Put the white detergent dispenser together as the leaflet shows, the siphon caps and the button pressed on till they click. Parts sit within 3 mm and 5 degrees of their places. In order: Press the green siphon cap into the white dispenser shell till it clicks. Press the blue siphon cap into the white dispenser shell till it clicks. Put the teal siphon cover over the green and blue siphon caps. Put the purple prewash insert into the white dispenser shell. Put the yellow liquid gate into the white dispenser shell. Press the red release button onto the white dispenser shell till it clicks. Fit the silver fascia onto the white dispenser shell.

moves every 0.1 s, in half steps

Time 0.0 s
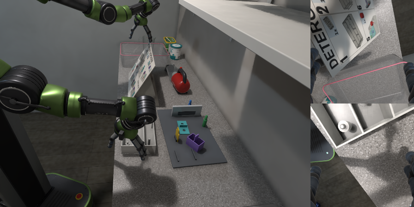C536 R479652378500600500596500471126t500425646i512574647m488574647e414573358 L478600579500600500404500530126t500575645i512426647m488426647e434551512

R496498499 L496496497t500499500i500501500m500501500
R498504500501502494500 L508492501501494494500t500491500i500509500m500509500
R500510500502504486500 L527482508503486482500t500488500i500512500m500512500
R498520498504508476500 L554470519503476468500t500489500i500511500m500511500
R496524499507512469500 L576456522503464456500t500489500i500511500m500511500
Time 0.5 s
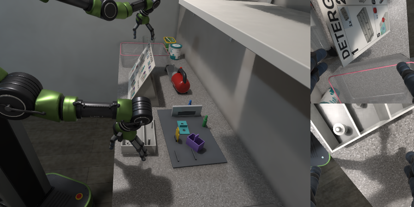C536 R480655379509600501594492468126t500425646i512574647m488574647e409578357 L486598582512599502403512520107t500563646i512439647m488439647e435547514

R478518497508514463500 L588446520502456450500t500489500i500511500m500511500
R455502493508512461500 L592444510500450447500t500489500i500511500m500511500
R425488486508508463500 L587450497498446451500t500489500i500511500m500511500
R400478482506506464500 L585462485493440452500t500489500i500511500m500511500
R382474478505504468500 L580486468489436456500t500489500i500511500m500511500
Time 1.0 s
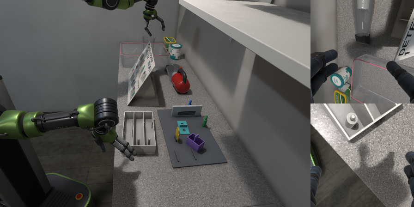C536 R467654376537593505586468460126t500425646i512574647m488574647e380599351 L507587583545589513414546480073t500545646i512456647m488456647e437535517

R376468475502502474500 L570518452484434459500t500489500i500511500m500511500
R377464473501500478500 L559546434481432467500t500489500i500512500m500512500
R379460471501498480500 L547562418480432475500t500488500i500512500m500512500
R381458471501498482500 L539564403479434480500i500508500m500508500
R383454470500498484500 L529560391480438487500t500493498i500505499m500505499
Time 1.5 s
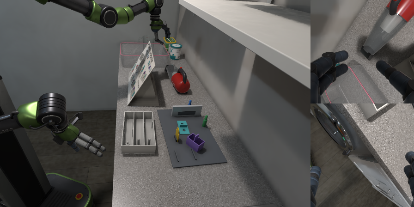C536 R441645371552585506579455459126t500425646i512574647m488574647e345607345 L520598567552581527448556435042t500530646i512471647m488471647e437554507

R383452470500498486500 L522552386479442489500t500497500i500503500m500503500
R383450470502498486500 L514546383479444493500t500494499i500505499m500505499
R391452473502498488500 L509542380479444495500t500487496i500510497m500510497
R406458477500498490500 L507538380476446496500t500498500i500502500m500502500
R434470484 L505536379476448496500t500503501
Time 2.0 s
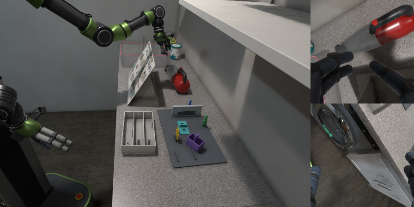C536 R417635364560580508575447460126t500425646i512574647m488574647e316603340 L524608541542584535484544412026t500521644i512478646m488478646e434573491

R463484490499500496500 L503534379476448496500
R486494496 L501534377476448496500
L501532377476448496500
L499528378476450498500
L497526378476450498500
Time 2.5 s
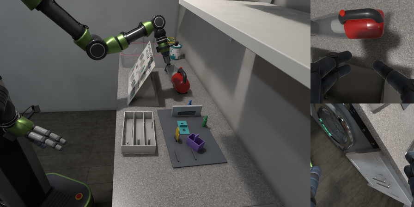C536 R415634364561579507574446460126t500425646i512574647m488574647e311601339 L525616514530589533522528406033t500525645i512476646m488476646e429584477

L495526378476450496500
L493528377476450496500
L493528377476450496500
L493528377476450496500
L493530377476450496500
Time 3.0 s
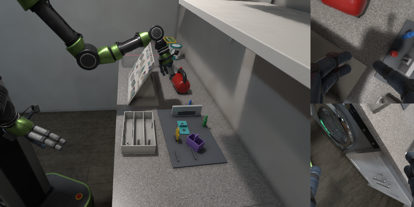C536 R415634364561579507574446460126t500425646i512574647m488574647e311601339 L524623486520594526558511419033t500525645i512476646m488476646e423592465

L492530379474450496500
L493528388474454496500
L493524404478460497500
L493516430484472498500
L496508461492484499500
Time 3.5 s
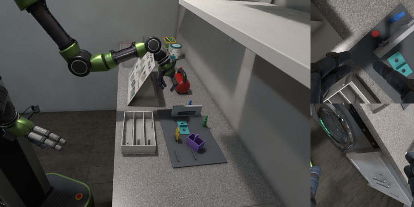C536 R415634364561579507574446460126t500425646i512574647m488574647e311601339 L523628465515598516580498440033t500525645i512476646m488476646e418596456

hold
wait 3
L496498499
R496498499
R494498499
hold
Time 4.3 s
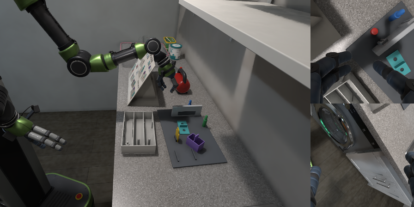C536 R415633364561579507574446460126t500425646i512574647m488574647e311601339 L523629464515598516581497441033t500525645i512476646m488476646e417597455

hold
hold
hold
B506497499
B518492496
B531487493
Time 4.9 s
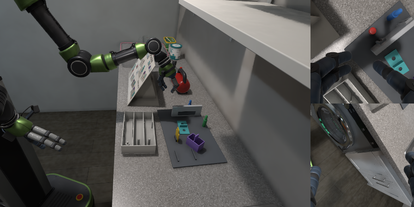C536 R416633362561579507574446460126t500425646i512574647m488574647e313601337 L524628462515598515580497440033t500525645i512476646m488476646e420596453

R508504489 B541483490
B546481489
B546481489
B541483490
B531486492
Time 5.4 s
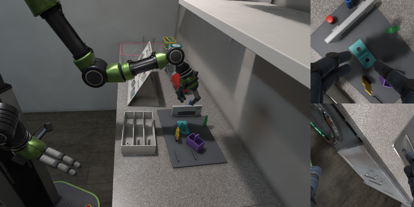C536 R436634341561579505573447457126t500425646i512574647m488574647e330601322 L548630436515598515578498437033t500525645i512476646m488476646e441596433

L487492509498500498500 B519492496
L487492509
hold
R497498508500500500500
hold
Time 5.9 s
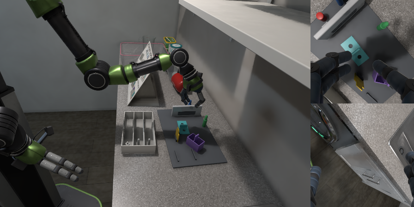C536 R437633339561579504572446457126t500425646i512574647m488574647e332601319 L550628433516598514577497437033t500525645i512476646m488476646e444597430

hold
R505502492
hold
hold
hold
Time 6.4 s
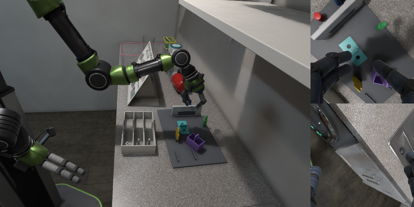C536 R438634338561579505573447456126t500425646i512574647m488574647e333601319 L551629432516598515577497437033t500525645i512476646m488476646e445597430

hold
hold
hold
R500502498 L500502498
R498514500e500514500 L498512498e500514500
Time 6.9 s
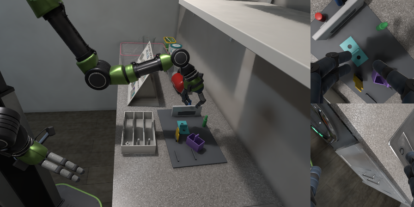C536 R438634338561579505573447457126t500425646i512574647m488574647e333601319 L551629433516598515577497437033t500525645i512476646m488476646e445597430

R496526500e500528500 L496526500e500528500
R496534500e500538500 L494532499e500538500
R496526500e502530500 L496524502e502530500
hold
hold
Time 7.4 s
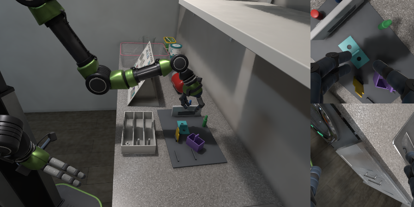C536 R438639338561579505573447457126t500425646i512574647m488574647e333607319 L551635433516598515577497437033t500525645i512476646m488476646e445603430

hold
hold
L517506510497496506500
L538514522493492513500
L566524537490486521500
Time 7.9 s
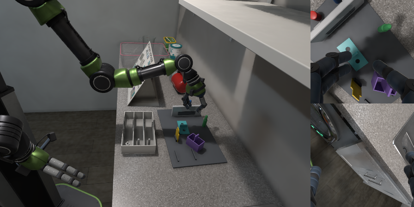C536 R437639338561579505573447457126t500425646i512574647m488574647e333607319 L555636435510599512579499439033t500525645i512476646m488476646e449600430

L579530549487484527500
L576526546487484525500
L558518540488486521500
L532508523
hold
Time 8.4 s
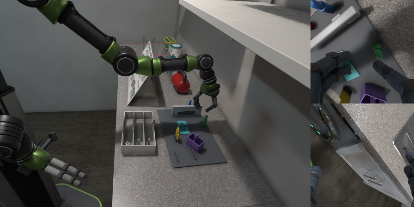C536 R438639338561579505573447457126t500425646i512574647m488574647e333607319 L568642444493600504584508447033t500525645i512476646m488476646e471582437

hold
hold
hold
hold
hold
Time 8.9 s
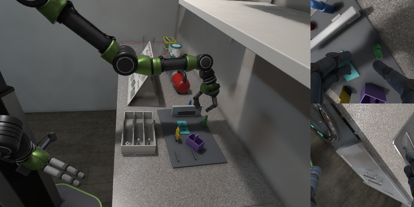C536 R438639338561579505573447457126t500425646i512574647m488574647e333607319 L568641444494600504585508447033t500525645i512476646m488476646e471582437

hold
hold
hold
L493492511500498502500
L491486525
L489480545500496504500
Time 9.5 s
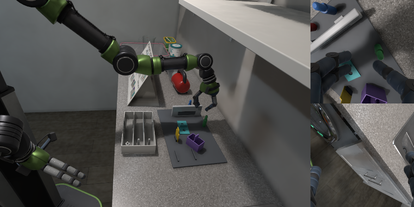C536 R438639338561579505573447457126t500425646i512574647m488574647e333607319 L568641445493600504585508448033t500525645i512476646m488476646e471582438

L486476555500496504500
L486476555
L487480545500498502500
L491486527500498502500
hold
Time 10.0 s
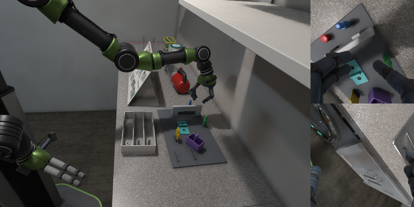C536 R438639338561579505573447457126t500425646i512574647m488574647e333607319 L565637456491600504586510450033t500525645i512476646m488476646e471581443

hold
hold
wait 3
L496496500
hold
hold
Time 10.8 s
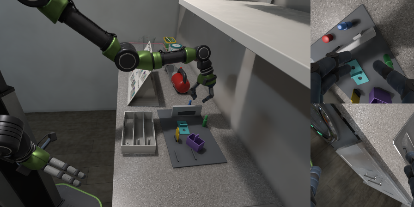C536 R438639338561579505573447457126t500425646i512574647m488574647e333607319 L565636456490599504586510450033t500525645i512476646m488476646e471580443

hold
B499501495
B495502481
B490504463
B487506450
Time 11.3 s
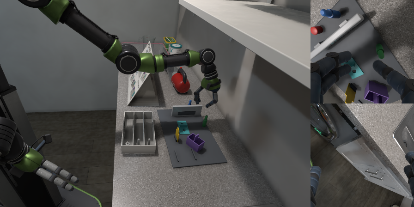C536 R433639335561579500569447451126t500425646i512574647m488574647e328607322 L569637443490599504582510444033t500525645i512476646m488476646e473580439

B486507445
R496498500 L494496500 B487507450
B490505464
B495502483
hold
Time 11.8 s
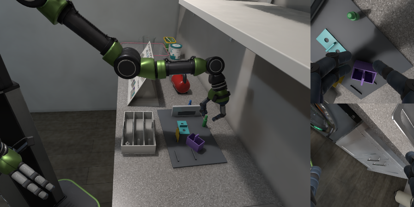C536 R422639331561579492562446443126t500425646i512574647m488574647e316607333 L570636421491599506574510433033t500525645i512476646m488476646e476580426

hold
hold
hold
hold
hold
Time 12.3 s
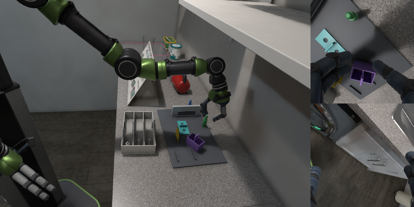C536 R422639331561579492562447443126t500425646i512574647m488574647e315607333 L571636420491599505574510433033t500525645i512476646m488476646e476581426

hold
hold
hold
L501500508500492500500
L502504520500484498500
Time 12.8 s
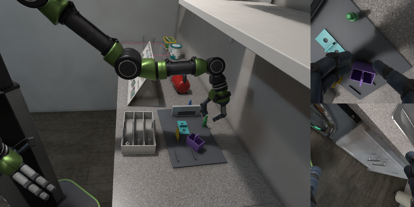C536 R422639331561579492562447443126t500425646i512574647m488574647e316607333 L571637421491599505576510435033t500525645i512476646m488476646e476580427

L506508536500472498500
L508510543502466498500
L511512549502462498500
L511512549502460496500
L511514549502460496500
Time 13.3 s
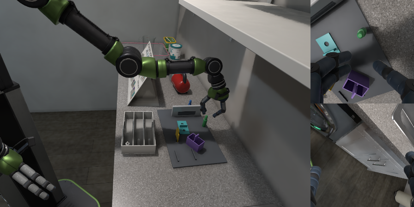C536 R422639331561579492562447443126t500425646i512574647m488574647e316607333 L574640432491600503590509458033t500525645i512476646m488476646e476580430

L511516547502460496500
L510518541500466498500
L507518531500472498500
L502512518
L499506508502492498500
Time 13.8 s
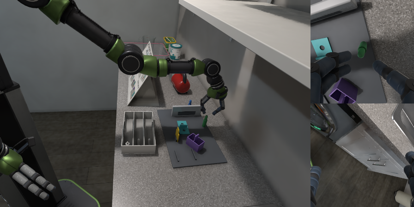C536 R422639331561579492562447443126t500425646i512574647m488574647e316607333 L576644439492600501597508479033t500525645i512476646m488476646e477578432

hold
hold
hold
L496518500
L496540500
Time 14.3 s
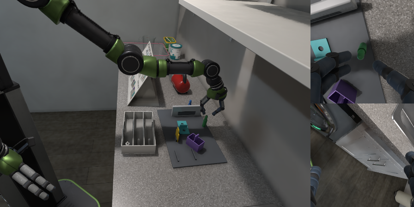C536 R422639331561579492562447443126t500425646i512574647m488574647e316607333 L576646439492600502598508480033t500525645i512476646m488476646e477578432

L496558500
L498562500
L498556500
L498540500
L496522498
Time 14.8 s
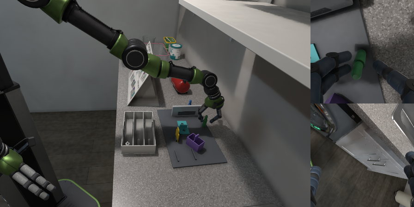C536 R422639331561579492562447443126t500425646i512574647m488574647e316607333 L576658439492600502598508480033t500525645i512476646m488476646e481573433

hold
hold
hold
Lt500497500i500504500m500504500
Lt500496500i500505500m500505500
Lt500496500
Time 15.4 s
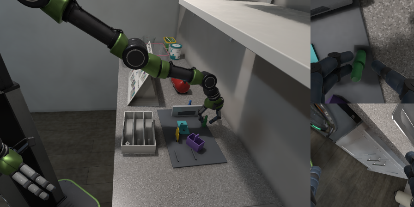C536 R422639331561579492562447443126t500425646i512574647m488574647e316607333 L576659439492600502598508480026t500522645i512479647m488479647e482572433

L496496500t500496500i500505500m500505500
Lt500496500i500505500m500505500
Lt500496500i500505500m500505500
Lt500496500i500505500m500505500
Lt500496500i500505500m500505500
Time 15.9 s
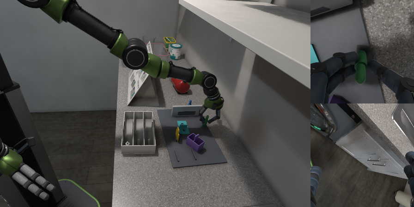C536 R422639331561579492562447443126t500425646i512574647m488574647e316607333 L576659439492600502598508480014t500517645i512486647m488486647e482572433

Lt500496500i500505500m500505500
Lt500501500i500505500m500501500
Lt500497499i500502499m500503499
L496490498t500490496i500507497m500508497
L496482498t500483493i500511495m500512495
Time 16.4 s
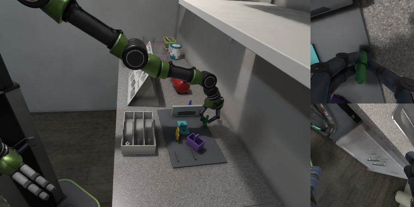C536 R422639331561579492562447443126t500425646i512574647m488574647e316607333 L576658439492600502598508480008t500514645i512489646m488488647e482572433

L496468498t500487495i500508497m500510496
L492454497500502500500i500509496m500511495
L477434488500510500500
L456424478500520500500
L434430466500530500500t500487494i500511495m500512495
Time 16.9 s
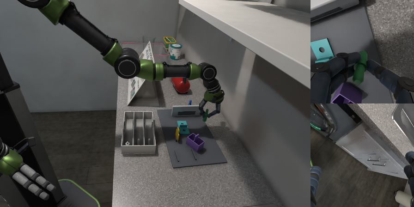C536 R422639331561579492562447443126t500425646i512574647m488574647e316607333 L572646437493600503596507472007t500513644i512490646m488489646e474582432

L420444460500538502500t500485493i500512495m500513494
L413462456500542502500t500484493i500513495m500515494
L413472456500544502500
L413478454500544502500i500513494
L411480455500544504500
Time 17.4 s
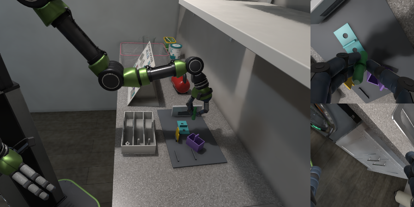C536 R422639331561579492562447443126t500425646i512574647m488574647e316607333 L553638427494600505582508443006t500512644i512490646m488489646e458596428

L411482455498542504500
L411482457498542502500
L411484459498542502500
L409486459500544502500
L409490457500544502500
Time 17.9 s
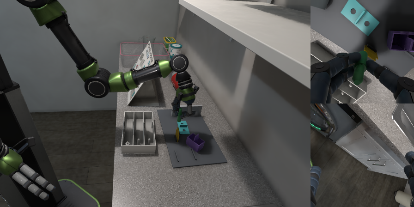C536 R422639331561579492562447443126t500425646i512574647m488574647e316607333 L534635418496600507559508420006t500513644i512490646m488489646e445604426

L409492457498544502500
L409494459498544502500
L409496459498544502500
L411500459500542502500
L411504459500542502500
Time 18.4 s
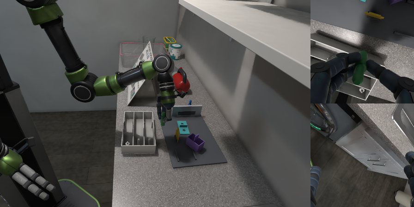C536 R422639331561579492562447443126t500425646i512574647m488574647e316607333 L514634408498600508530508405006t500513644i512490646m488489646e431609424

L412518463500542502500
L416534466498540500500
L439552476498528500500
L467560487498516502500
L487546495
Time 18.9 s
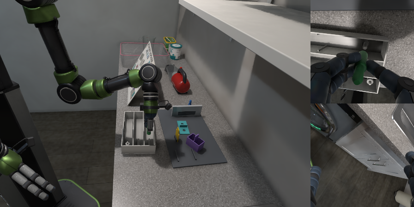C536 R422639330561579492562447443126t500425646i512574647m488574647e316607333 L501644402500600508507508401006t500513644i512490646m488489646e418612423

hold
L498506500
hold
hold
L498498500
L500500500
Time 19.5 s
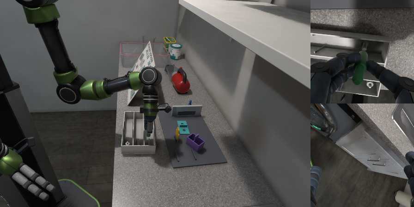C536 R422639331561579492562447443126t500425646i512574647m488574647e316607333 L501645402499600508507508401006t500513644i512490646m488489646e417612423

L502502498
L504504498
L504504498
L502506500
L500508500
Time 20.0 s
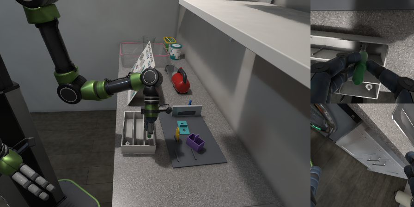C536 R422639331561579492562447443126t500425646i512574647m488574647e316607333 L502647402499600508507508401006t500513644i512490646m488489646e418612423

L498512500
L498512500
L498512500t500485493m500515492
L498512500
L498512500
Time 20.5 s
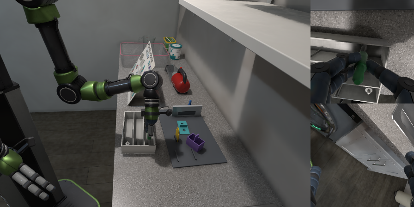C536 R422639331561579492562447443126t500425646i512574647m488574647e316607333 L502649402499600508507508401006t500513644i512490646m488489646e417612423

L496512500
L496512500
L496512500
L498512500
L498512500
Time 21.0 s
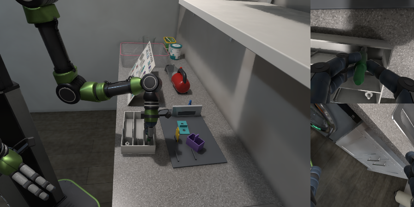C536 R422639331561579492562447443126t500425646i512574647m488574647e316607333 L502653402499600508507508401006t500513644i512490646m488489646e417612423

L498512500
L498512500
L498512500
L498512500
L498512500
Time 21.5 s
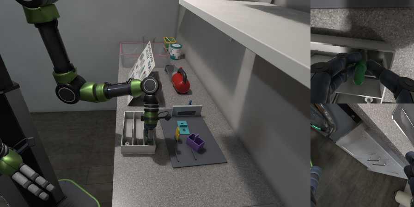C536 R422639331561579492562447443126t500425646i512574647m488574647e316607333 L502656402499600508507508401006t500513644i512490646m488489646e416612423

L498512500
L498512500
L498512500
L498512500
L498512500
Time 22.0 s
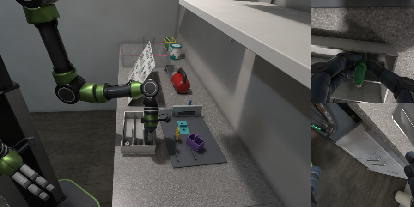C536 R422639331561579492562447443126t500425646i512574647m488574647e316607333 L502659402499600508507508401006t500513644i512490646m488489646e416612423

L498512500
L498512500
L498512500
L496516500
L498516500
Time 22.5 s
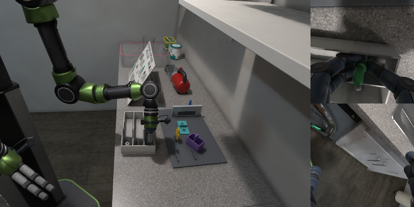C536 R422639331561579492562447443126t500425646i512574647m488574647e316607333 L502660402499600508507508401006t500512644i512490646m488489645e416612423

hold
L500500500
Lt500487495i500514494m500516494
hold
hold
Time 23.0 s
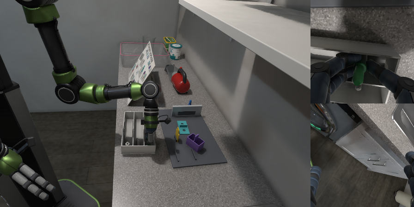C536 R422639331561579492562447443126t500425646i512574647m488574647e316607333 L502660402499600508507508401006t500512644i512490645m488489646e416612423

hold
hold
L498498500
hold
hold
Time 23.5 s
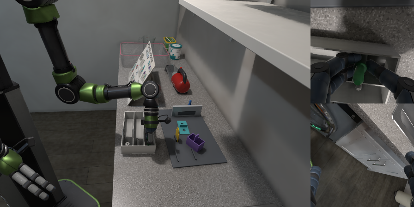C536 R422639331561579492562447443126t500425646i512574647m488574647e316607333 L502660402499600508507508401006t500513644i512490645m488489646e416612423

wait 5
Lt500489496i500509497m500511496
L498500500t500497499i500503499m500503499
L496502500t500501500i500499500m500499500
Lt500502500i500498500m500498500
Lt500503500i500497500m500497500
Lt500504500i500495500m500495500
Lt500511500i500488500m500488500
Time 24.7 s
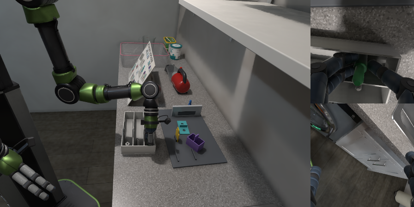C536 R422639331561579492562447443126t500425646i512574647m488574647e316607333 L502660402499600508507508401016t500517644i512485646m488484646e416612423

Lt500509501i500488500m500490500
Li500492501
hold
hold
L498496500t500502500
L498488500
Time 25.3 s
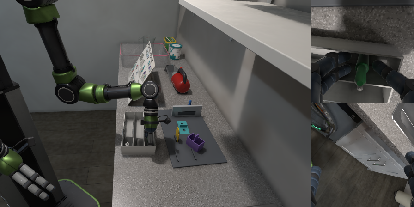C536 R422639331561579492562447443126t500425646i512574647m488574647e316607333 L502660402499600508507508401033t500525645i512475647m488475646e415612423

L498474500
L498454502
L503424506500498500500
L509404513500494500500t500499500
L529412533502482500500
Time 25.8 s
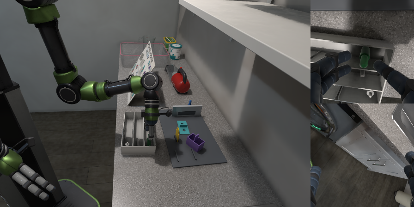C536 R422639331561579492562447443126t500425646i512574647m488574647e316607333 L503648403499600508508508401034t500526645i512475647m488475646e418612423

L548436556502470500500
L563464570500460500500
L568484578500458502500
L570496579500458500500
L568500580502458500500
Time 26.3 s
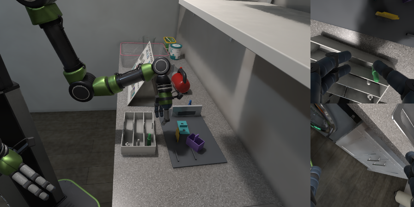C536 R422639331561579492562447443126t500425646i512574647m488574647e316607333 L516640417496600507535508407033t500525645i512475647m488475646e430609425

L568500580502456500500
L568502580502456500500
L568502580502458498500
L566502580502458498500
L566502580500458498500
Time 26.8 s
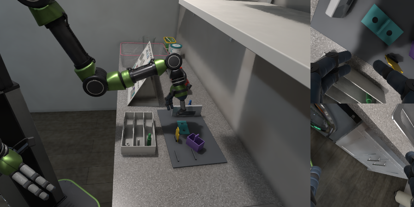C536 R422639331561579492562447443126t500425646i512574647m488574647e316607333 L532641435493600506564509424033t500525645i512475647m488475646e442605431

L564502580500458498500
L564502580502458498500
L564502580502458498500
L564502582502458498500
L563502582502458498500
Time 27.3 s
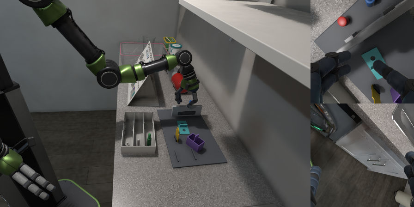C536 R422639331561579492562447443126t500425646i512574647m488574647e316607333 L547642454492600504585509448033t500525645i512475647m488475646e454598438

L559504583502458496500
L554506581502460496500
L543508572502464498500
L532508557502472498500
L518504534502484498500
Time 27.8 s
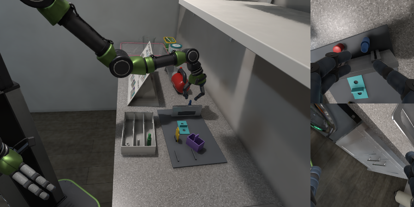C536 R422639331561579492562447443126t500425646i512574647m488574647e316607333 L559644471492600502597509476033t500525645i512475647m488475646e464588445

L505500514
hold
hold
hold
L498518500
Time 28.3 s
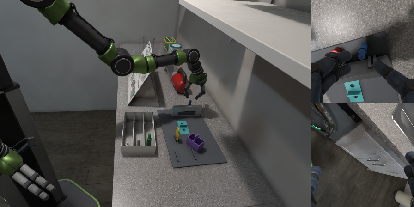C536 R422639331561579492562447443126t500425646i512574647m488574647e316607333 L560644473492600502597508478033t500525645i512475647m488475646e465588446

L500540500500498500500
L498558500
L498562500
L496556498
L496542498
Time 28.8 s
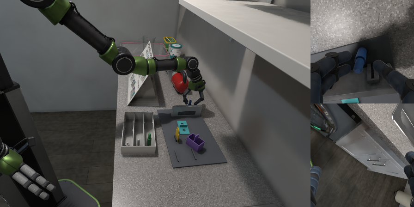C536 R422639331561579492562447443126t500425646i512574647m488574647e316607333 L560656473492600502597508479033t500525645i512475647m488475646e466586447

L496522498
hold
hold
hold
Lt500496500i500506499m500504500
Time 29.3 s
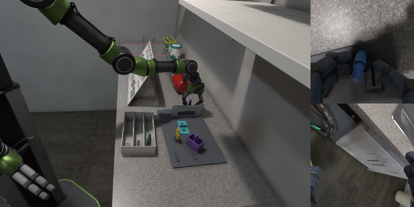C536 R422639331561579492562447443126t500425646i512574647m488574647e316607333 L560659473492600502597508479033t500525645i512475647m488475646e467586447

hold
L498498500t500496500i500505500m500504500
Lt500496500i500504500m500504500
Lt500496500i500504500m500504500
Lt500496500i500505500m500504500
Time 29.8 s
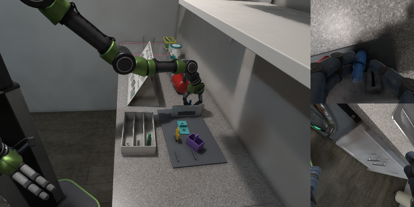C536 R422639331561579492562447443126t500425646i512574647m488574647e316607333 L560659473492600502597508479020t500519645i512483646m488482646e467586447

Lt500496500i500504500m500504500
Lt500496500i500504500m500504500
Lt500496500i500505500m500504500
Lt500496500i500505500m500504500
Lt500501500i500501500m500504500
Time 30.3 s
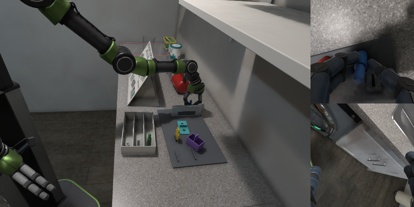C536 R422639331561579492562447443126t500425646i512574647m488574647e316607333 L560659473492600502597508479010t500514646i512488647m488486647e467586447

Lt500499500i500501500m500501500
Lt500492497i500506498m500505498
Lt500485493i500511495m500509496
Lt500486494
Li500511495m500509496
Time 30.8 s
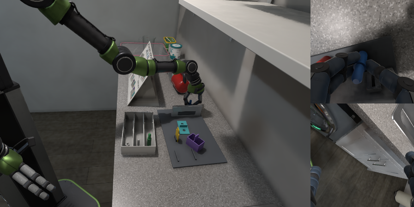C536 R422639331561579492562447443126t500425646i512574647m488574647e316607333 L560659473492600502597508479007t500512644i512489646m488488646e467586447

L498492498i500511496m500510496
L498486498
L496474498
L496462500
L488440497500506500500
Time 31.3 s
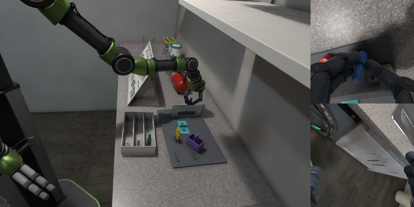C536 R422639331561579492562447443126t500425646i512574647m488574647e316607333 L560654473492600502597508479007t500512644i512489647m488488646e466587446

L473414491500512500500
L453404477502522500500
L434410458502532502500t500487495i500513495m500511496
L422432440500540502500t500485493i500514494m500512495
L418456424500542502500t500483492i500515493m500514494
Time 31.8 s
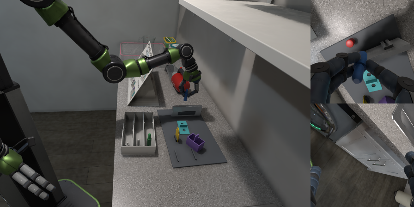C536 R422639331561579492562447443126t500425646i512574647m488574647e316607333 L548637465494600505591508459007t500512644i512489646m488488646e457595443

L417476412500544502500
L418488404500544504500
L416494402498544504500
L416498402498544502500
L414498404498544502500
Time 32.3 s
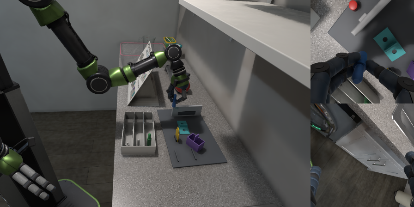C536 R422639331561579492562447443126t500425646i512574647m488574647e316607333 L530634444495600507572509431006t500512644i512489646m488488646e442604434

L414498404498544502500
L414498404498544502500
L414500406498544502500
L414500408498544502500
L413500410498544502500
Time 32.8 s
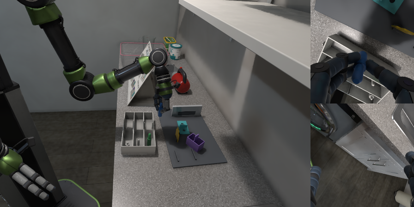C536 R422639331561579492562447443126t500425646i512574647m488574647e316607333 L512634423497600509545509411006t500512644i512489646m488488646e428610427

L413500410498544502500
L413502412498546500500
L415512414498544500500
L418528420498542502500
L433546436498534502500
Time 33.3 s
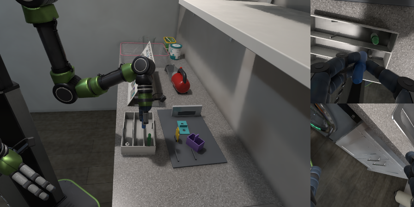C536 R422639330561579492562447443126t500425646i512574647m488574647e316607333 L493637404500600509513509401006t500512644i512489646m488488646e413612424

L458560462
L480556484498510500500
L494534497t500489496i500511495m500510496
L498512500
hold
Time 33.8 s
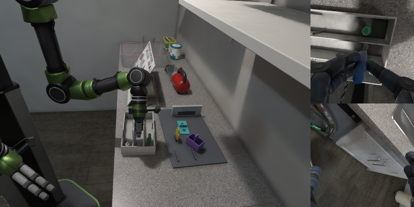C536 R422639331561579492562447443126t500425646i512574647m488574647e316607333 L490646401500600508506508401007t500513645i512489646m488488646e407613424

Lm500509496
hold
L498500498
L498502496498500500500
L498504496
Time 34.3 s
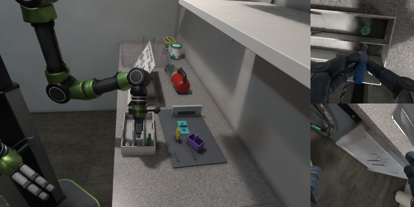C536 R422639331561579492562447443126t500425646i512574647m488574647e316607333 L490646400500600508506508400007t500513645i512489646m488488646e406613424

L496508498
L496510500
L498512500
L498512500
L498512500
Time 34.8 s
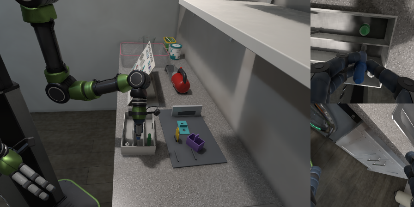C536 R422639331561579492562447443126t500425646i512574647m488574647e316607333 L490649400500600507506507400007t500513645i512489646m488488646e406613424

L498512500
L498512500
L498512502
L498512502
L498512502
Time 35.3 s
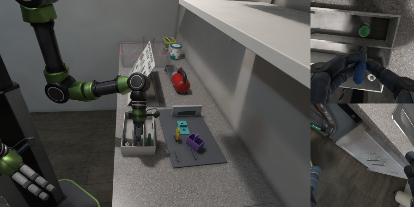C536 R422639331561579492562447443126t500425646i512574647m488574647e316607333 L490652400500600507506507400007t500513645i512489646m488488646e405613424

L498512500
L498512500
L498512500
L498512500
L498512500
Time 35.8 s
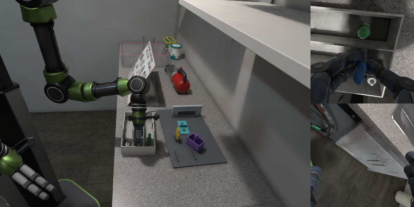C536 R422639331561579492562447443126t500425646i512574647m488574647e316607333 L490655400500600507506507400007t500513645i512489646m488488646e404613424

L498512500
L498512500
L498512500
L498514502
L498514502
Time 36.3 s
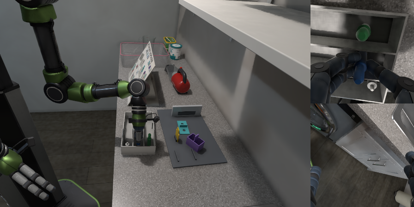C536 R422639331561579492562447443126t500425646i512574647m488574647e316607333 L490658400500600507506507400007t500513645i512489646m488488646e404613424

L498512500
L498512500
L498512500
L498512500
L498516502t500486494i500511495m500510496
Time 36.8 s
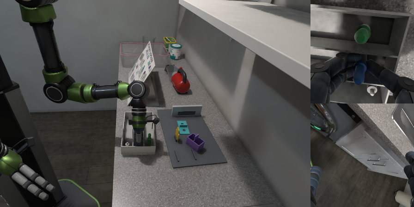C536 R422639331561579492562447443126t500425646i512574647m488574647e316607333 L490660400500600507506507400007t500512645i512489646m488488645e404613424

L498516502t500485494i500513495m500511496
L498514502t500484493i500515494m500513495
L500500500
hold
hold
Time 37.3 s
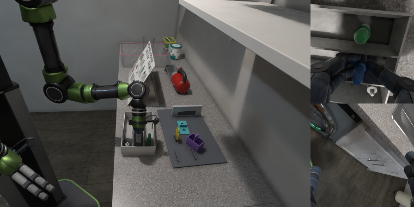C536 R422639331561579492562447443126t500425646i512574647m488574647e316607333 L490660400500600507506507400006t500512644i512489646m488488646e404613424

hold
hold
hold
L498498500
hold
hold
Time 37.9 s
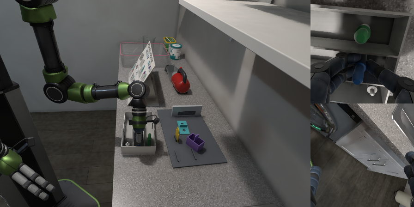C536 R422639331561579492562447443126t500425646i512574647m488574647e316607333 L490660400500600507506507400006t500512644i512489646m488488646e404613424

L498500500
Lt500489495i500511495m500510496
Lt500497499i500503499m500503499
L496502502t500501500i500499500m500499500
Lt500502500i500498500m500498500
Lt500503500i500497500m500497500
Lt500504500i500495500m500495500
L498500500t500511500i500488500m500489500
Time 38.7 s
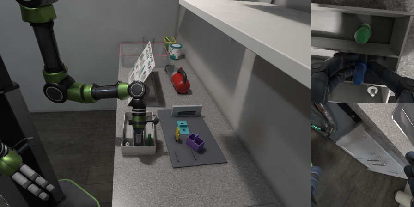C536 R422639330561579492562447443126t500425646i512574647m488574647e316607333 L490660400500600507506507400014t500516645i512485646m488485646e403613424

Lm500491500
Li500493500
Lt500503501m500498501
hold
L498494500
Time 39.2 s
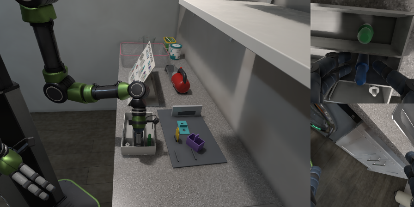C536 R422639331561579492562447443126t500425646i512574647m488574647e316607333 L490660400500600507506507400033t500525645i512475646m488476647e403613424

L498488500t500501501
L498472500
L500452502
L504420504
L517402510t500499499
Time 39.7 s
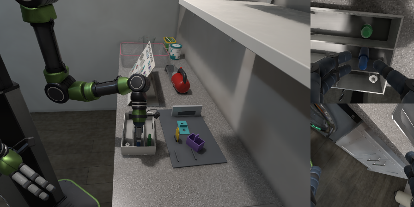C536 R422639331561579492562447443126t500425646i512574647m488574647e316607333 L490650400500600507506507400034t500526646i512475646m488476647e405613424

L547412527
L577440545
L598474558
L609494565
L609506567
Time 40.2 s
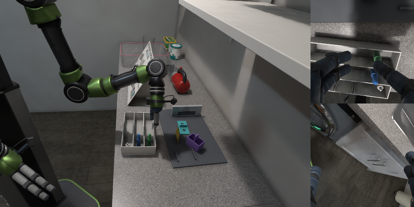C536 R422639330561579492562447443126t500425646i512574647m488574647e316607333 L509641412499600507506507400032t500525645i512475646m488476647e424611424

L609508567
L607508568
L607506568
L607508568
L603508566502500500500
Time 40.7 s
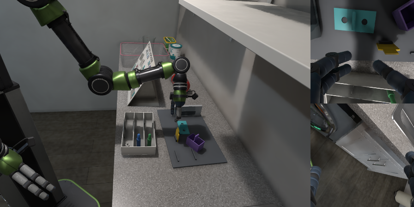C536 R422639331561579492562447443126t500425646i512574647m488574647e316607333 L532643425499600507506507400032t500525645i512475646m488476647e447603429

L590508557
L571504545502500498500
L541502526
hold
hold
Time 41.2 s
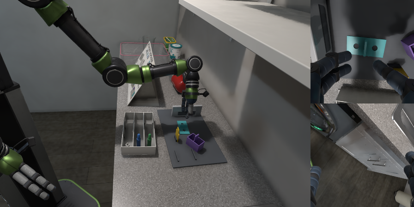C536 R422639331561579492562447443126t500425646i512574647m488574647e316607333 L546644435499600508506508400032t500525645i512475646m488476647e460594434

hold
hold
L498516498t500496500i500504500m500506500
L498536498
L496554498t500496500i500504500
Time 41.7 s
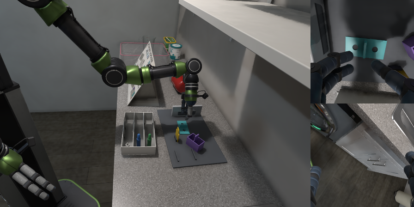C536 R422639331561579492562447443126t500425646i512574647m488574647e316607333 L546648434499600508506508401025t500522645i512478646m488481647e460594433

L496562498t500500501i500500501m500501499
L496564498t500496499i500503499m500504499
L498562498t500498500i500503500m500501500
L498550498t500496499i500503499m500503500
L498538498t500500501i500501500m500499500
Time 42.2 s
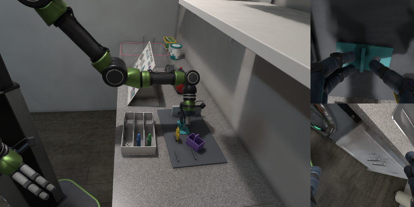C536 R422639331561579492562447443126t500425646i512574647m488574647e316607333 L546662434499600508507508401019t500518645i512482646m488484646e461594433

L496520500m500499500
hold
hold
hold
L498498498t500495499i500503500m500504500
Lt500494499i500504500
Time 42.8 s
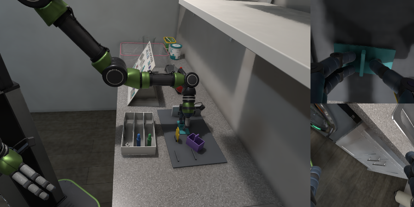C536 R422639331561579492562447443126t500425646i512574647m488574647e316607333 L546664434500600508506508401019t500519646i512482646m488483646e461594433

Lm500504500
Lt500495500i500504500m500504500
Lt500496500i500504500m500504500
Lt500496500i500504500m500504500
Lt500496500i500504500m500505500
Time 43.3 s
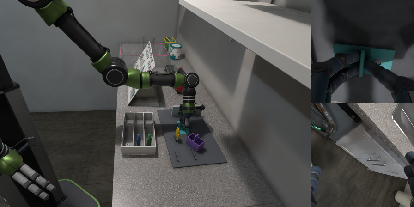C536 R422639331561579492562447443126t500425646i512574647m488574647e316607333 L546664434500600508506508401005t500511645i512488646m488489646e461594433

Lt500496500i500504500m500505500
L498496500t500499500i500499500m500501500
L498490500t500495498i500503499m500504498
L498482500t500489495i500508497m500508496
L496468498t500486492i500512495m500511494
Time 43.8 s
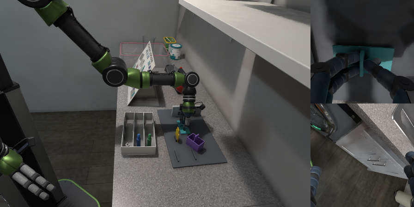C536 R422639331561579492562447443126t500425646i512574647m488574647e316607333 L546663434500600508506508401002t500509645i512489646m488491647e461594433

L496456498502504498500m500511495
L498446498507526493500t500486493i500512495m500512495
L502446498513552487500t500487494
L504460496516568482500
L504478496518574480500
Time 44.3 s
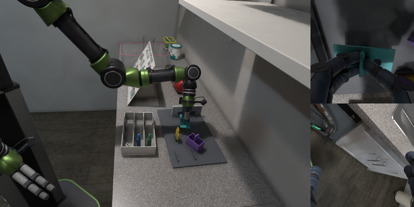C536 R422639331561579492562447443126t500425646i512574647m488574647e316607333 L547653434510599513482515403001t500508644i512490646m488491646e459595432

L504492496518574482500
L504498496518576482500
L504500496518576482500
L501502494518576482500
L499502494518574482500
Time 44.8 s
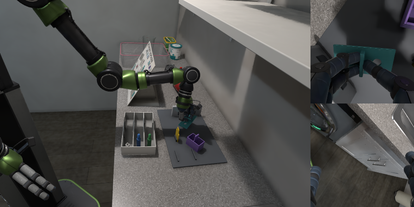C536 R422639331561579492562447443126t500425646i512574647m488574647e316607333 L549652433533593514435533431001t500508644i512490646m488491646e456598429

L497504492518574482500
L495502492518576482500
L493500491519576484500
L489494491519576488500
L485488491519576490500
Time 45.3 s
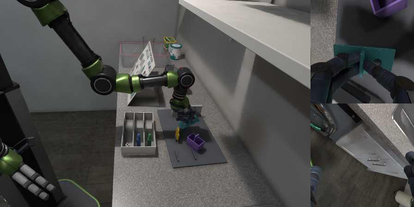C536 R422639331561579492562447443126t500425646i512574647m488574647e316607333 L549653431550587502415549483001t500508644i512490646m488491646e450601427

L479484490517578492500
L475480490517578492500
L473474489518578494500
L469468487518576496500
L466464483520578498500
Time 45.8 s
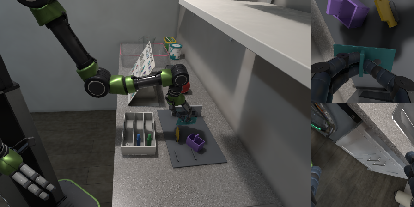C536 R422639331561579492562447443126t500425646i512574647m488574647e316607333 L544649429551585485422553535001t500508644i512490646m488491646e444604426

L462462484520578498500
L458464480520578500500
L456466478518576500500
L451472477518576500500
L449476473520578500500
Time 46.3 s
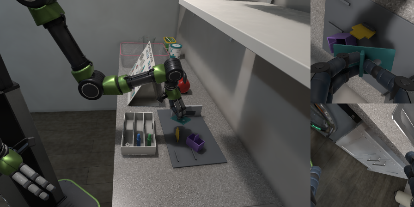C536 R422639331561579492562447443126t500425646i512574647m488574647e316607333 L535641424536588470463543582001t500508644i512490646m488491646e438607425

L447480471520578502500
L447482469520578502500
L446484467518576500500
L446486467518578500500
L444488467520578500500
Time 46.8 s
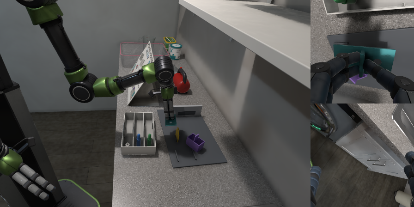C536 R422639331561579492562447443126t500425646i512574647m488574647e316607333 L523637417516593468518529594001t500508644i512490646m488491646e429609423

L444488467520578500500
L444488467518576498500
L444490467518576498500
L444490467518578498500
L444494465518578500500
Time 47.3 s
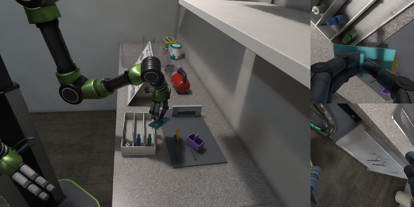C536 R422639331561579492562447443126t500425646i512574647m488574647e316607333 L512635410501597477565517574001t500508644i512490646m488491646e420611422

L444496465518578500500
L446502465518578498500
L446512467518578498500
L449526471516572498500
L462544480512552499500
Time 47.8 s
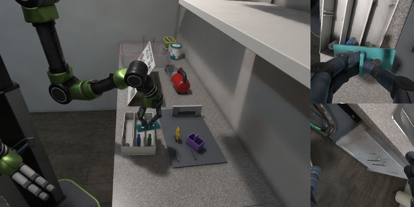C536 R422639330561579492562447443126t500425646i512574647m488574647e316607333 L499637402492600496598508519001t500508644i512490646m488491646e409612423

L479554488506530499500
L491542495
L496522500
hold
hold
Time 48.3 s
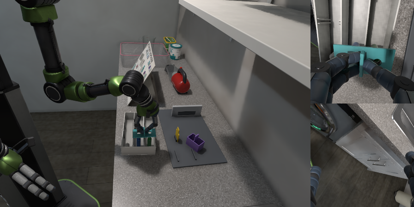C536 R422639331561579492562447443126t500425646i512574647m488574647e316607333 L496645401492600500599508506001t500508644i512490646m488491646e404613425

hold
Lt500488495i500512495
hold
hold
L500500502500502500500
hold
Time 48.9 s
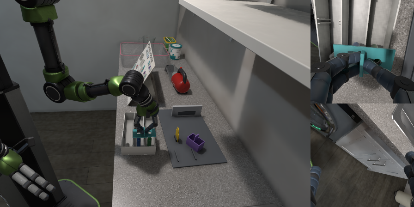C536 R422639331561579492562447443126t500425646i512574647m488574647e316607333 L496645401492600500599508506001t500509645i512490646m488491646e404613425

hold
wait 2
L498500500500502500500
L498502500498504500500
L498506500
L498508500500504500500
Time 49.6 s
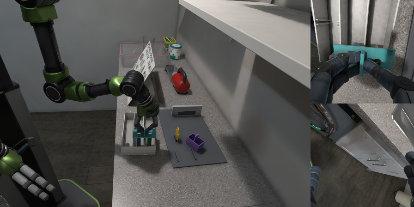C536 R422639330561579492562447443126t500425646i512574647m488574647e316607333 L496646401492600499600508504001t500509645i512490646m488491646e404613425

L498510500
L498512500
L496512500500500496500
L496512500499500492500
L494512501501500488500
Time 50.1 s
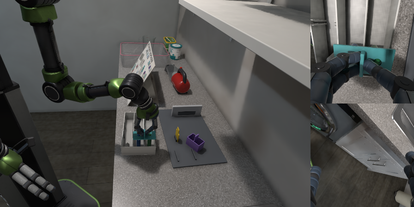C536 R422639330561579492562447443126t500425646i512574647m488574647e316607333 L496648401494600500600506503001t500509645i512490646m488491646e402613425

L494512501501500486500
L494512501
L496512500
L498512500
L500514502
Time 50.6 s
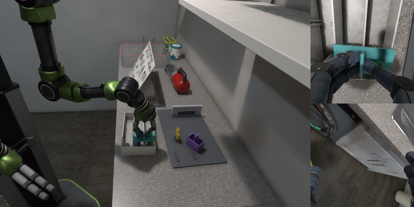C536 R422639331561579492562447443126t500425646i512574647m488574647e316607333 L496651401500600500600500503001t500509645i512490646m488491646e398612427

hold
L498498500
hold
hold
hold
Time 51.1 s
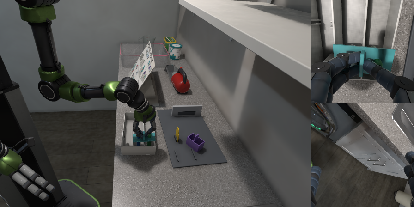C536 R422639331561579492562447443126t500425646i512574647m488574647e316607333 L496651401500600500600500503001t500508645i512490646m488491646e398612427

hold
hold
Lt500494498i500506498m500506498
L498498502t500499500i500500501m500500501
Lt500501500i500499500m500498500
Lt500503500i500497500m500497500
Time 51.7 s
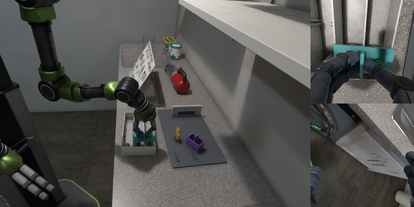C536 R422639330561579492562447443126t500425646i512574647m488574647e316607333 L496651401500600500600500503003t500509645i512489647m488490647e398612427

Lt500504499i500497499m500496499
Lt500504500
Li500500499
Lt500504501m500496501
L500498500m500495501
L500496500t500504501m500495502
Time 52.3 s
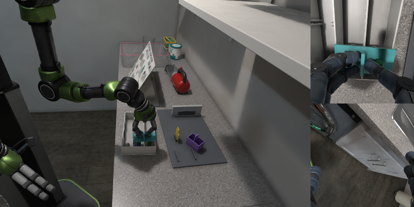C536 R422639330561579492562447443126t500425646i512574647m488574647e316607333 L496651401500600500600500503006t500511644i512487646m488489645e398612427

L500484500m500494502
L498470500t500504501
L504446500500494500500m500497501
L514422499500486500500t500500501i500500501m500501500
L532422497498470502500i500499501
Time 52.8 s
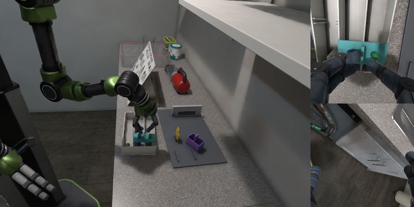C536 R422639331561579492562447443126t500425646i512574647m488574647e316607333 L497643401500600500600500507013t500515645i512487646m488484647e401612426

L554448493497450506500
L569478491495436509500
L577500488497430508500
L577510488497428506500t500501500
L577514488497428506500
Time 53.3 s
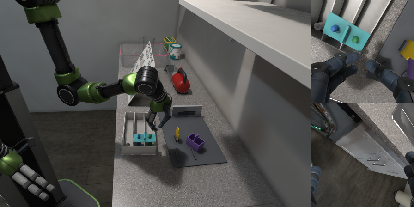C536 R422639330561579492562447443126t500425646i512574647m488574647e316607333 L511637399495600496586506550011t500515646i512487646m488486647e422611418

L575514488497428506500
L573514489499428506500
L571512489499428506500
L571512489498428504500
L565510491498432504500
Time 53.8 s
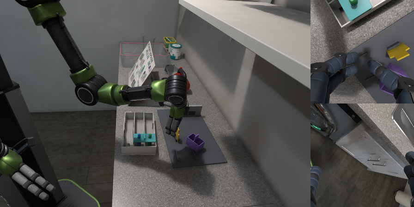C536 R422639331561579492562447443126t500425646i512574647m488574647e316607333 L528641396494599490545512588012t500515646i512487646m488486647e444603412

L556508492498442504500
L538504496500460502500
L518502498500478500500
hold
hold
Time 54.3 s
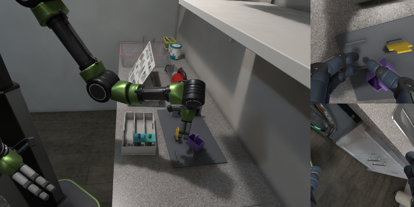C536 R422639331561579492562447443126t500425646i512574647m488574647e316607333 L537642395495599488518513598012t500515646i512487646m488486647e454597409

hold
hold
hold
hold
L498498498
L498498498
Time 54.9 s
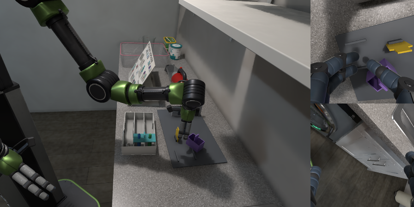C536 R422639331561579492562447443126t500425646i512574647m488574647e316607333 L537642395495599488518513598012t500515646i512487646m488486647e454597409

hold
hold
R498498500
R498490500e502490500 L498488500e502488500
R498472500e502474500 L498472500e502472500
R498454500e502458500 L498454500e502456500
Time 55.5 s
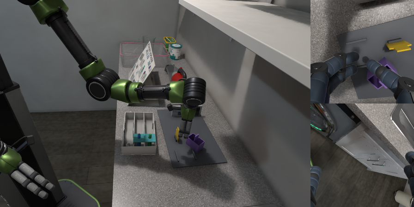C536 R422636330561579492562447443126t500425646i512574647m488574647e316605333 L537640394495599488518513598012t500515646i512487646m488486647e454596409

R498442500e504452500 L498442500e504448500
R498440500e504450500 L498438500e504446500
R498444500e502450500 L498442500e504446500
R498458500e498448500 L498456500e500448500
R498476500
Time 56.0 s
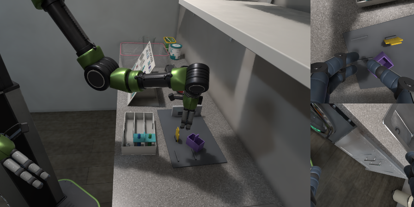C536 R422625330561579492562447443126t500425646i512574647m488574647e316594333 L537628394495599488518513598012t500515646i512487646m488486647e454584409

hold
hold
hold
hold
L505504506502488496500t500503500i500495500m500496500
L515514511503472490500t500506500i500493500m500494500
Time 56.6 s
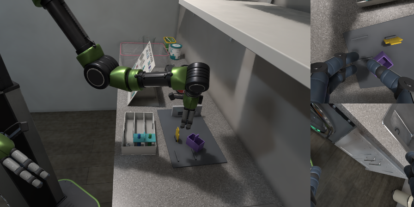C536 R422624330561579492562447443126t500425646i512574647m488574647e316592333 L537628395496599488516512598014t500516646i512486646m488485647e454582409

L528524515506454481500
L536532519508440475500
L542536520511434473500
L546538519511430471500
L546538519513430471500
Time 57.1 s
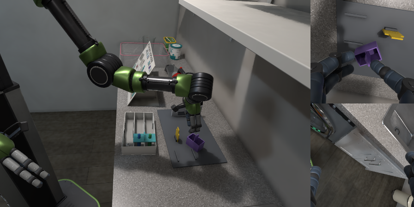C536 R422624331561579492562447443126t500425646i512574647m488574647e316592333 L546635399517599498474507596024t500521646i512480646m488480647e458579408

L546536519511432473500
L538536518512442477500
L530532517508452481500
L515522511505470487500
hold
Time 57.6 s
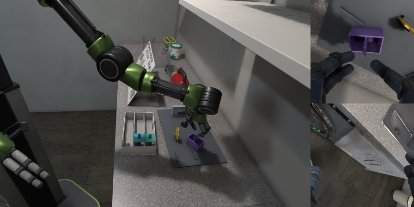C536 R422624330561579492562447443126t500425646i512574647m488574647e316592333 L555643403530594515438507578025t500521646i512480646m488480647e468571405

hold
hold
hold
L498498500
R498500500
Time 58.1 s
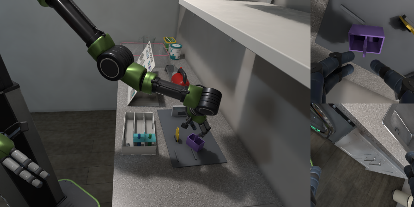C536 R422624331561579492562447443126t500425646i512574647m488574647e316592333 L555644403531594516437508577025t500521646i512480646m488480647e468571405

L498510500
L498530500
L498544500
L498544500
L496532500
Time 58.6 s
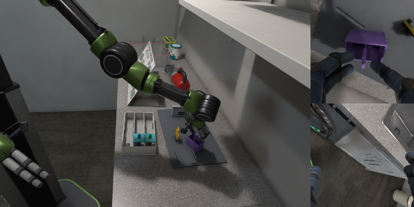C536 R422624331561579492562447443126t500425646i512574647m488574647e316592333 L555651403530594516437508577025t500521646i512480646m488480647e471567404

hold
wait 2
L496498500
hold
Lt500494500i500505500m500506500
hold
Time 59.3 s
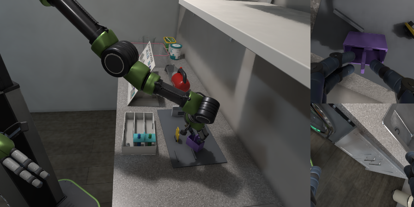C536 R422624331561579492562447443126t500425646i512574647m488574647e316592333 L555653403531594516437508577020t500519646i512482647m488482647e472566404

Lt500494500m500506500
Lt500494500i500505500m500506500
Lt500494500i500505500m500506500
Lt500494500i500505500m500506500
Lt500494500i500505500m500506500
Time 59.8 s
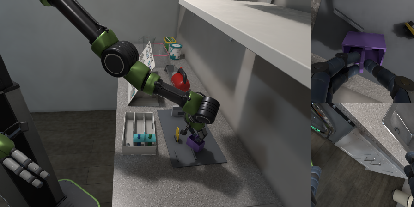C536 R422624331561579492562447443126t500425646i512574647m488574647e316592333 L555653403531594516437508577004t500510646i512489647m488490647e472566404

Lt500499499i500505500m500501499
L498494500t500495498i500503499m500504498
L498488500t500487493i500508496m500510495
L498474500t500479489i500513493m500516493
L496462500t500478488i500515493m500518492
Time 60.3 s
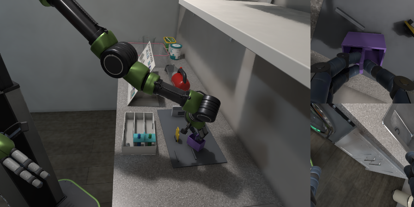C536 R422624331561579492562447443126t500425646i512574647m488574647e316592333 L555650403531594516437508577000t500508645i512490646m488491647e471567404

L491442509500504500500t500480489i500515493
L482418524500512498500
L468408543500520498500
L452412561500528498500
L433430573498534500500
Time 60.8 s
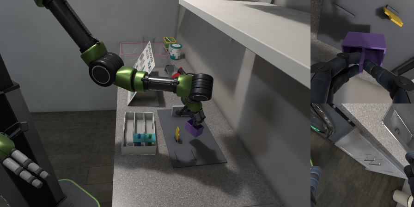C536 R422624331561579492562447443126t500425646i512574647m488574647e316592333 L550633410533594511448509585000t500508645i512490646m488491647e458580410

L417452575498536502500
L405470572498534504500
L396482567501532506500
L392488563501532506500
L391494559501532506500
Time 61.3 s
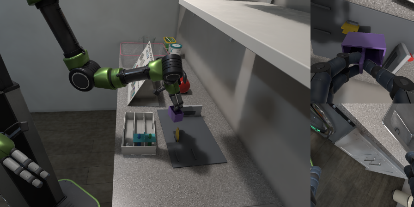C536 R422624331561579492562447443126t500425646i512574647m488574647e316592333 L528627425532595501472509595000t500508645i512490646m488491647e435593420

L391496555499530508500
L391500555501530510500
L395512553501528510500
L400532548501526510500
L423550536501520508500
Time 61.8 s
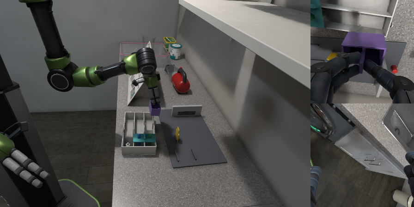C536 R422624331561579492562447443126t500425646i512574647m488574647e316592333 L505631437524597494493508599000t500508645i512490646m488491647e411597424

L454562521
L481554508500504502500
L494534501
hold
hold
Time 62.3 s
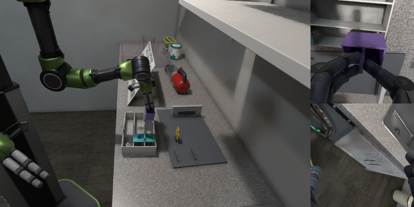C536 R422624331561579492562447443126t500425646i512574647m488574647e316592333 L501639438523597493496508600000t500508645i512490646m488491647e404598424

hold
hold
hold
hold
L498496502
Lt500481490i500516492m500518491
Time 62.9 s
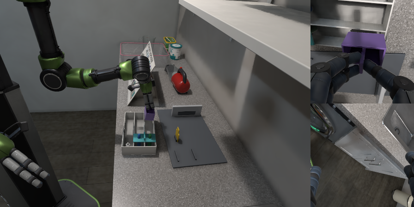C536 R422624331561579492562447443126t500425646i512574647m488574647e316592333 L501639439523597493496508600000t500508645i512490646m488491647e404598424

hold
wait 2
L496500500498504498500
L494502503496508496500
L492504503
L494508501
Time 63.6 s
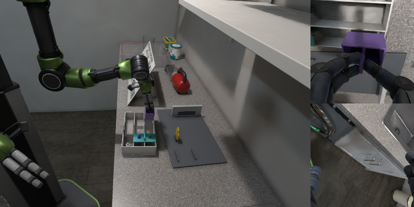C536 R422624331561579492562447443126t500425646i512574647m488574647e316592333 L501640439524597491499510600000t500508645i512491646m488491647e402598424

L496510500
L498510500
L502508502
L504504504
L503504506500500498500
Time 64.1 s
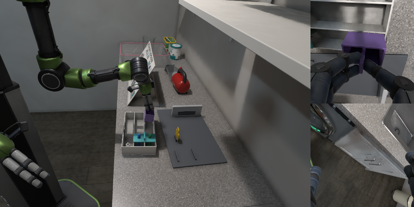C536 R422624331561579492562447443126t500425646i512574647m488574647e316592333 L501642439524597491499510600000t500508645i512491646m488491647e402598424

L499504506500500496500
L494504505501500494500
L492504503501500494500
L492504501501500494500
L492504501499500492500
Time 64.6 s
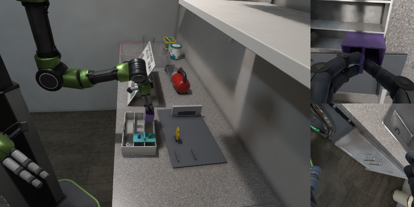C536 R422624331561579492562447443126t500425646i512574647m488574647e316592333 L500643440527596491500509600000t500508645i512490646m488491647e399598424

L492504501499500492500
L492506501501500492500
L492506501501500494500
L492506501501500494500t500482491
L494508501499500494500
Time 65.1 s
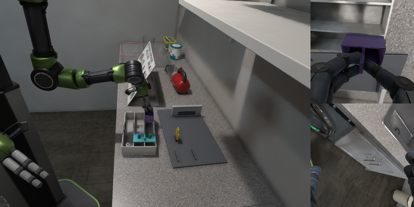C536 R422624331561579492562447443126t500425646i512574647m488574647e316592333 L499644440533594491500509600000t500508645i512490646m488491647e395597424

L496510500
L496512500500500496500
L496512500
L496514500
L498512498
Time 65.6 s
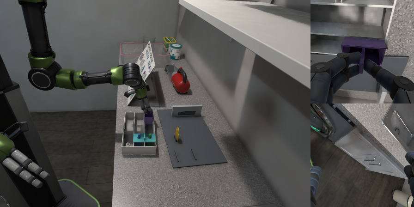C536 R422624331561579492562447443126t500425646i512574647m488574647e316592333 L499647440535593491500509600000t500508645i512490646m488491647e393597424

L498512498
L498512498
L498512498
L498512500
L498512500
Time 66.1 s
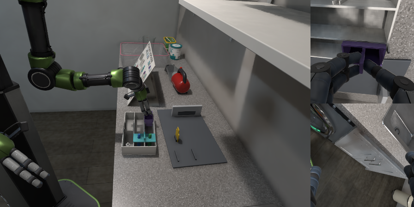C536 R422624331561579492562447443126t500425646i512574647m488574647e316592333 L499650439535593491500509600000t500508645i512490646m488491647e393597424

L498512500
L498512500
L500512500
L500512500
L498512500
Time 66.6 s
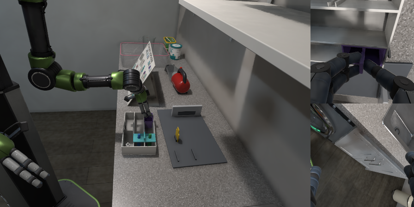C536 R422624331561579492562447443126t500425646i512574647m488574647e316592333 L499653439535593491500509600000t500508645i512491646m488491647e393597424

L498508500
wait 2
Lt500487494i500512494m500513494
Lt500496499i500504499m500504499
Lt500501500i500499500m500499500
Lt500502500i500498500m500498500
Lt500503500i500497500m500497500
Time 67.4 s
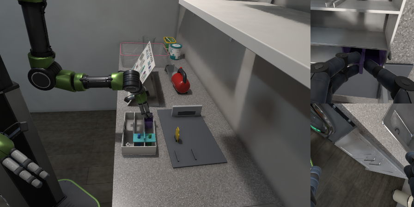C536 R422624331561579492562447443126t500425646i512574647m488574647e316592333 L499654439535593491500509600005t500510645i512488646m488489647e393597424

Lt500505500i500496500m500495500
Lt500510500i500492500m500492500
Lt500508500i500494500
hold
hold
L498498500
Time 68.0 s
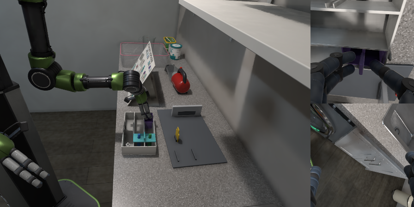C536 R422624331561579492562447443126t500425646i512574647m488574647e316592333 L499654439535593491500509600022t500520645i512481646m488481647e393597424

L498496500
L498488500
L498474500
L502456498500504500500
L513432491502516502500
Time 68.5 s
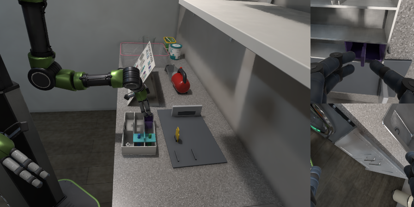C536 R422624331561579492562447443126t500425646i512574647m488574647e316592333 L499649439535593491502509600022t500520645i512481646m488481647e393597424

L526420483502530504500
L543436472505550506500
L557466462505564508500
L566488457505574508500
L568498457505576508500
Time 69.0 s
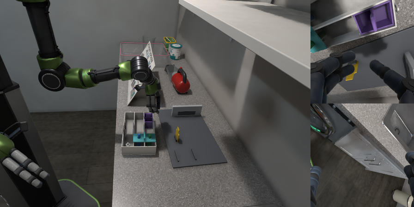C536 R422624331561579492562447443126t500425646i512574647m488574647e316592333 L510639432524595481543507590022t500520645i512481646m488481647e402598424

L568504455507576505500
L566506455507576505500
L566506453507576505500
L566506453507576505500
L565510451507576505500
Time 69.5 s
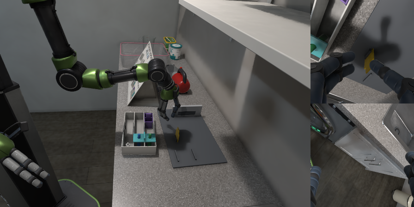C536 R422624331561579492562447443126t500425646i512574647m488574647e316592333 L525641421506597478586507551022t500520645i512481646m488481647e419597424

L562512454507572505500
L552512459506564503500
L539510468504550502500
L520506482502530500500
hold
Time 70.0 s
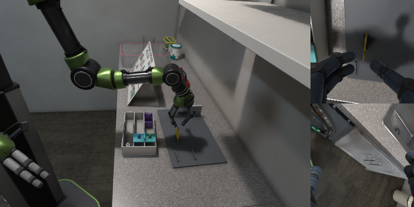C536 R422624331561579492562447443126t500425646i512574647m488574647e316592333 L535644414494598482599508513022t500520645i512481646m488481647e434593424

L498498498
hold
hold
L498520498
L500540496500498500500
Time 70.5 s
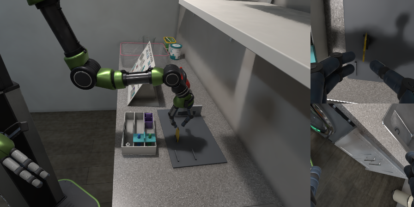C536 R422624331561579492562447443126t500425646i512574647m488574647e316592333 L535646413495598481599508513022t500520645i512481646m488481647e434593424

L500546498
L498538498
L498522500
hold
hold
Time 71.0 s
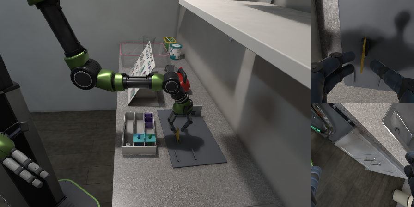C536 R422624331561579492562447443126t500425646i512574647m488574647e316592333 L535652413495598481599508514022t500520645i512481646m488481647e434593423

hold
Lt500496500i500503500m500505499
Lt500495500i500504500m500506499
Li500504500m500506500
Lt500495500i500504500m500505500
Lt500495500i500504500m500505500
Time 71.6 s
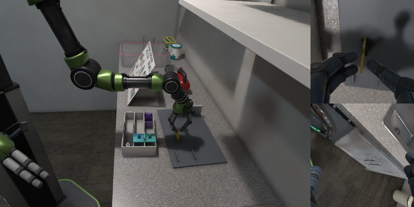C536 R422624331561579492562447443126t500425646i512574647m488574647e316592333 L535652413495598481599508514012t500515645i512485646m488487647e434593423

Lt500495500i500504500m500505500
Lt500495500i500504500m500505500
Lt500495500i500504500m500505500
Lt500495500i500504500m500505500
Lt500501500i500504500m500500499
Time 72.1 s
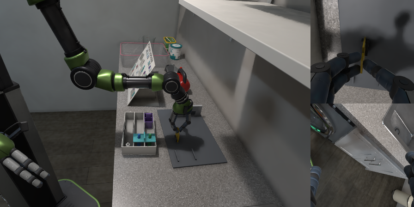C536 R422624331561579492562447443126t500425646i512574647m488574647e316592333 L535652413495598481599508514000t500509646i512490647m488492647e434593423

Lt500498499i500501500m500502499
L498492500t500492496i500504498m500507497
L498482500t500486494i500507497m500511496
L498466500t500484492i500511495m500513494
L492452501500496500500
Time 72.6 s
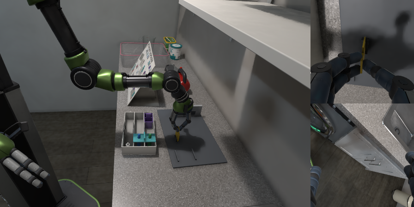C536 R422624331561579492562447443126t500425646i512574647m488574647e316592333 L535650413495598481599508514000t500507645i512491646m488493647e434593423

L472430503500480500500t500486493
L444416504500462502500
L414424507500442502500
L394444507500428502500
L384464508500418500500
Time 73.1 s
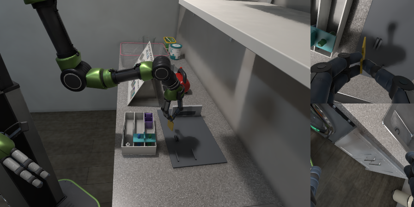C536 R422624331561579492562447443126t500425646i512574647m488574647e316592333 L525636414499598481592508538000t500507645i512492646m488493647e422596423

L382474508500416500500
L382480506498416500500
L382484504498418500500
L382488502498418500500
L381494500500416500500
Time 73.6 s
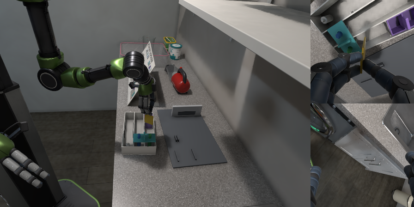C536 R422624330561579492562447443126t500425646i512574647m488574647e316592333 L497630415513598483546509588000t500507645i512492646m488493647e400598425

L383504496500416502500
L391520491502422504500
L423542492502444504500
L457556494502470504500
L484546498500488504500
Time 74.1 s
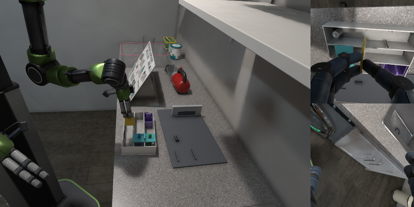C536 R422624330561579492562447443126t500425646i512574647m488574647e316592333 L477636414519598493497508600000t500507645i512492646m488493647e388596431

L494524499
hold
hold
L498500500
hold
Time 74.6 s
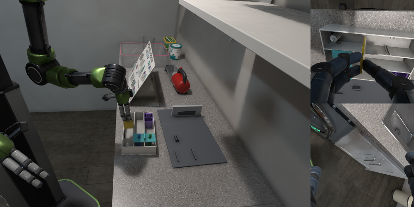C536 R422624331561579492562447443126t500425646i512574647m488574647e316592333 L476639414518598493495508600000t500507645i512492646m488493647e388596431

hold
L500500500
hold
L500500500
Li500512494
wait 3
L500500502
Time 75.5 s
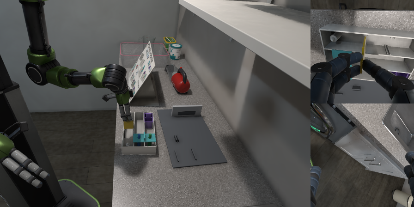C536 R422624331561579492562447443126t500425646i512574647m488574647e316592333 L477639413518598493495508600000t500507645i512492646m488493647e388596431

L500504504
L498508502
L498512502
L498512500
L498514500
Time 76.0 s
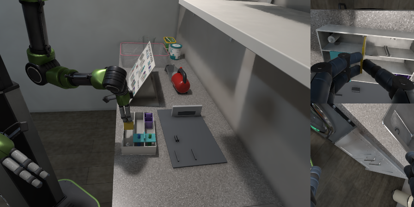C536 R422624331561579492562447443126t500425646i512574647m488574647e316592333 L477641414518598493495508600000t500507645i512492646m488493647e388596431

L498514500
L498514500
L500498500
Lt500488495
hold
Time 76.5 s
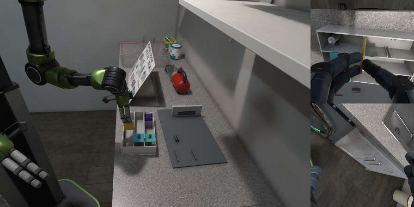C536 R422624330561579492562447443126t500425646i512574647m488574647e316592333 L477642414518598493496508600000t500507645i512492646m488493647e388596431

hold
hold
hold
L496490500
L498482500
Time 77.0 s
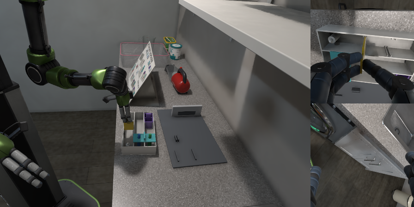C536 R422624330561579492562447443126t500425646i512574647m488574647e316592333 L477641414518598493495508600000t500507645i512492646m488493647e388596431

L498484502
L500490502
hold
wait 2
L498500500500498500500
L498500500502496500500
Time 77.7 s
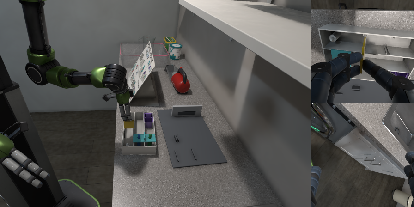C536 R422624331561579492562447443126t500425646i512574647m488574647e316592333 L477639414518598493495508600000t500507645i512492646m488493647e388596431

L500500500502494500500
L500500500504492500500
L500502500
L498506500502496500500
L498510500
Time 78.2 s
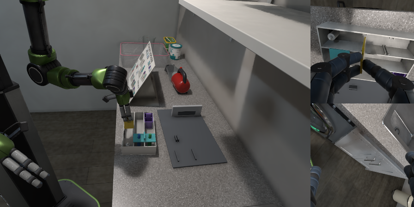C536 R422624330561579492562447443126t500425646i512574647m488574647e316592333 L477640414518598496491506599000t500507645i512492646m488493647e389596431

L498514500
L498514500
L498514500
L498500500
hold
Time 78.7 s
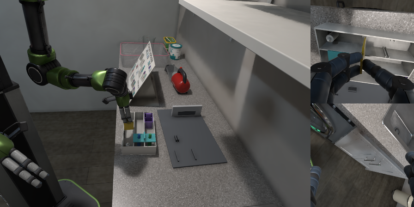C536 R422624330561579492562447443126t500425646i512574647m488574647e316592333 L476642414518598496490506599000t500507645i512492646m488493647e389596431

hold
hold
hold
hold
L498498500
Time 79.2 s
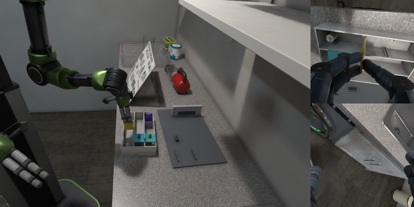C536 R422624330561579492562447443126t500425646i512574647m488574647e316592333 L477642414518598496490506599000t500507645i512492646m488493647e389596431

L498492500
L500484500
L500486500
hold
hold
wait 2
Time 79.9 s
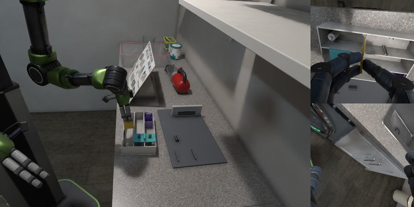C536 R422624330561579492562447443126t500425646i512574647m488574647e316592333 L477640414518598496490506599000t500507645i512492646m488493647e389596431

L498500500
L498504500
L498508500
L498512500
L500512500
L500514502
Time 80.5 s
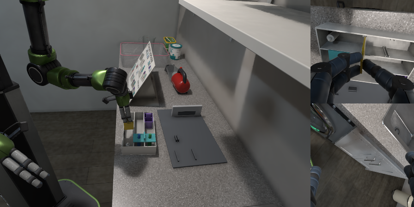C536 R422624331561579492562447443126t500425646i512574647m488574647e316592333 L477641414518598496490506599000t500507645i512492646m488493647e389596431

L500512502
L498498500
L500498500
hold
hold
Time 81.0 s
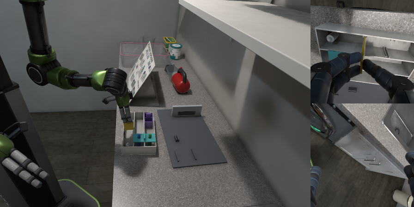C536 R422624330561579492562447443126t500425646i512574647m488574647e316592333 L477642414518598496490506599000t500507645i512492646m488493647e389596431

hold
hold
L498494500498510498500
L498488500496518498500
L498488500496516498500
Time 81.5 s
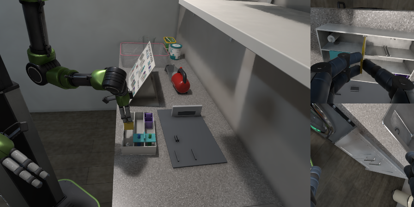C536 R422624330561579492562447443126t500425646i512574647m488574647e316592333 L477641414518598494495507600000t500507645i512492646m488493647e388596431

hold
hold
hold
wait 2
L498502502
L498506502
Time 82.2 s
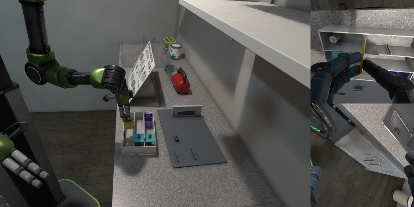C536 R422624330561579492562447443126t500425646i512574647m488574647e316592333 L477640413518598492499508600000t500507645i512492646m488493647e387596431

L498510500
L498512500
L498512500
L498512500
L498512500
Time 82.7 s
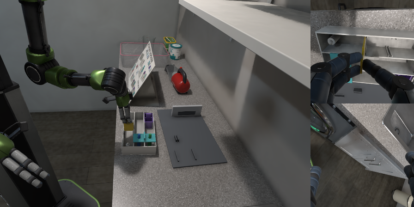C536 R422624331561579492562447443126t500425646i512574647m488574647e316592333 L477643414518598492499508600000t500507645i512492646m488493647e387596431

L498514500
L500514500
L500512500
L500512500
L498512502
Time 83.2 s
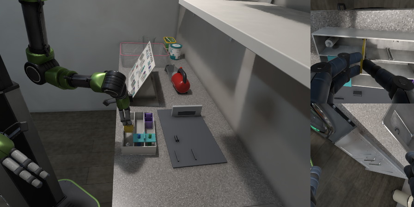C536 R422624331561579492562447443126t500425646i512574647m488574647e316592333 L477646413518598492499508600000t500507645i512492646m488493647e386596431

L498512502
L498512500
L498512500
L498512500
L498512500
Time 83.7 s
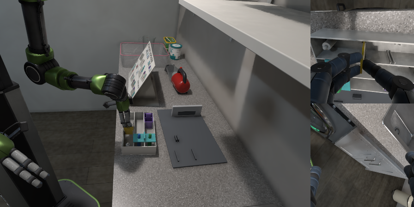C536 R422624331561579492562447443126t500425646i512574647m488574647e316592333 L476649414518598492499508600000t500507645i512492646m488493647e386595432

L500514500
L500514500
L500512500
L498512500
L498512502
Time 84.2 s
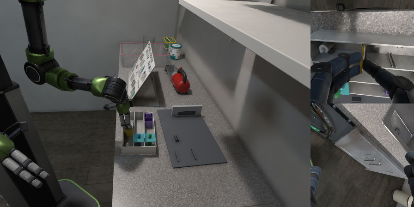C536 R422624331561579492562447443126t500425646i512574647m488574647e316592333 L477652413518598492499508600000t500507645i512492646m488493647e386595432

L498512502
L498512500
L498512500
hold
L498498500
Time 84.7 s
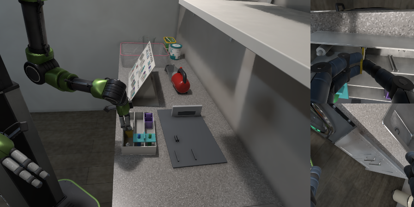C536 R422624330561579492562447443126t500425646i512574647m488574647e316592333 L476654414519598492499508600000t500507645i512492646m488493647e386595432

hold
L500500500
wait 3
Lt500491496i500509497m500510496
Lt500497499i500503499m500504499
Lt500501500i500499500m500499500
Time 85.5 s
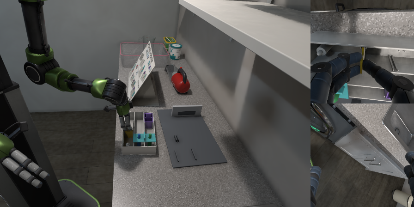C536 R422624331561579492562447443126t500425646i512574647m488574647e316592333 L477654414518598492499508600000t500508645i512491646m488492647e386595432

Lt500502500i500498500m500498500
L498500502t500503500i500497500m500497500
Lt500504500i500496500m500496500
Lt500511500i500490500m500490500
L500498500t500509500i500493500
hold
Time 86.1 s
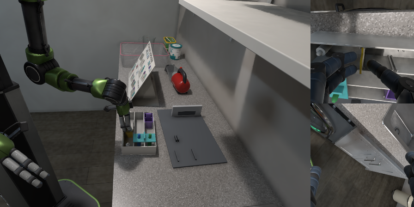C536 R422624331561579492562447443126t500425646i512574647m488574647e316592333 L476654414518598492499508600018t500518645i512483646m488483647e386595432

hold
hold
L498496500
L498490500
L498476500
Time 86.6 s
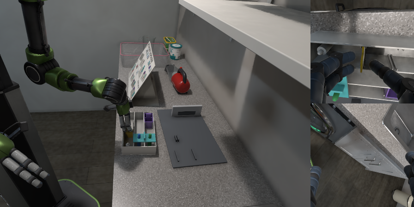C536 R422624331561579492562447443126t500425646i512574647m488574647e316592333 L476653414518598492499508600022t500520645i512481646m488481647e386595432

L502460504
L518440514500506502500
L537430530502514504500
L561444550503524506500
L579468564503530506500
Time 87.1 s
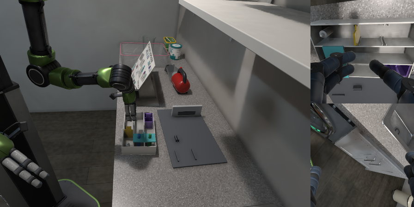C536 R422624330561579492562447443126t500425646i512574647m488574647e316592333 L484641420515598491509507599022t500520645i512481646m488480647e390596428

L588490574503534508500
L590500577505536508500
L590504579505536506500
L590506579505536506500
L588506580505536506500
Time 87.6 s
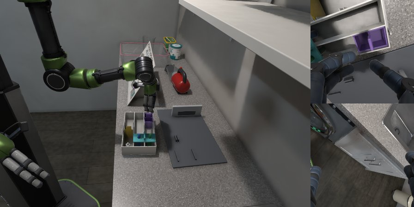C536 R422624331561579492562447443126t500425646i512574647m488574647e316592333 L504641437506599490535507593022t500520645i512481646m488480647e407598424

L588506580505538506500
L586506580504538504500
L587508582504538504500
L587508582504536504500
L587506582503538506500
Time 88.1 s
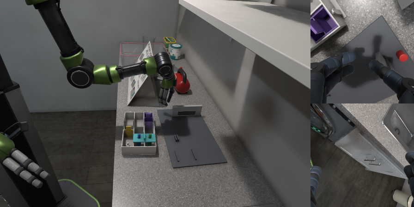C536 R422624331561579492562447443126t500425646i512574647m488574647e316592333 L524643455499600492560507580022t500520645i512481646m488480647e427595428

L585506582503538506500
L582504580502538504500
L571504569504532502500
L556502555504526502500
L533502533502516500500
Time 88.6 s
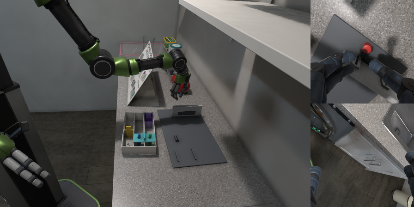C536 R422624331561579492562447443126t500425646i512574647m488574647e316592333 L540644472493600495578508562022t500520645i512481646m488480647e446587437

hold
hold
hold
hold
hold
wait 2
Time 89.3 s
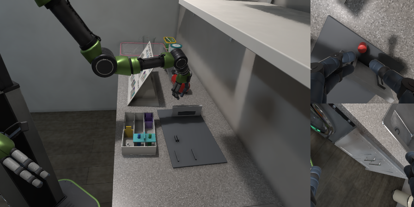C536 R422624331561579492562447443126t500425646i512574647m488574647e316592333 L541644473494600495579508561022t500520645i512481646m488480647e448586438

L496496498
hold
hold
hold
hold
L498524498t500507500i500493500m500494499
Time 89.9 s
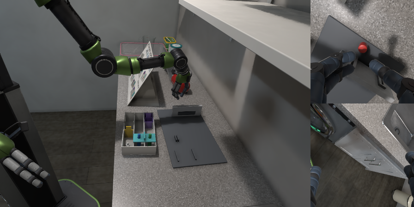C536 R422624331561579492562447443126t500425646i512574647m488574647e316592333 L541644472494600495579508561022t500520645i512481646m488480647e448586438

L496550496
L493574495t500506500
L495580494m500497500
L496570496
L498552498
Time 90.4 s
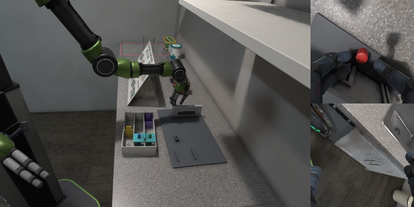C536 R422624331561579492562447443126t500425646i512574647m488574647e316592333 L541659472494600495579508561035t500527646i512475646m488474646e449585438

L496528498
hold
hold
L498498500
L498498500
hold
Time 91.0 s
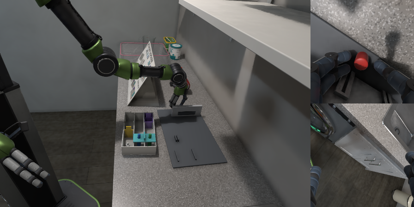C536 R422624331561579492562447443126t500425646i512574647m488574647e316592333 L541663472494600495579508561036t500527646i512475646m488474646e450585438

hold
hold
hold
L496496500
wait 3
Lt500496500i500503500m500504500
Lt500495500i500504500
Lt500495500i500504500m500504500
Lt500495500i500504500m500504500
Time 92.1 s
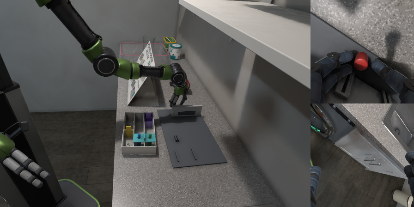C536 R422624331561579492562447443126t500425646i512574647m488574647e316592333 L541663472494600495579508561028t500523646i512478646m488478646e450585438

Lt500495500i500504500m500504500
Lt500495500i500504500m500504500
Lt500495500i500504500m500504500
Lt500495500i500504500m500504500
Lt500495500i500504500m500504500
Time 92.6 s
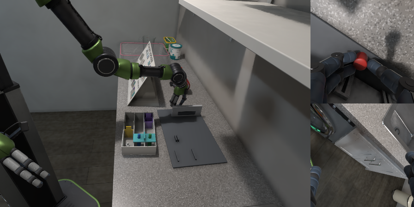C536 R422624331561579492562447443126t500425646i512574647m488574647e316592333 L541663472494600495579508561015t500515646i512483646m488483646e450585438

Lt500499500i500501500m500505500
Lt500493497i500505498m500505498
Lt500485493i500511496m500511496
L498496498t500478489i500516494m500515494
L498490498t500480490i500515494m500515494
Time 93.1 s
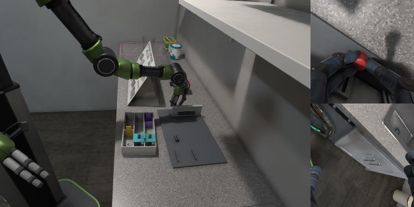C536 R422624331561579492562447443126t500425646i512574647m488574647e316592333 L541662472494600495579508561011t500513645i512484646m488485646e450585438

L498482498i500516494m500516494
L498468500m500516493
L494454501
L476432498500496502500
L453416493502492502500
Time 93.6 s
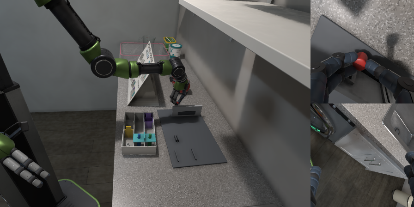C536 R422624331561579492562447443126t500425646i512574647m488574647e316592333 L539653472494600495578508562011t500512644i512485646m488485646e447587438

L431416475502488502500
L417430452502486502500
L416450428502486504500
L421466411500484504500
L428478403500484502500
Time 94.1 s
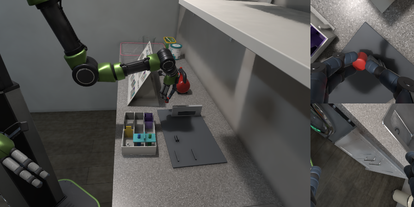C536 R422624331561579492562447443126t500425646i512574647m488574647e316592333 L522640458493600496571507570011t500512644i512485646m488485646e431594430

L430486399498484502500
L429490397498484500500
L429492397498484500500
L430494399500484500500
L430494399498484500500
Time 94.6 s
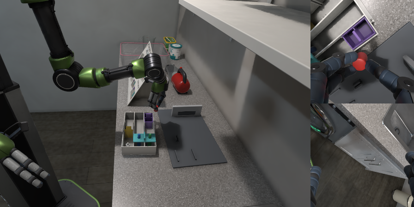C536 R422624331561579492562447443126t500425646i512574647m488574647e316592333 L507638435494600495562507578011t500512644i512485646m488485646e416597424

L430494399498486500500
L430496399498486500500
L428496399498486500500
L428498401498484500500
L428498401498484500500
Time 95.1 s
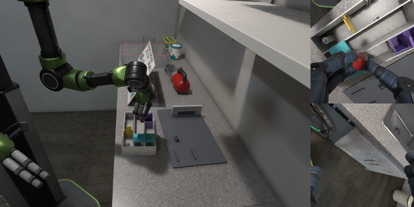C536 R422624330561579492562447443126t500425646i512574647m488574647e316592333 L492637412496600494552507585011t500512644i512485646m488485646e404598424

L428504401498486500500
L430520404498488500500t500482492i500516493m500517493
L435536416498488500500
L454554442
L475562470
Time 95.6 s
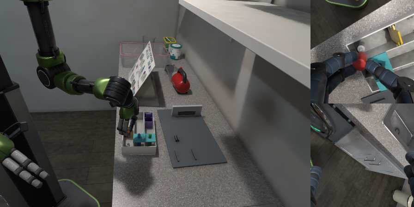C536 R422624330561579492562447443126t500425646i512574647m488574647e316592333 L479644394497600494545507589011t500513644i512485646m488485646e400597427

L491546489
L498522498
hold
hold
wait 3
L500500502
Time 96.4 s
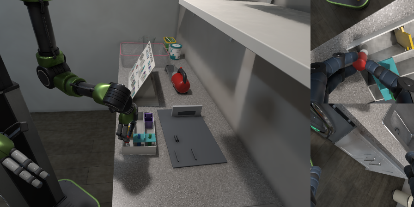C536 R422624330561579492562447443126t500425646i512574647m488574647e316592333 L478649394496600493545508589011t500513644i512485646m488485646e399597428

hold
hold
L498500500
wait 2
L498500502498498500500
L499500506496498502500
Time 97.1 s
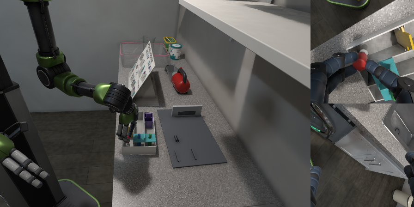C536 R422624330561579492562447443126t500425646i512574647m488574647e316592333 L478649394496600493544508589011t500513644i512485646m488485646e399597428

L501502508496500502500
L501506506496500502500
L498510502
L498512500
L498512500
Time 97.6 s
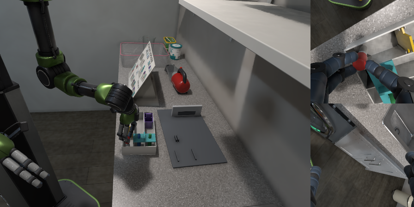C536 R422624330561579492562447443126t500425646i512574647m488574647e316592333 L478651395495599490544511589011t500513644i512485646m488485646e399597428

L498512500
L498512500
L498512502
L498512502
L498512502
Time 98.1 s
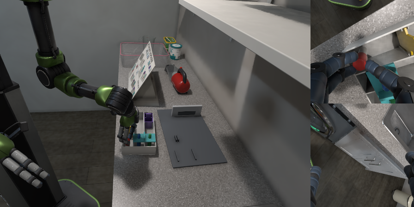C536 R422624330561579492562447443126t500425646i512574647m488574647e316592333 L478654395495599490544511589011t500513644i512485646m488485646e399597428

L498512500
L498512500t500483492m500517492
L498512500
L498512500
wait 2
L500500500
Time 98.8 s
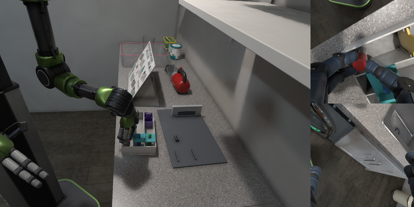C536 R422624330561579492562447443126t500425646i512574647m488574647e316592333 L479655394495599490544511589010t500513644i512485645m488485645e399597428

hold
hold
hold
L498500500
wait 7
Lt500486495i500513496m500514495
L498504500t500495498i500505498m500505498
L498508502t500501500i500499500m500499500
L498510502t500502500i500498500m500498500
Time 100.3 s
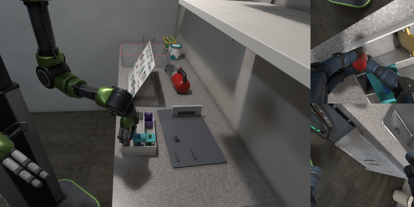C536 R422624330561579492562447443126t500425646i512574647m488574647e316592333 L479655394495599491544511589013t500514645i512484646m488484646e399597428

Lt500503500i500497500m500497500
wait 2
Li500498500
Lm500498500
L498498500
L498494500m500498501
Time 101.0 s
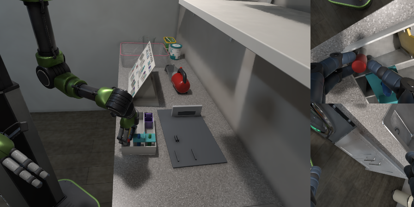C536 R422624330561579492562447443126t500425646i512574647m488574647e316592333 L478656395495599490544511589018t500517645i512482645m488482645e399597428

L498478500
L500460502i500501500
L513438513500496500500t500503500i500500501m500501500
L533426527502492500500m500501500
L559436546502486500500t500503501i500499501
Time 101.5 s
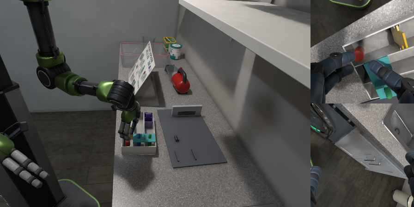C536 R422624330561579492562447443126t500425646i512574647m488574647e316592333 L481646396495599490542511590021t500519645i512481646m488480646e401598427

L579460562502482500500t500502501
L590482571502480502500
L592494575502480502500m500499500
L592500577504480500500
L592502579504480500500
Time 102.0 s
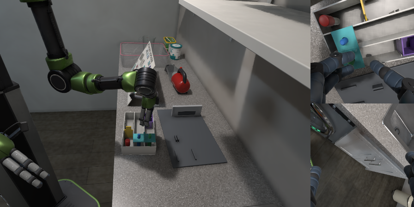C536 R422624330561579492562447443126t500425646i512574647m488574647e316592333 L500641412495599491528510595023t500521646i512480647m488480646e415597422

L590504579504480498500
L590502579502480498500
L588502580502480498500
L588502580502478500500
L588502580502480500500
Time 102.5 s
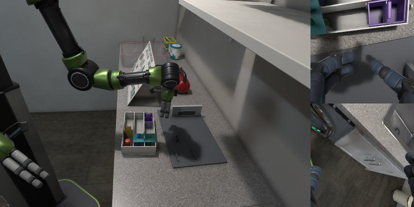C536 R422624331561579492562447443126t500425646i512574647m488574647e316592333 L521642430497600491513509599024t500521646i512480647m488480646e435593422

L588500580502480498500
L587498582502480498500
L585498582502480498500
L583498584502480498500
L581500584502480496500
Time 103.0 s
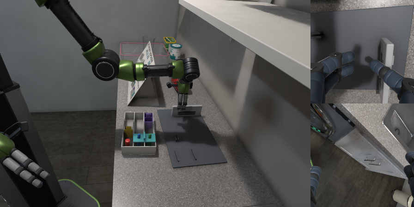C536 R422624331561579492562447443126t500425646i512574647m488574647e316592333 L541643448498600492497508600024t500521646i512480647m488480646e456582428

L570504575502482496500
L555506563502484496500
L532504537
L512500517
L500498502
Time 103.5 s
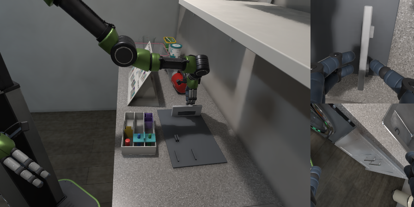C536 R422624331561579492562447443126t500425646i512574647m488574647e316592333 L553644461500600492487508599024t500521646i512480647m488480646e470571434

hold
hold
hold
hold
L496518498t500503500i500497500m500497501
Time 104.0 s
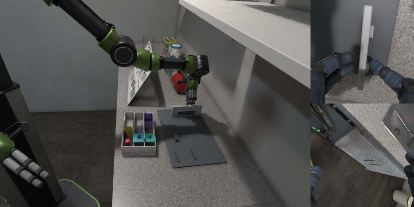C536 R422624331561579492562447443126t500425646i512574647m488574647e316592333 L553644461501600492487508599024t500521646i512480647m488480646e470571434

L496538498
L496546498t500503500i500497500
L496536498m500499500
L496520498
hold
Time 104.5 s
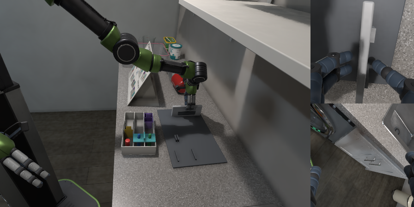C536 R422624331561579492562447443126t500425646i512574647m488574647e316592333 L552652460501600492487508599030t500524646i512477647m488477647e473568435

hold
L496498500
hold
Lt500496500i500504500m500505500
Lt500495500i500505500
Lt500495500i500505500m500505500
Lt500495500i500505500m500506500
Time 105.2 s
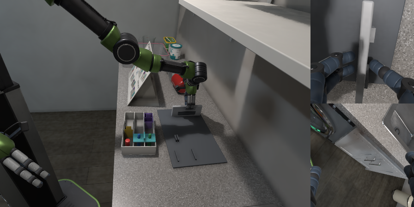C536 R422624331561579492562447443126t500425646i512574647m488574647e316592333 L552653461501600492487508599022t500520646i512481647m488481647e473568435

Lt500495500i500505500m500506500
Lt500495500i500505500m500506500
Lt500495500i500505500m500506500
Lt500499500i500505500m500501500
Lt500495498i500504499m500505498
L496492498t500486493i500510495m500512494
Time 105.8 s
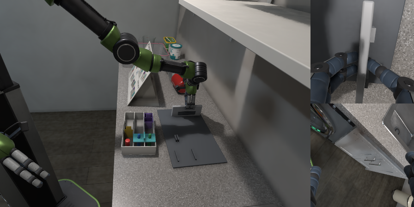C536 R422624331561579492562447443126t500425646i512574647m488574647e316592333 L552652460501600492487508599011t500515646i512487647m488487647e473568435

L496482500t500477488i500517492m500518492
L498466498t500475487i500519491m500520491
L494450499
L470430497t500477488
L441418494498500500500m500520491
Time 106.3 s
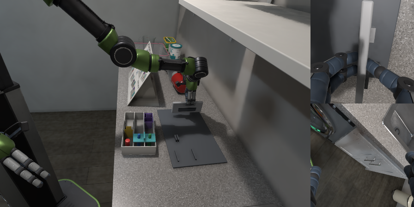C536 R422624331561579492562447443126t500425646i512574647m488574647e316592333 L551645460501600492487508599008t500513645i512488646m488488647e468573434

L409426491496502500500
L384444487496504500500
L370462487
L366472485498504502500
L366478485498504502500
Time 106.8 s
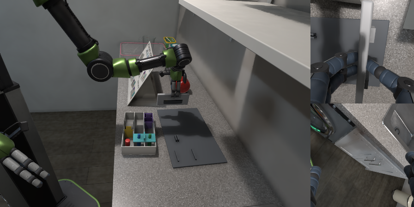C536 R422624331561579492562447443126t500425646i512574647m488574647e316592333 L528633458502600491490509599008t500513644i512488646m488488647e444589431

L366482483
L366484483498504500500
L365486481498504500500
L370502483
L380520484498504502500
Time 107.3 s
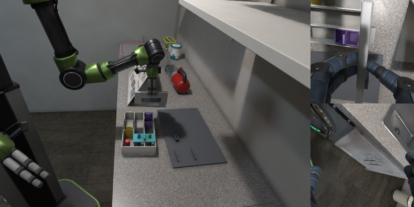C536 R422624331561579492562447443126t500425646i512574647m488574647e316592333 L498630454502599489493511599008t500513644i512488646m488488647e417597427

L412546489
L453560495
L482550498
L496526500
hold
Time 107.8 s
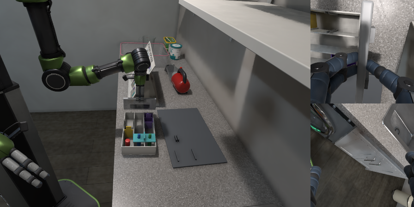C536 R422624331561579492562447443126t500425646i512574647m488574647e316592333 L487639452501599489494511599008t500513644i512488646m488488647e405598424

hold
hold
hold
hold
L500500498
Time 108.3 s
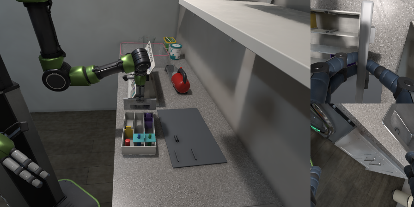C536 R422624331561579492562447443126t500425646i512574647m488574647e316592333 L487640452500599489494511599008t500513644i512488646m488488647e405598424

L501500494 B500500502
L503498490500502500500 B499500504
L505498485 B499501507
L508498479500504498500 B499501509
L512498473500506498500 B499501511
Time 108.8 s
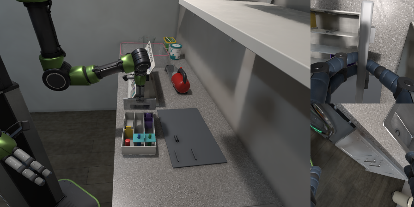C536 R423624332561579493563447444126t500425646i512574647m488574647e317592333 L487640453501599489493511599008t500513644i512488646m488488647e404598426

L514498469500508500500 B498501513
L515498463498508500500 B498502516
L517498459498508500500 B498502518
L520498455498508500500 B497502519
L522498451500508500500 B497501520
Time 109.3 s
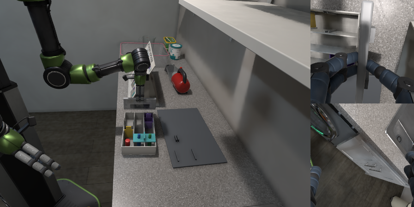C536 R426624337561579497567447448126t500425646i512574647m488574647e320592332 L487640453500599489493511599008t500513644i512488646m488488647e404598430

L523498448500510500500 B497502521
L524498444500510498500t500478489i500520490 B497502522
L525498442500512498500 B497502523
L526498443498512500500 B497502524
L525498441498512500500 B497502524
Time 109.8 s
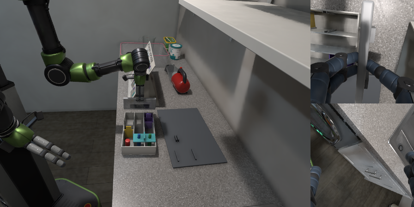C536 R429624345561579502571447454126t500425646i512574647m488574647e324592330 L487640453501599489493511599008t500513645i512488646m488488646e403597435

L526498442498510500500 B497502524
L525498440500510500500 B497502523
L526498442500512500500 B497502523
L525498444500512500500 B497502523
L523498447498510500500 B497502522
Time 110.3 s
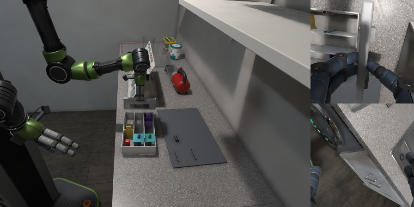C536 R431624353561579507575447460126t500425646i512574647m488574647e328592329 L487640453500599489493511599008t500513645i512488646m488488646e403597440

L522498449498510498500 B497502520
L520498453498508498500 B497502519
L516498456500508500500 B498502517
L516498460500508500500 B498501515
L516498464500508500500 B498501514
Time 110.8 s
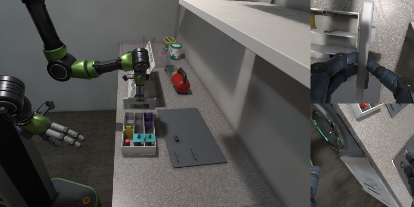C536 R433624359560579512577447465126t500425646i512574647m488574647e331592329 L487640453501599489493511599008t500513645i512488646m488488646e402596443

L513498468 B498501512
L508498475500504500500 B499501509
L507498481 B499501507
L505498489 B500501505
L501498494498502500500
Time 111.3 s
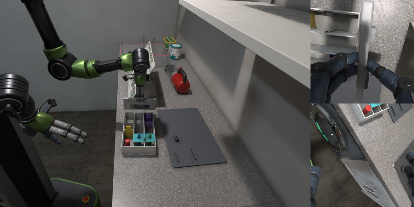C536 R433624363560579514578447468126t500425646i512574647m488574647e333592329 L487640453501599489493511599008t500513645i512488646m488488646e403596444

hold
hold
hold
hold
hold
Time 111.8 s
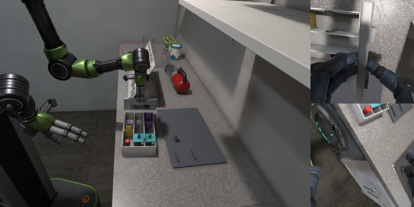C536 R433624363560579514578447468126t500425646i512574647m488574647e333592329 L487640453501599488494512599008t500513645i512488646m488488646e403596444

L498498499
hold
hold
L498486508496488493500
L498472516489474487500
L498462522481456477500
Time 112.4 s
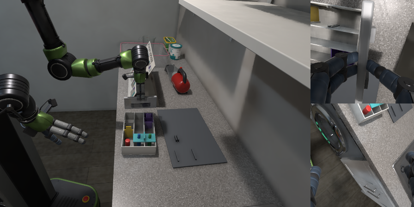C536 R434624362560579514578447468126t500425646i512574647m488574647e333592329 L488637454507599484485516597008t500513645i512488646m488488646e402596445

L498460522475444471500
L497470518471436468500
L497478512471434468500
L496488501473432470500
L495492495474432475500
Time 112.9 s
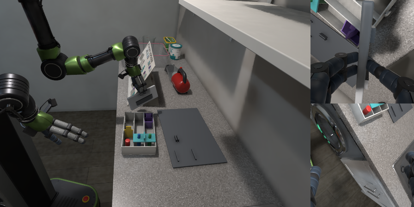C536 R433624363560579514578447468126t500425646i512574647m488574647e333592329 L488631457540588477448543574008t500513645i512488646m488488647e393597446

L495494488473430478500
L495494486472430480500
L496494483471428484500
L499496481471428486500
L501500480471426492500
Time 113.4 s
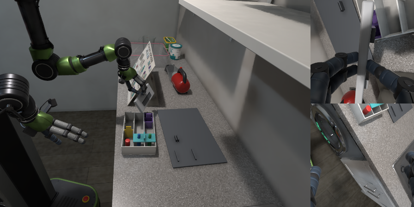C536 R433624363560579514578447468126t500425646i512574647m488574647e333592329 L489630453562577488427563526008t500513645i512488646m488488647e385598445

L505502481472426497500
L506502483471426501500
L507502487472426503500
L505502489472426505500
L504500491473428508500
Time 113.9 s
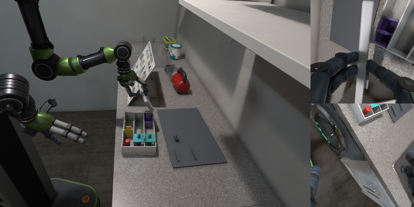C536 R433624363560579514578447468126t500425646i512574647m488574647e333592329 L490631450562578508427561468008t500513645i512488646m488488647e385598445

L502498494472428511500
L501496496472428513500
L499496498473428516500t500479490m500521490
L497494497473428518500
L494494498474428522500
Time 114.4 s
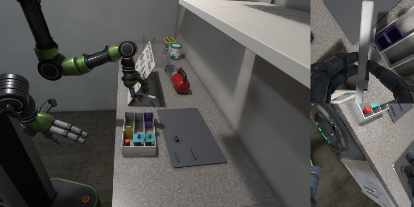C536 R433624363560579514578447468126t500425646i512574647m488574647e333592329 L490631450543588521453542422008t500513645i512488646m488488646e391598445

L495492503473430524500
L493492504473432526500
L492494506472432530500
L487506509473436534500
L484522512476442537500
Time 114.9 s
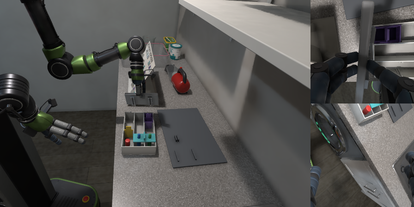C536 R434624363560579514578447468126t500425646i512574647m488574647e333592329 L488631451511598516494517402008t500513645i512488646m488488646e400596447

L485542511482460530500
L490554508489478518500
L493542502496492507500
L496520501
hold
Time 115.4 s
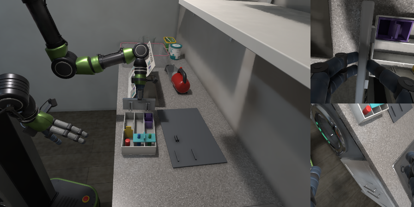C536 R433624363560579514578447468126t500425646i512574647m488574647e333592329 L487640452498599510506510401008t500513645i512488646m488488646e403596448

hold
hold
hold
L499500502494500500500
L499500504489498501500
L499502504
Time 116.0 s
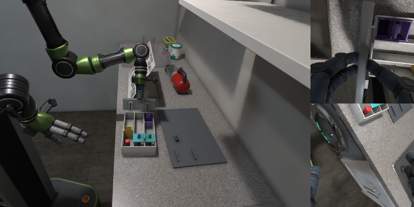C536 R433624363560579514578447468126t500425646i512574647m488574647e333592329 L487640452497600506507506400008t500513645i512488646m488488646e403596448

L498504501496500501500
L498506499
L499506498
L499504498
L498502493
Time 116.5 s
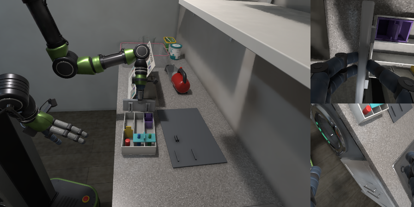C536 R433624363560579514578447468126t500425646i512574647m488574647e333592329 L487641452497600505506505400008t500513645i512488646m488488646e404596449

L498502493
L498502493
L498500493
L498500493
L497502495
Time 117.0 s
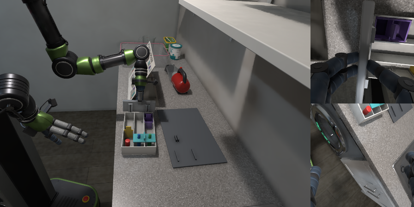C536 R433624363560579514578447468126t500425646i512574647m488574647e333592329 L487642451497600505506506400008t500513645i512488646m488489646e403596448

L499504498
L498506499
L498508501
L497512503
L497512503
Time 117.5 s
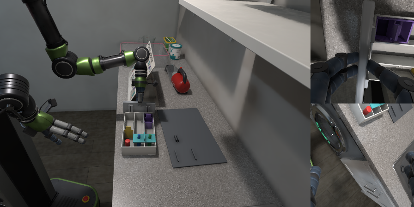C536 R433624363560579514578447468126t500425646i512574647m488574647e333592329 L487644451497600505506505400008t500513645i512488646m488489646e403596448

L497512503
L498512501
L498512501
L498512501
L498512501
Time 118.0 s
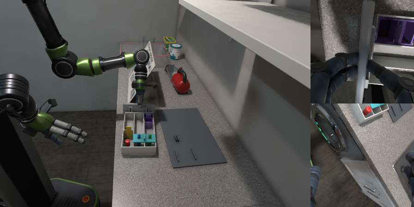C536 R433624363560579514578447468126t500425646i512574647m488574647e333592329 L487647451497600505506505400008t500513645i512488646m488489646e403596448

L498512499
L498512499
L498512499
L498512501
L498512501
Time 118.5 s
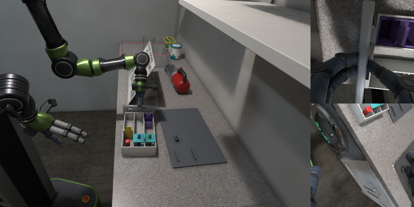C536 R433624363560579514578447468126t500425646i512574647m488574647e333592329 L487651451497600505506505400008t500513645i512488646m488489646e403596448

L498512501
L498510499
L498510499
L498512499
L498512499
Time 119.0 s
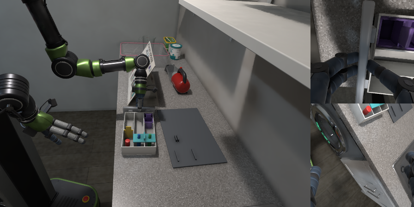C536 R433624363560579514578447468126t500425646i512574647m488574647e333592329 L487654451497600505506505400008t500513645i512488646m488489646e403596448

L498512499
hold
L498498499
hold
hold
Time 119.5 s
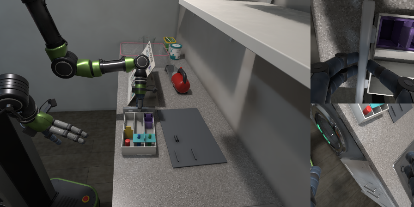C536 R433624363560579514578447468126t500425646i512574647m488574647e333592329 L487654451497600505506505400008t500513645i512488646m488489646e403596448

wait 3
Lt500480490i500518491m500520490
Lt500490496i500509496m500510496
Lt500501500i500500501m500500501
Lt500501500i500498500m500498500
Lt500502500i500497500m500497500
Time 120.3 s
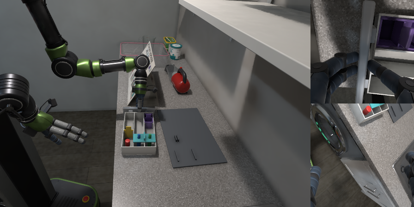C536 R433624363560579514578447468126t500425646i512574647m488574647e333592329 L487654451497600505506505400012t500516645i512486646m488487647e403596448

Lt500503499i500497499m500496499
Lt500503500i500497500
Lm500497500
Li500498500
L496496501i500498500m500498500
L496492501t500501500
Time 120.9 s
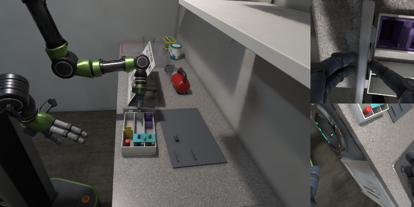C536 R433624363560579514578447468126t500425646i512574647m488574647e333592329 L487654451497600505506505400019t500519645i512483646m488482646e403596448

L498482499
L498468499
L496442499501500498500
L490414497501498496500
L475400493501496488500
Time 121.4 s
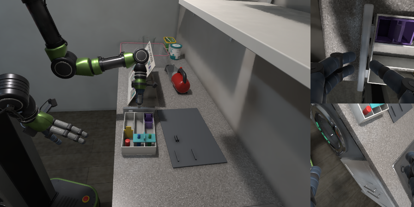C536 R434624363560579514578447468126t500425646i512574647m488574647e333592329 L486644451498600505507506400021t500519645i512482646m488482646e402596448

L455402488502494478500
L438412484502492468500
L429418480503492464500
L433426481503492466500
L442438483504492470500
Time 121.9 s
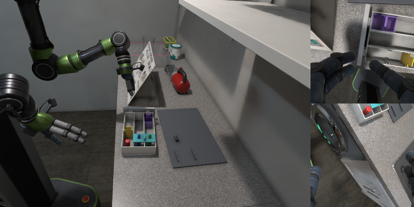C536 R433624363560579514578447468126t500425646i512574647m488574647e333592329 L475624448520598508513505401021t500519645i512482646m488481646e382598444

L461458490503494480500
L481478495
hold
hold
hold
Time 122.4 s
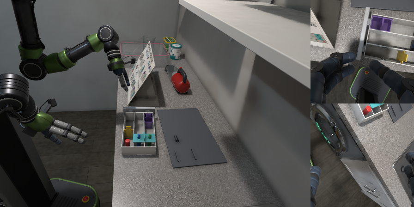C536 R433624363560579514578447468126t500425646i512574647m488574647e333592329 L470619447528595510516505401021t500519645i512482646m488481646e373597442

hold
hold
hold
hold
hold
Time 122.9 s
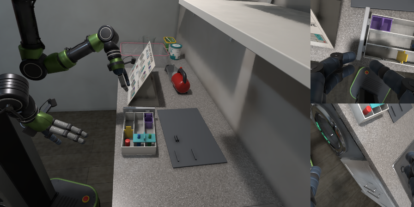C536 R433624363560579514578447468126t500425646i512574647m488574647e333592329 L470619447528595510516505401021t500519645i512482646m488481646e373597442

hold
hold
hold
hold
hold
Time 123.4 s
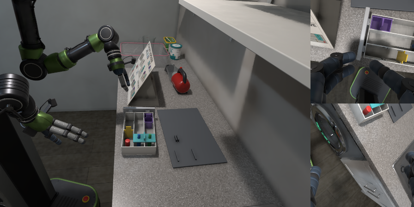C536 R433624363560579514578447468126t500425646i512574647m488574647e333592329 L471619447528595510516505401021t500519645i512482646m488481646e373597442

hold
hold
hold
hold
hold
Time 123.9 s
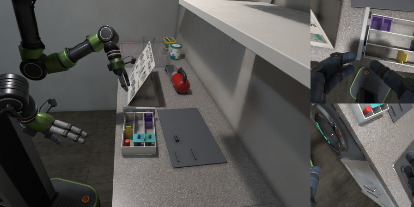C536 R433624363560579514578447468126t500425646i512574647m488574647e333592329 L470619447528595510516505401021t500519645i512482646m488481646e373597442

done
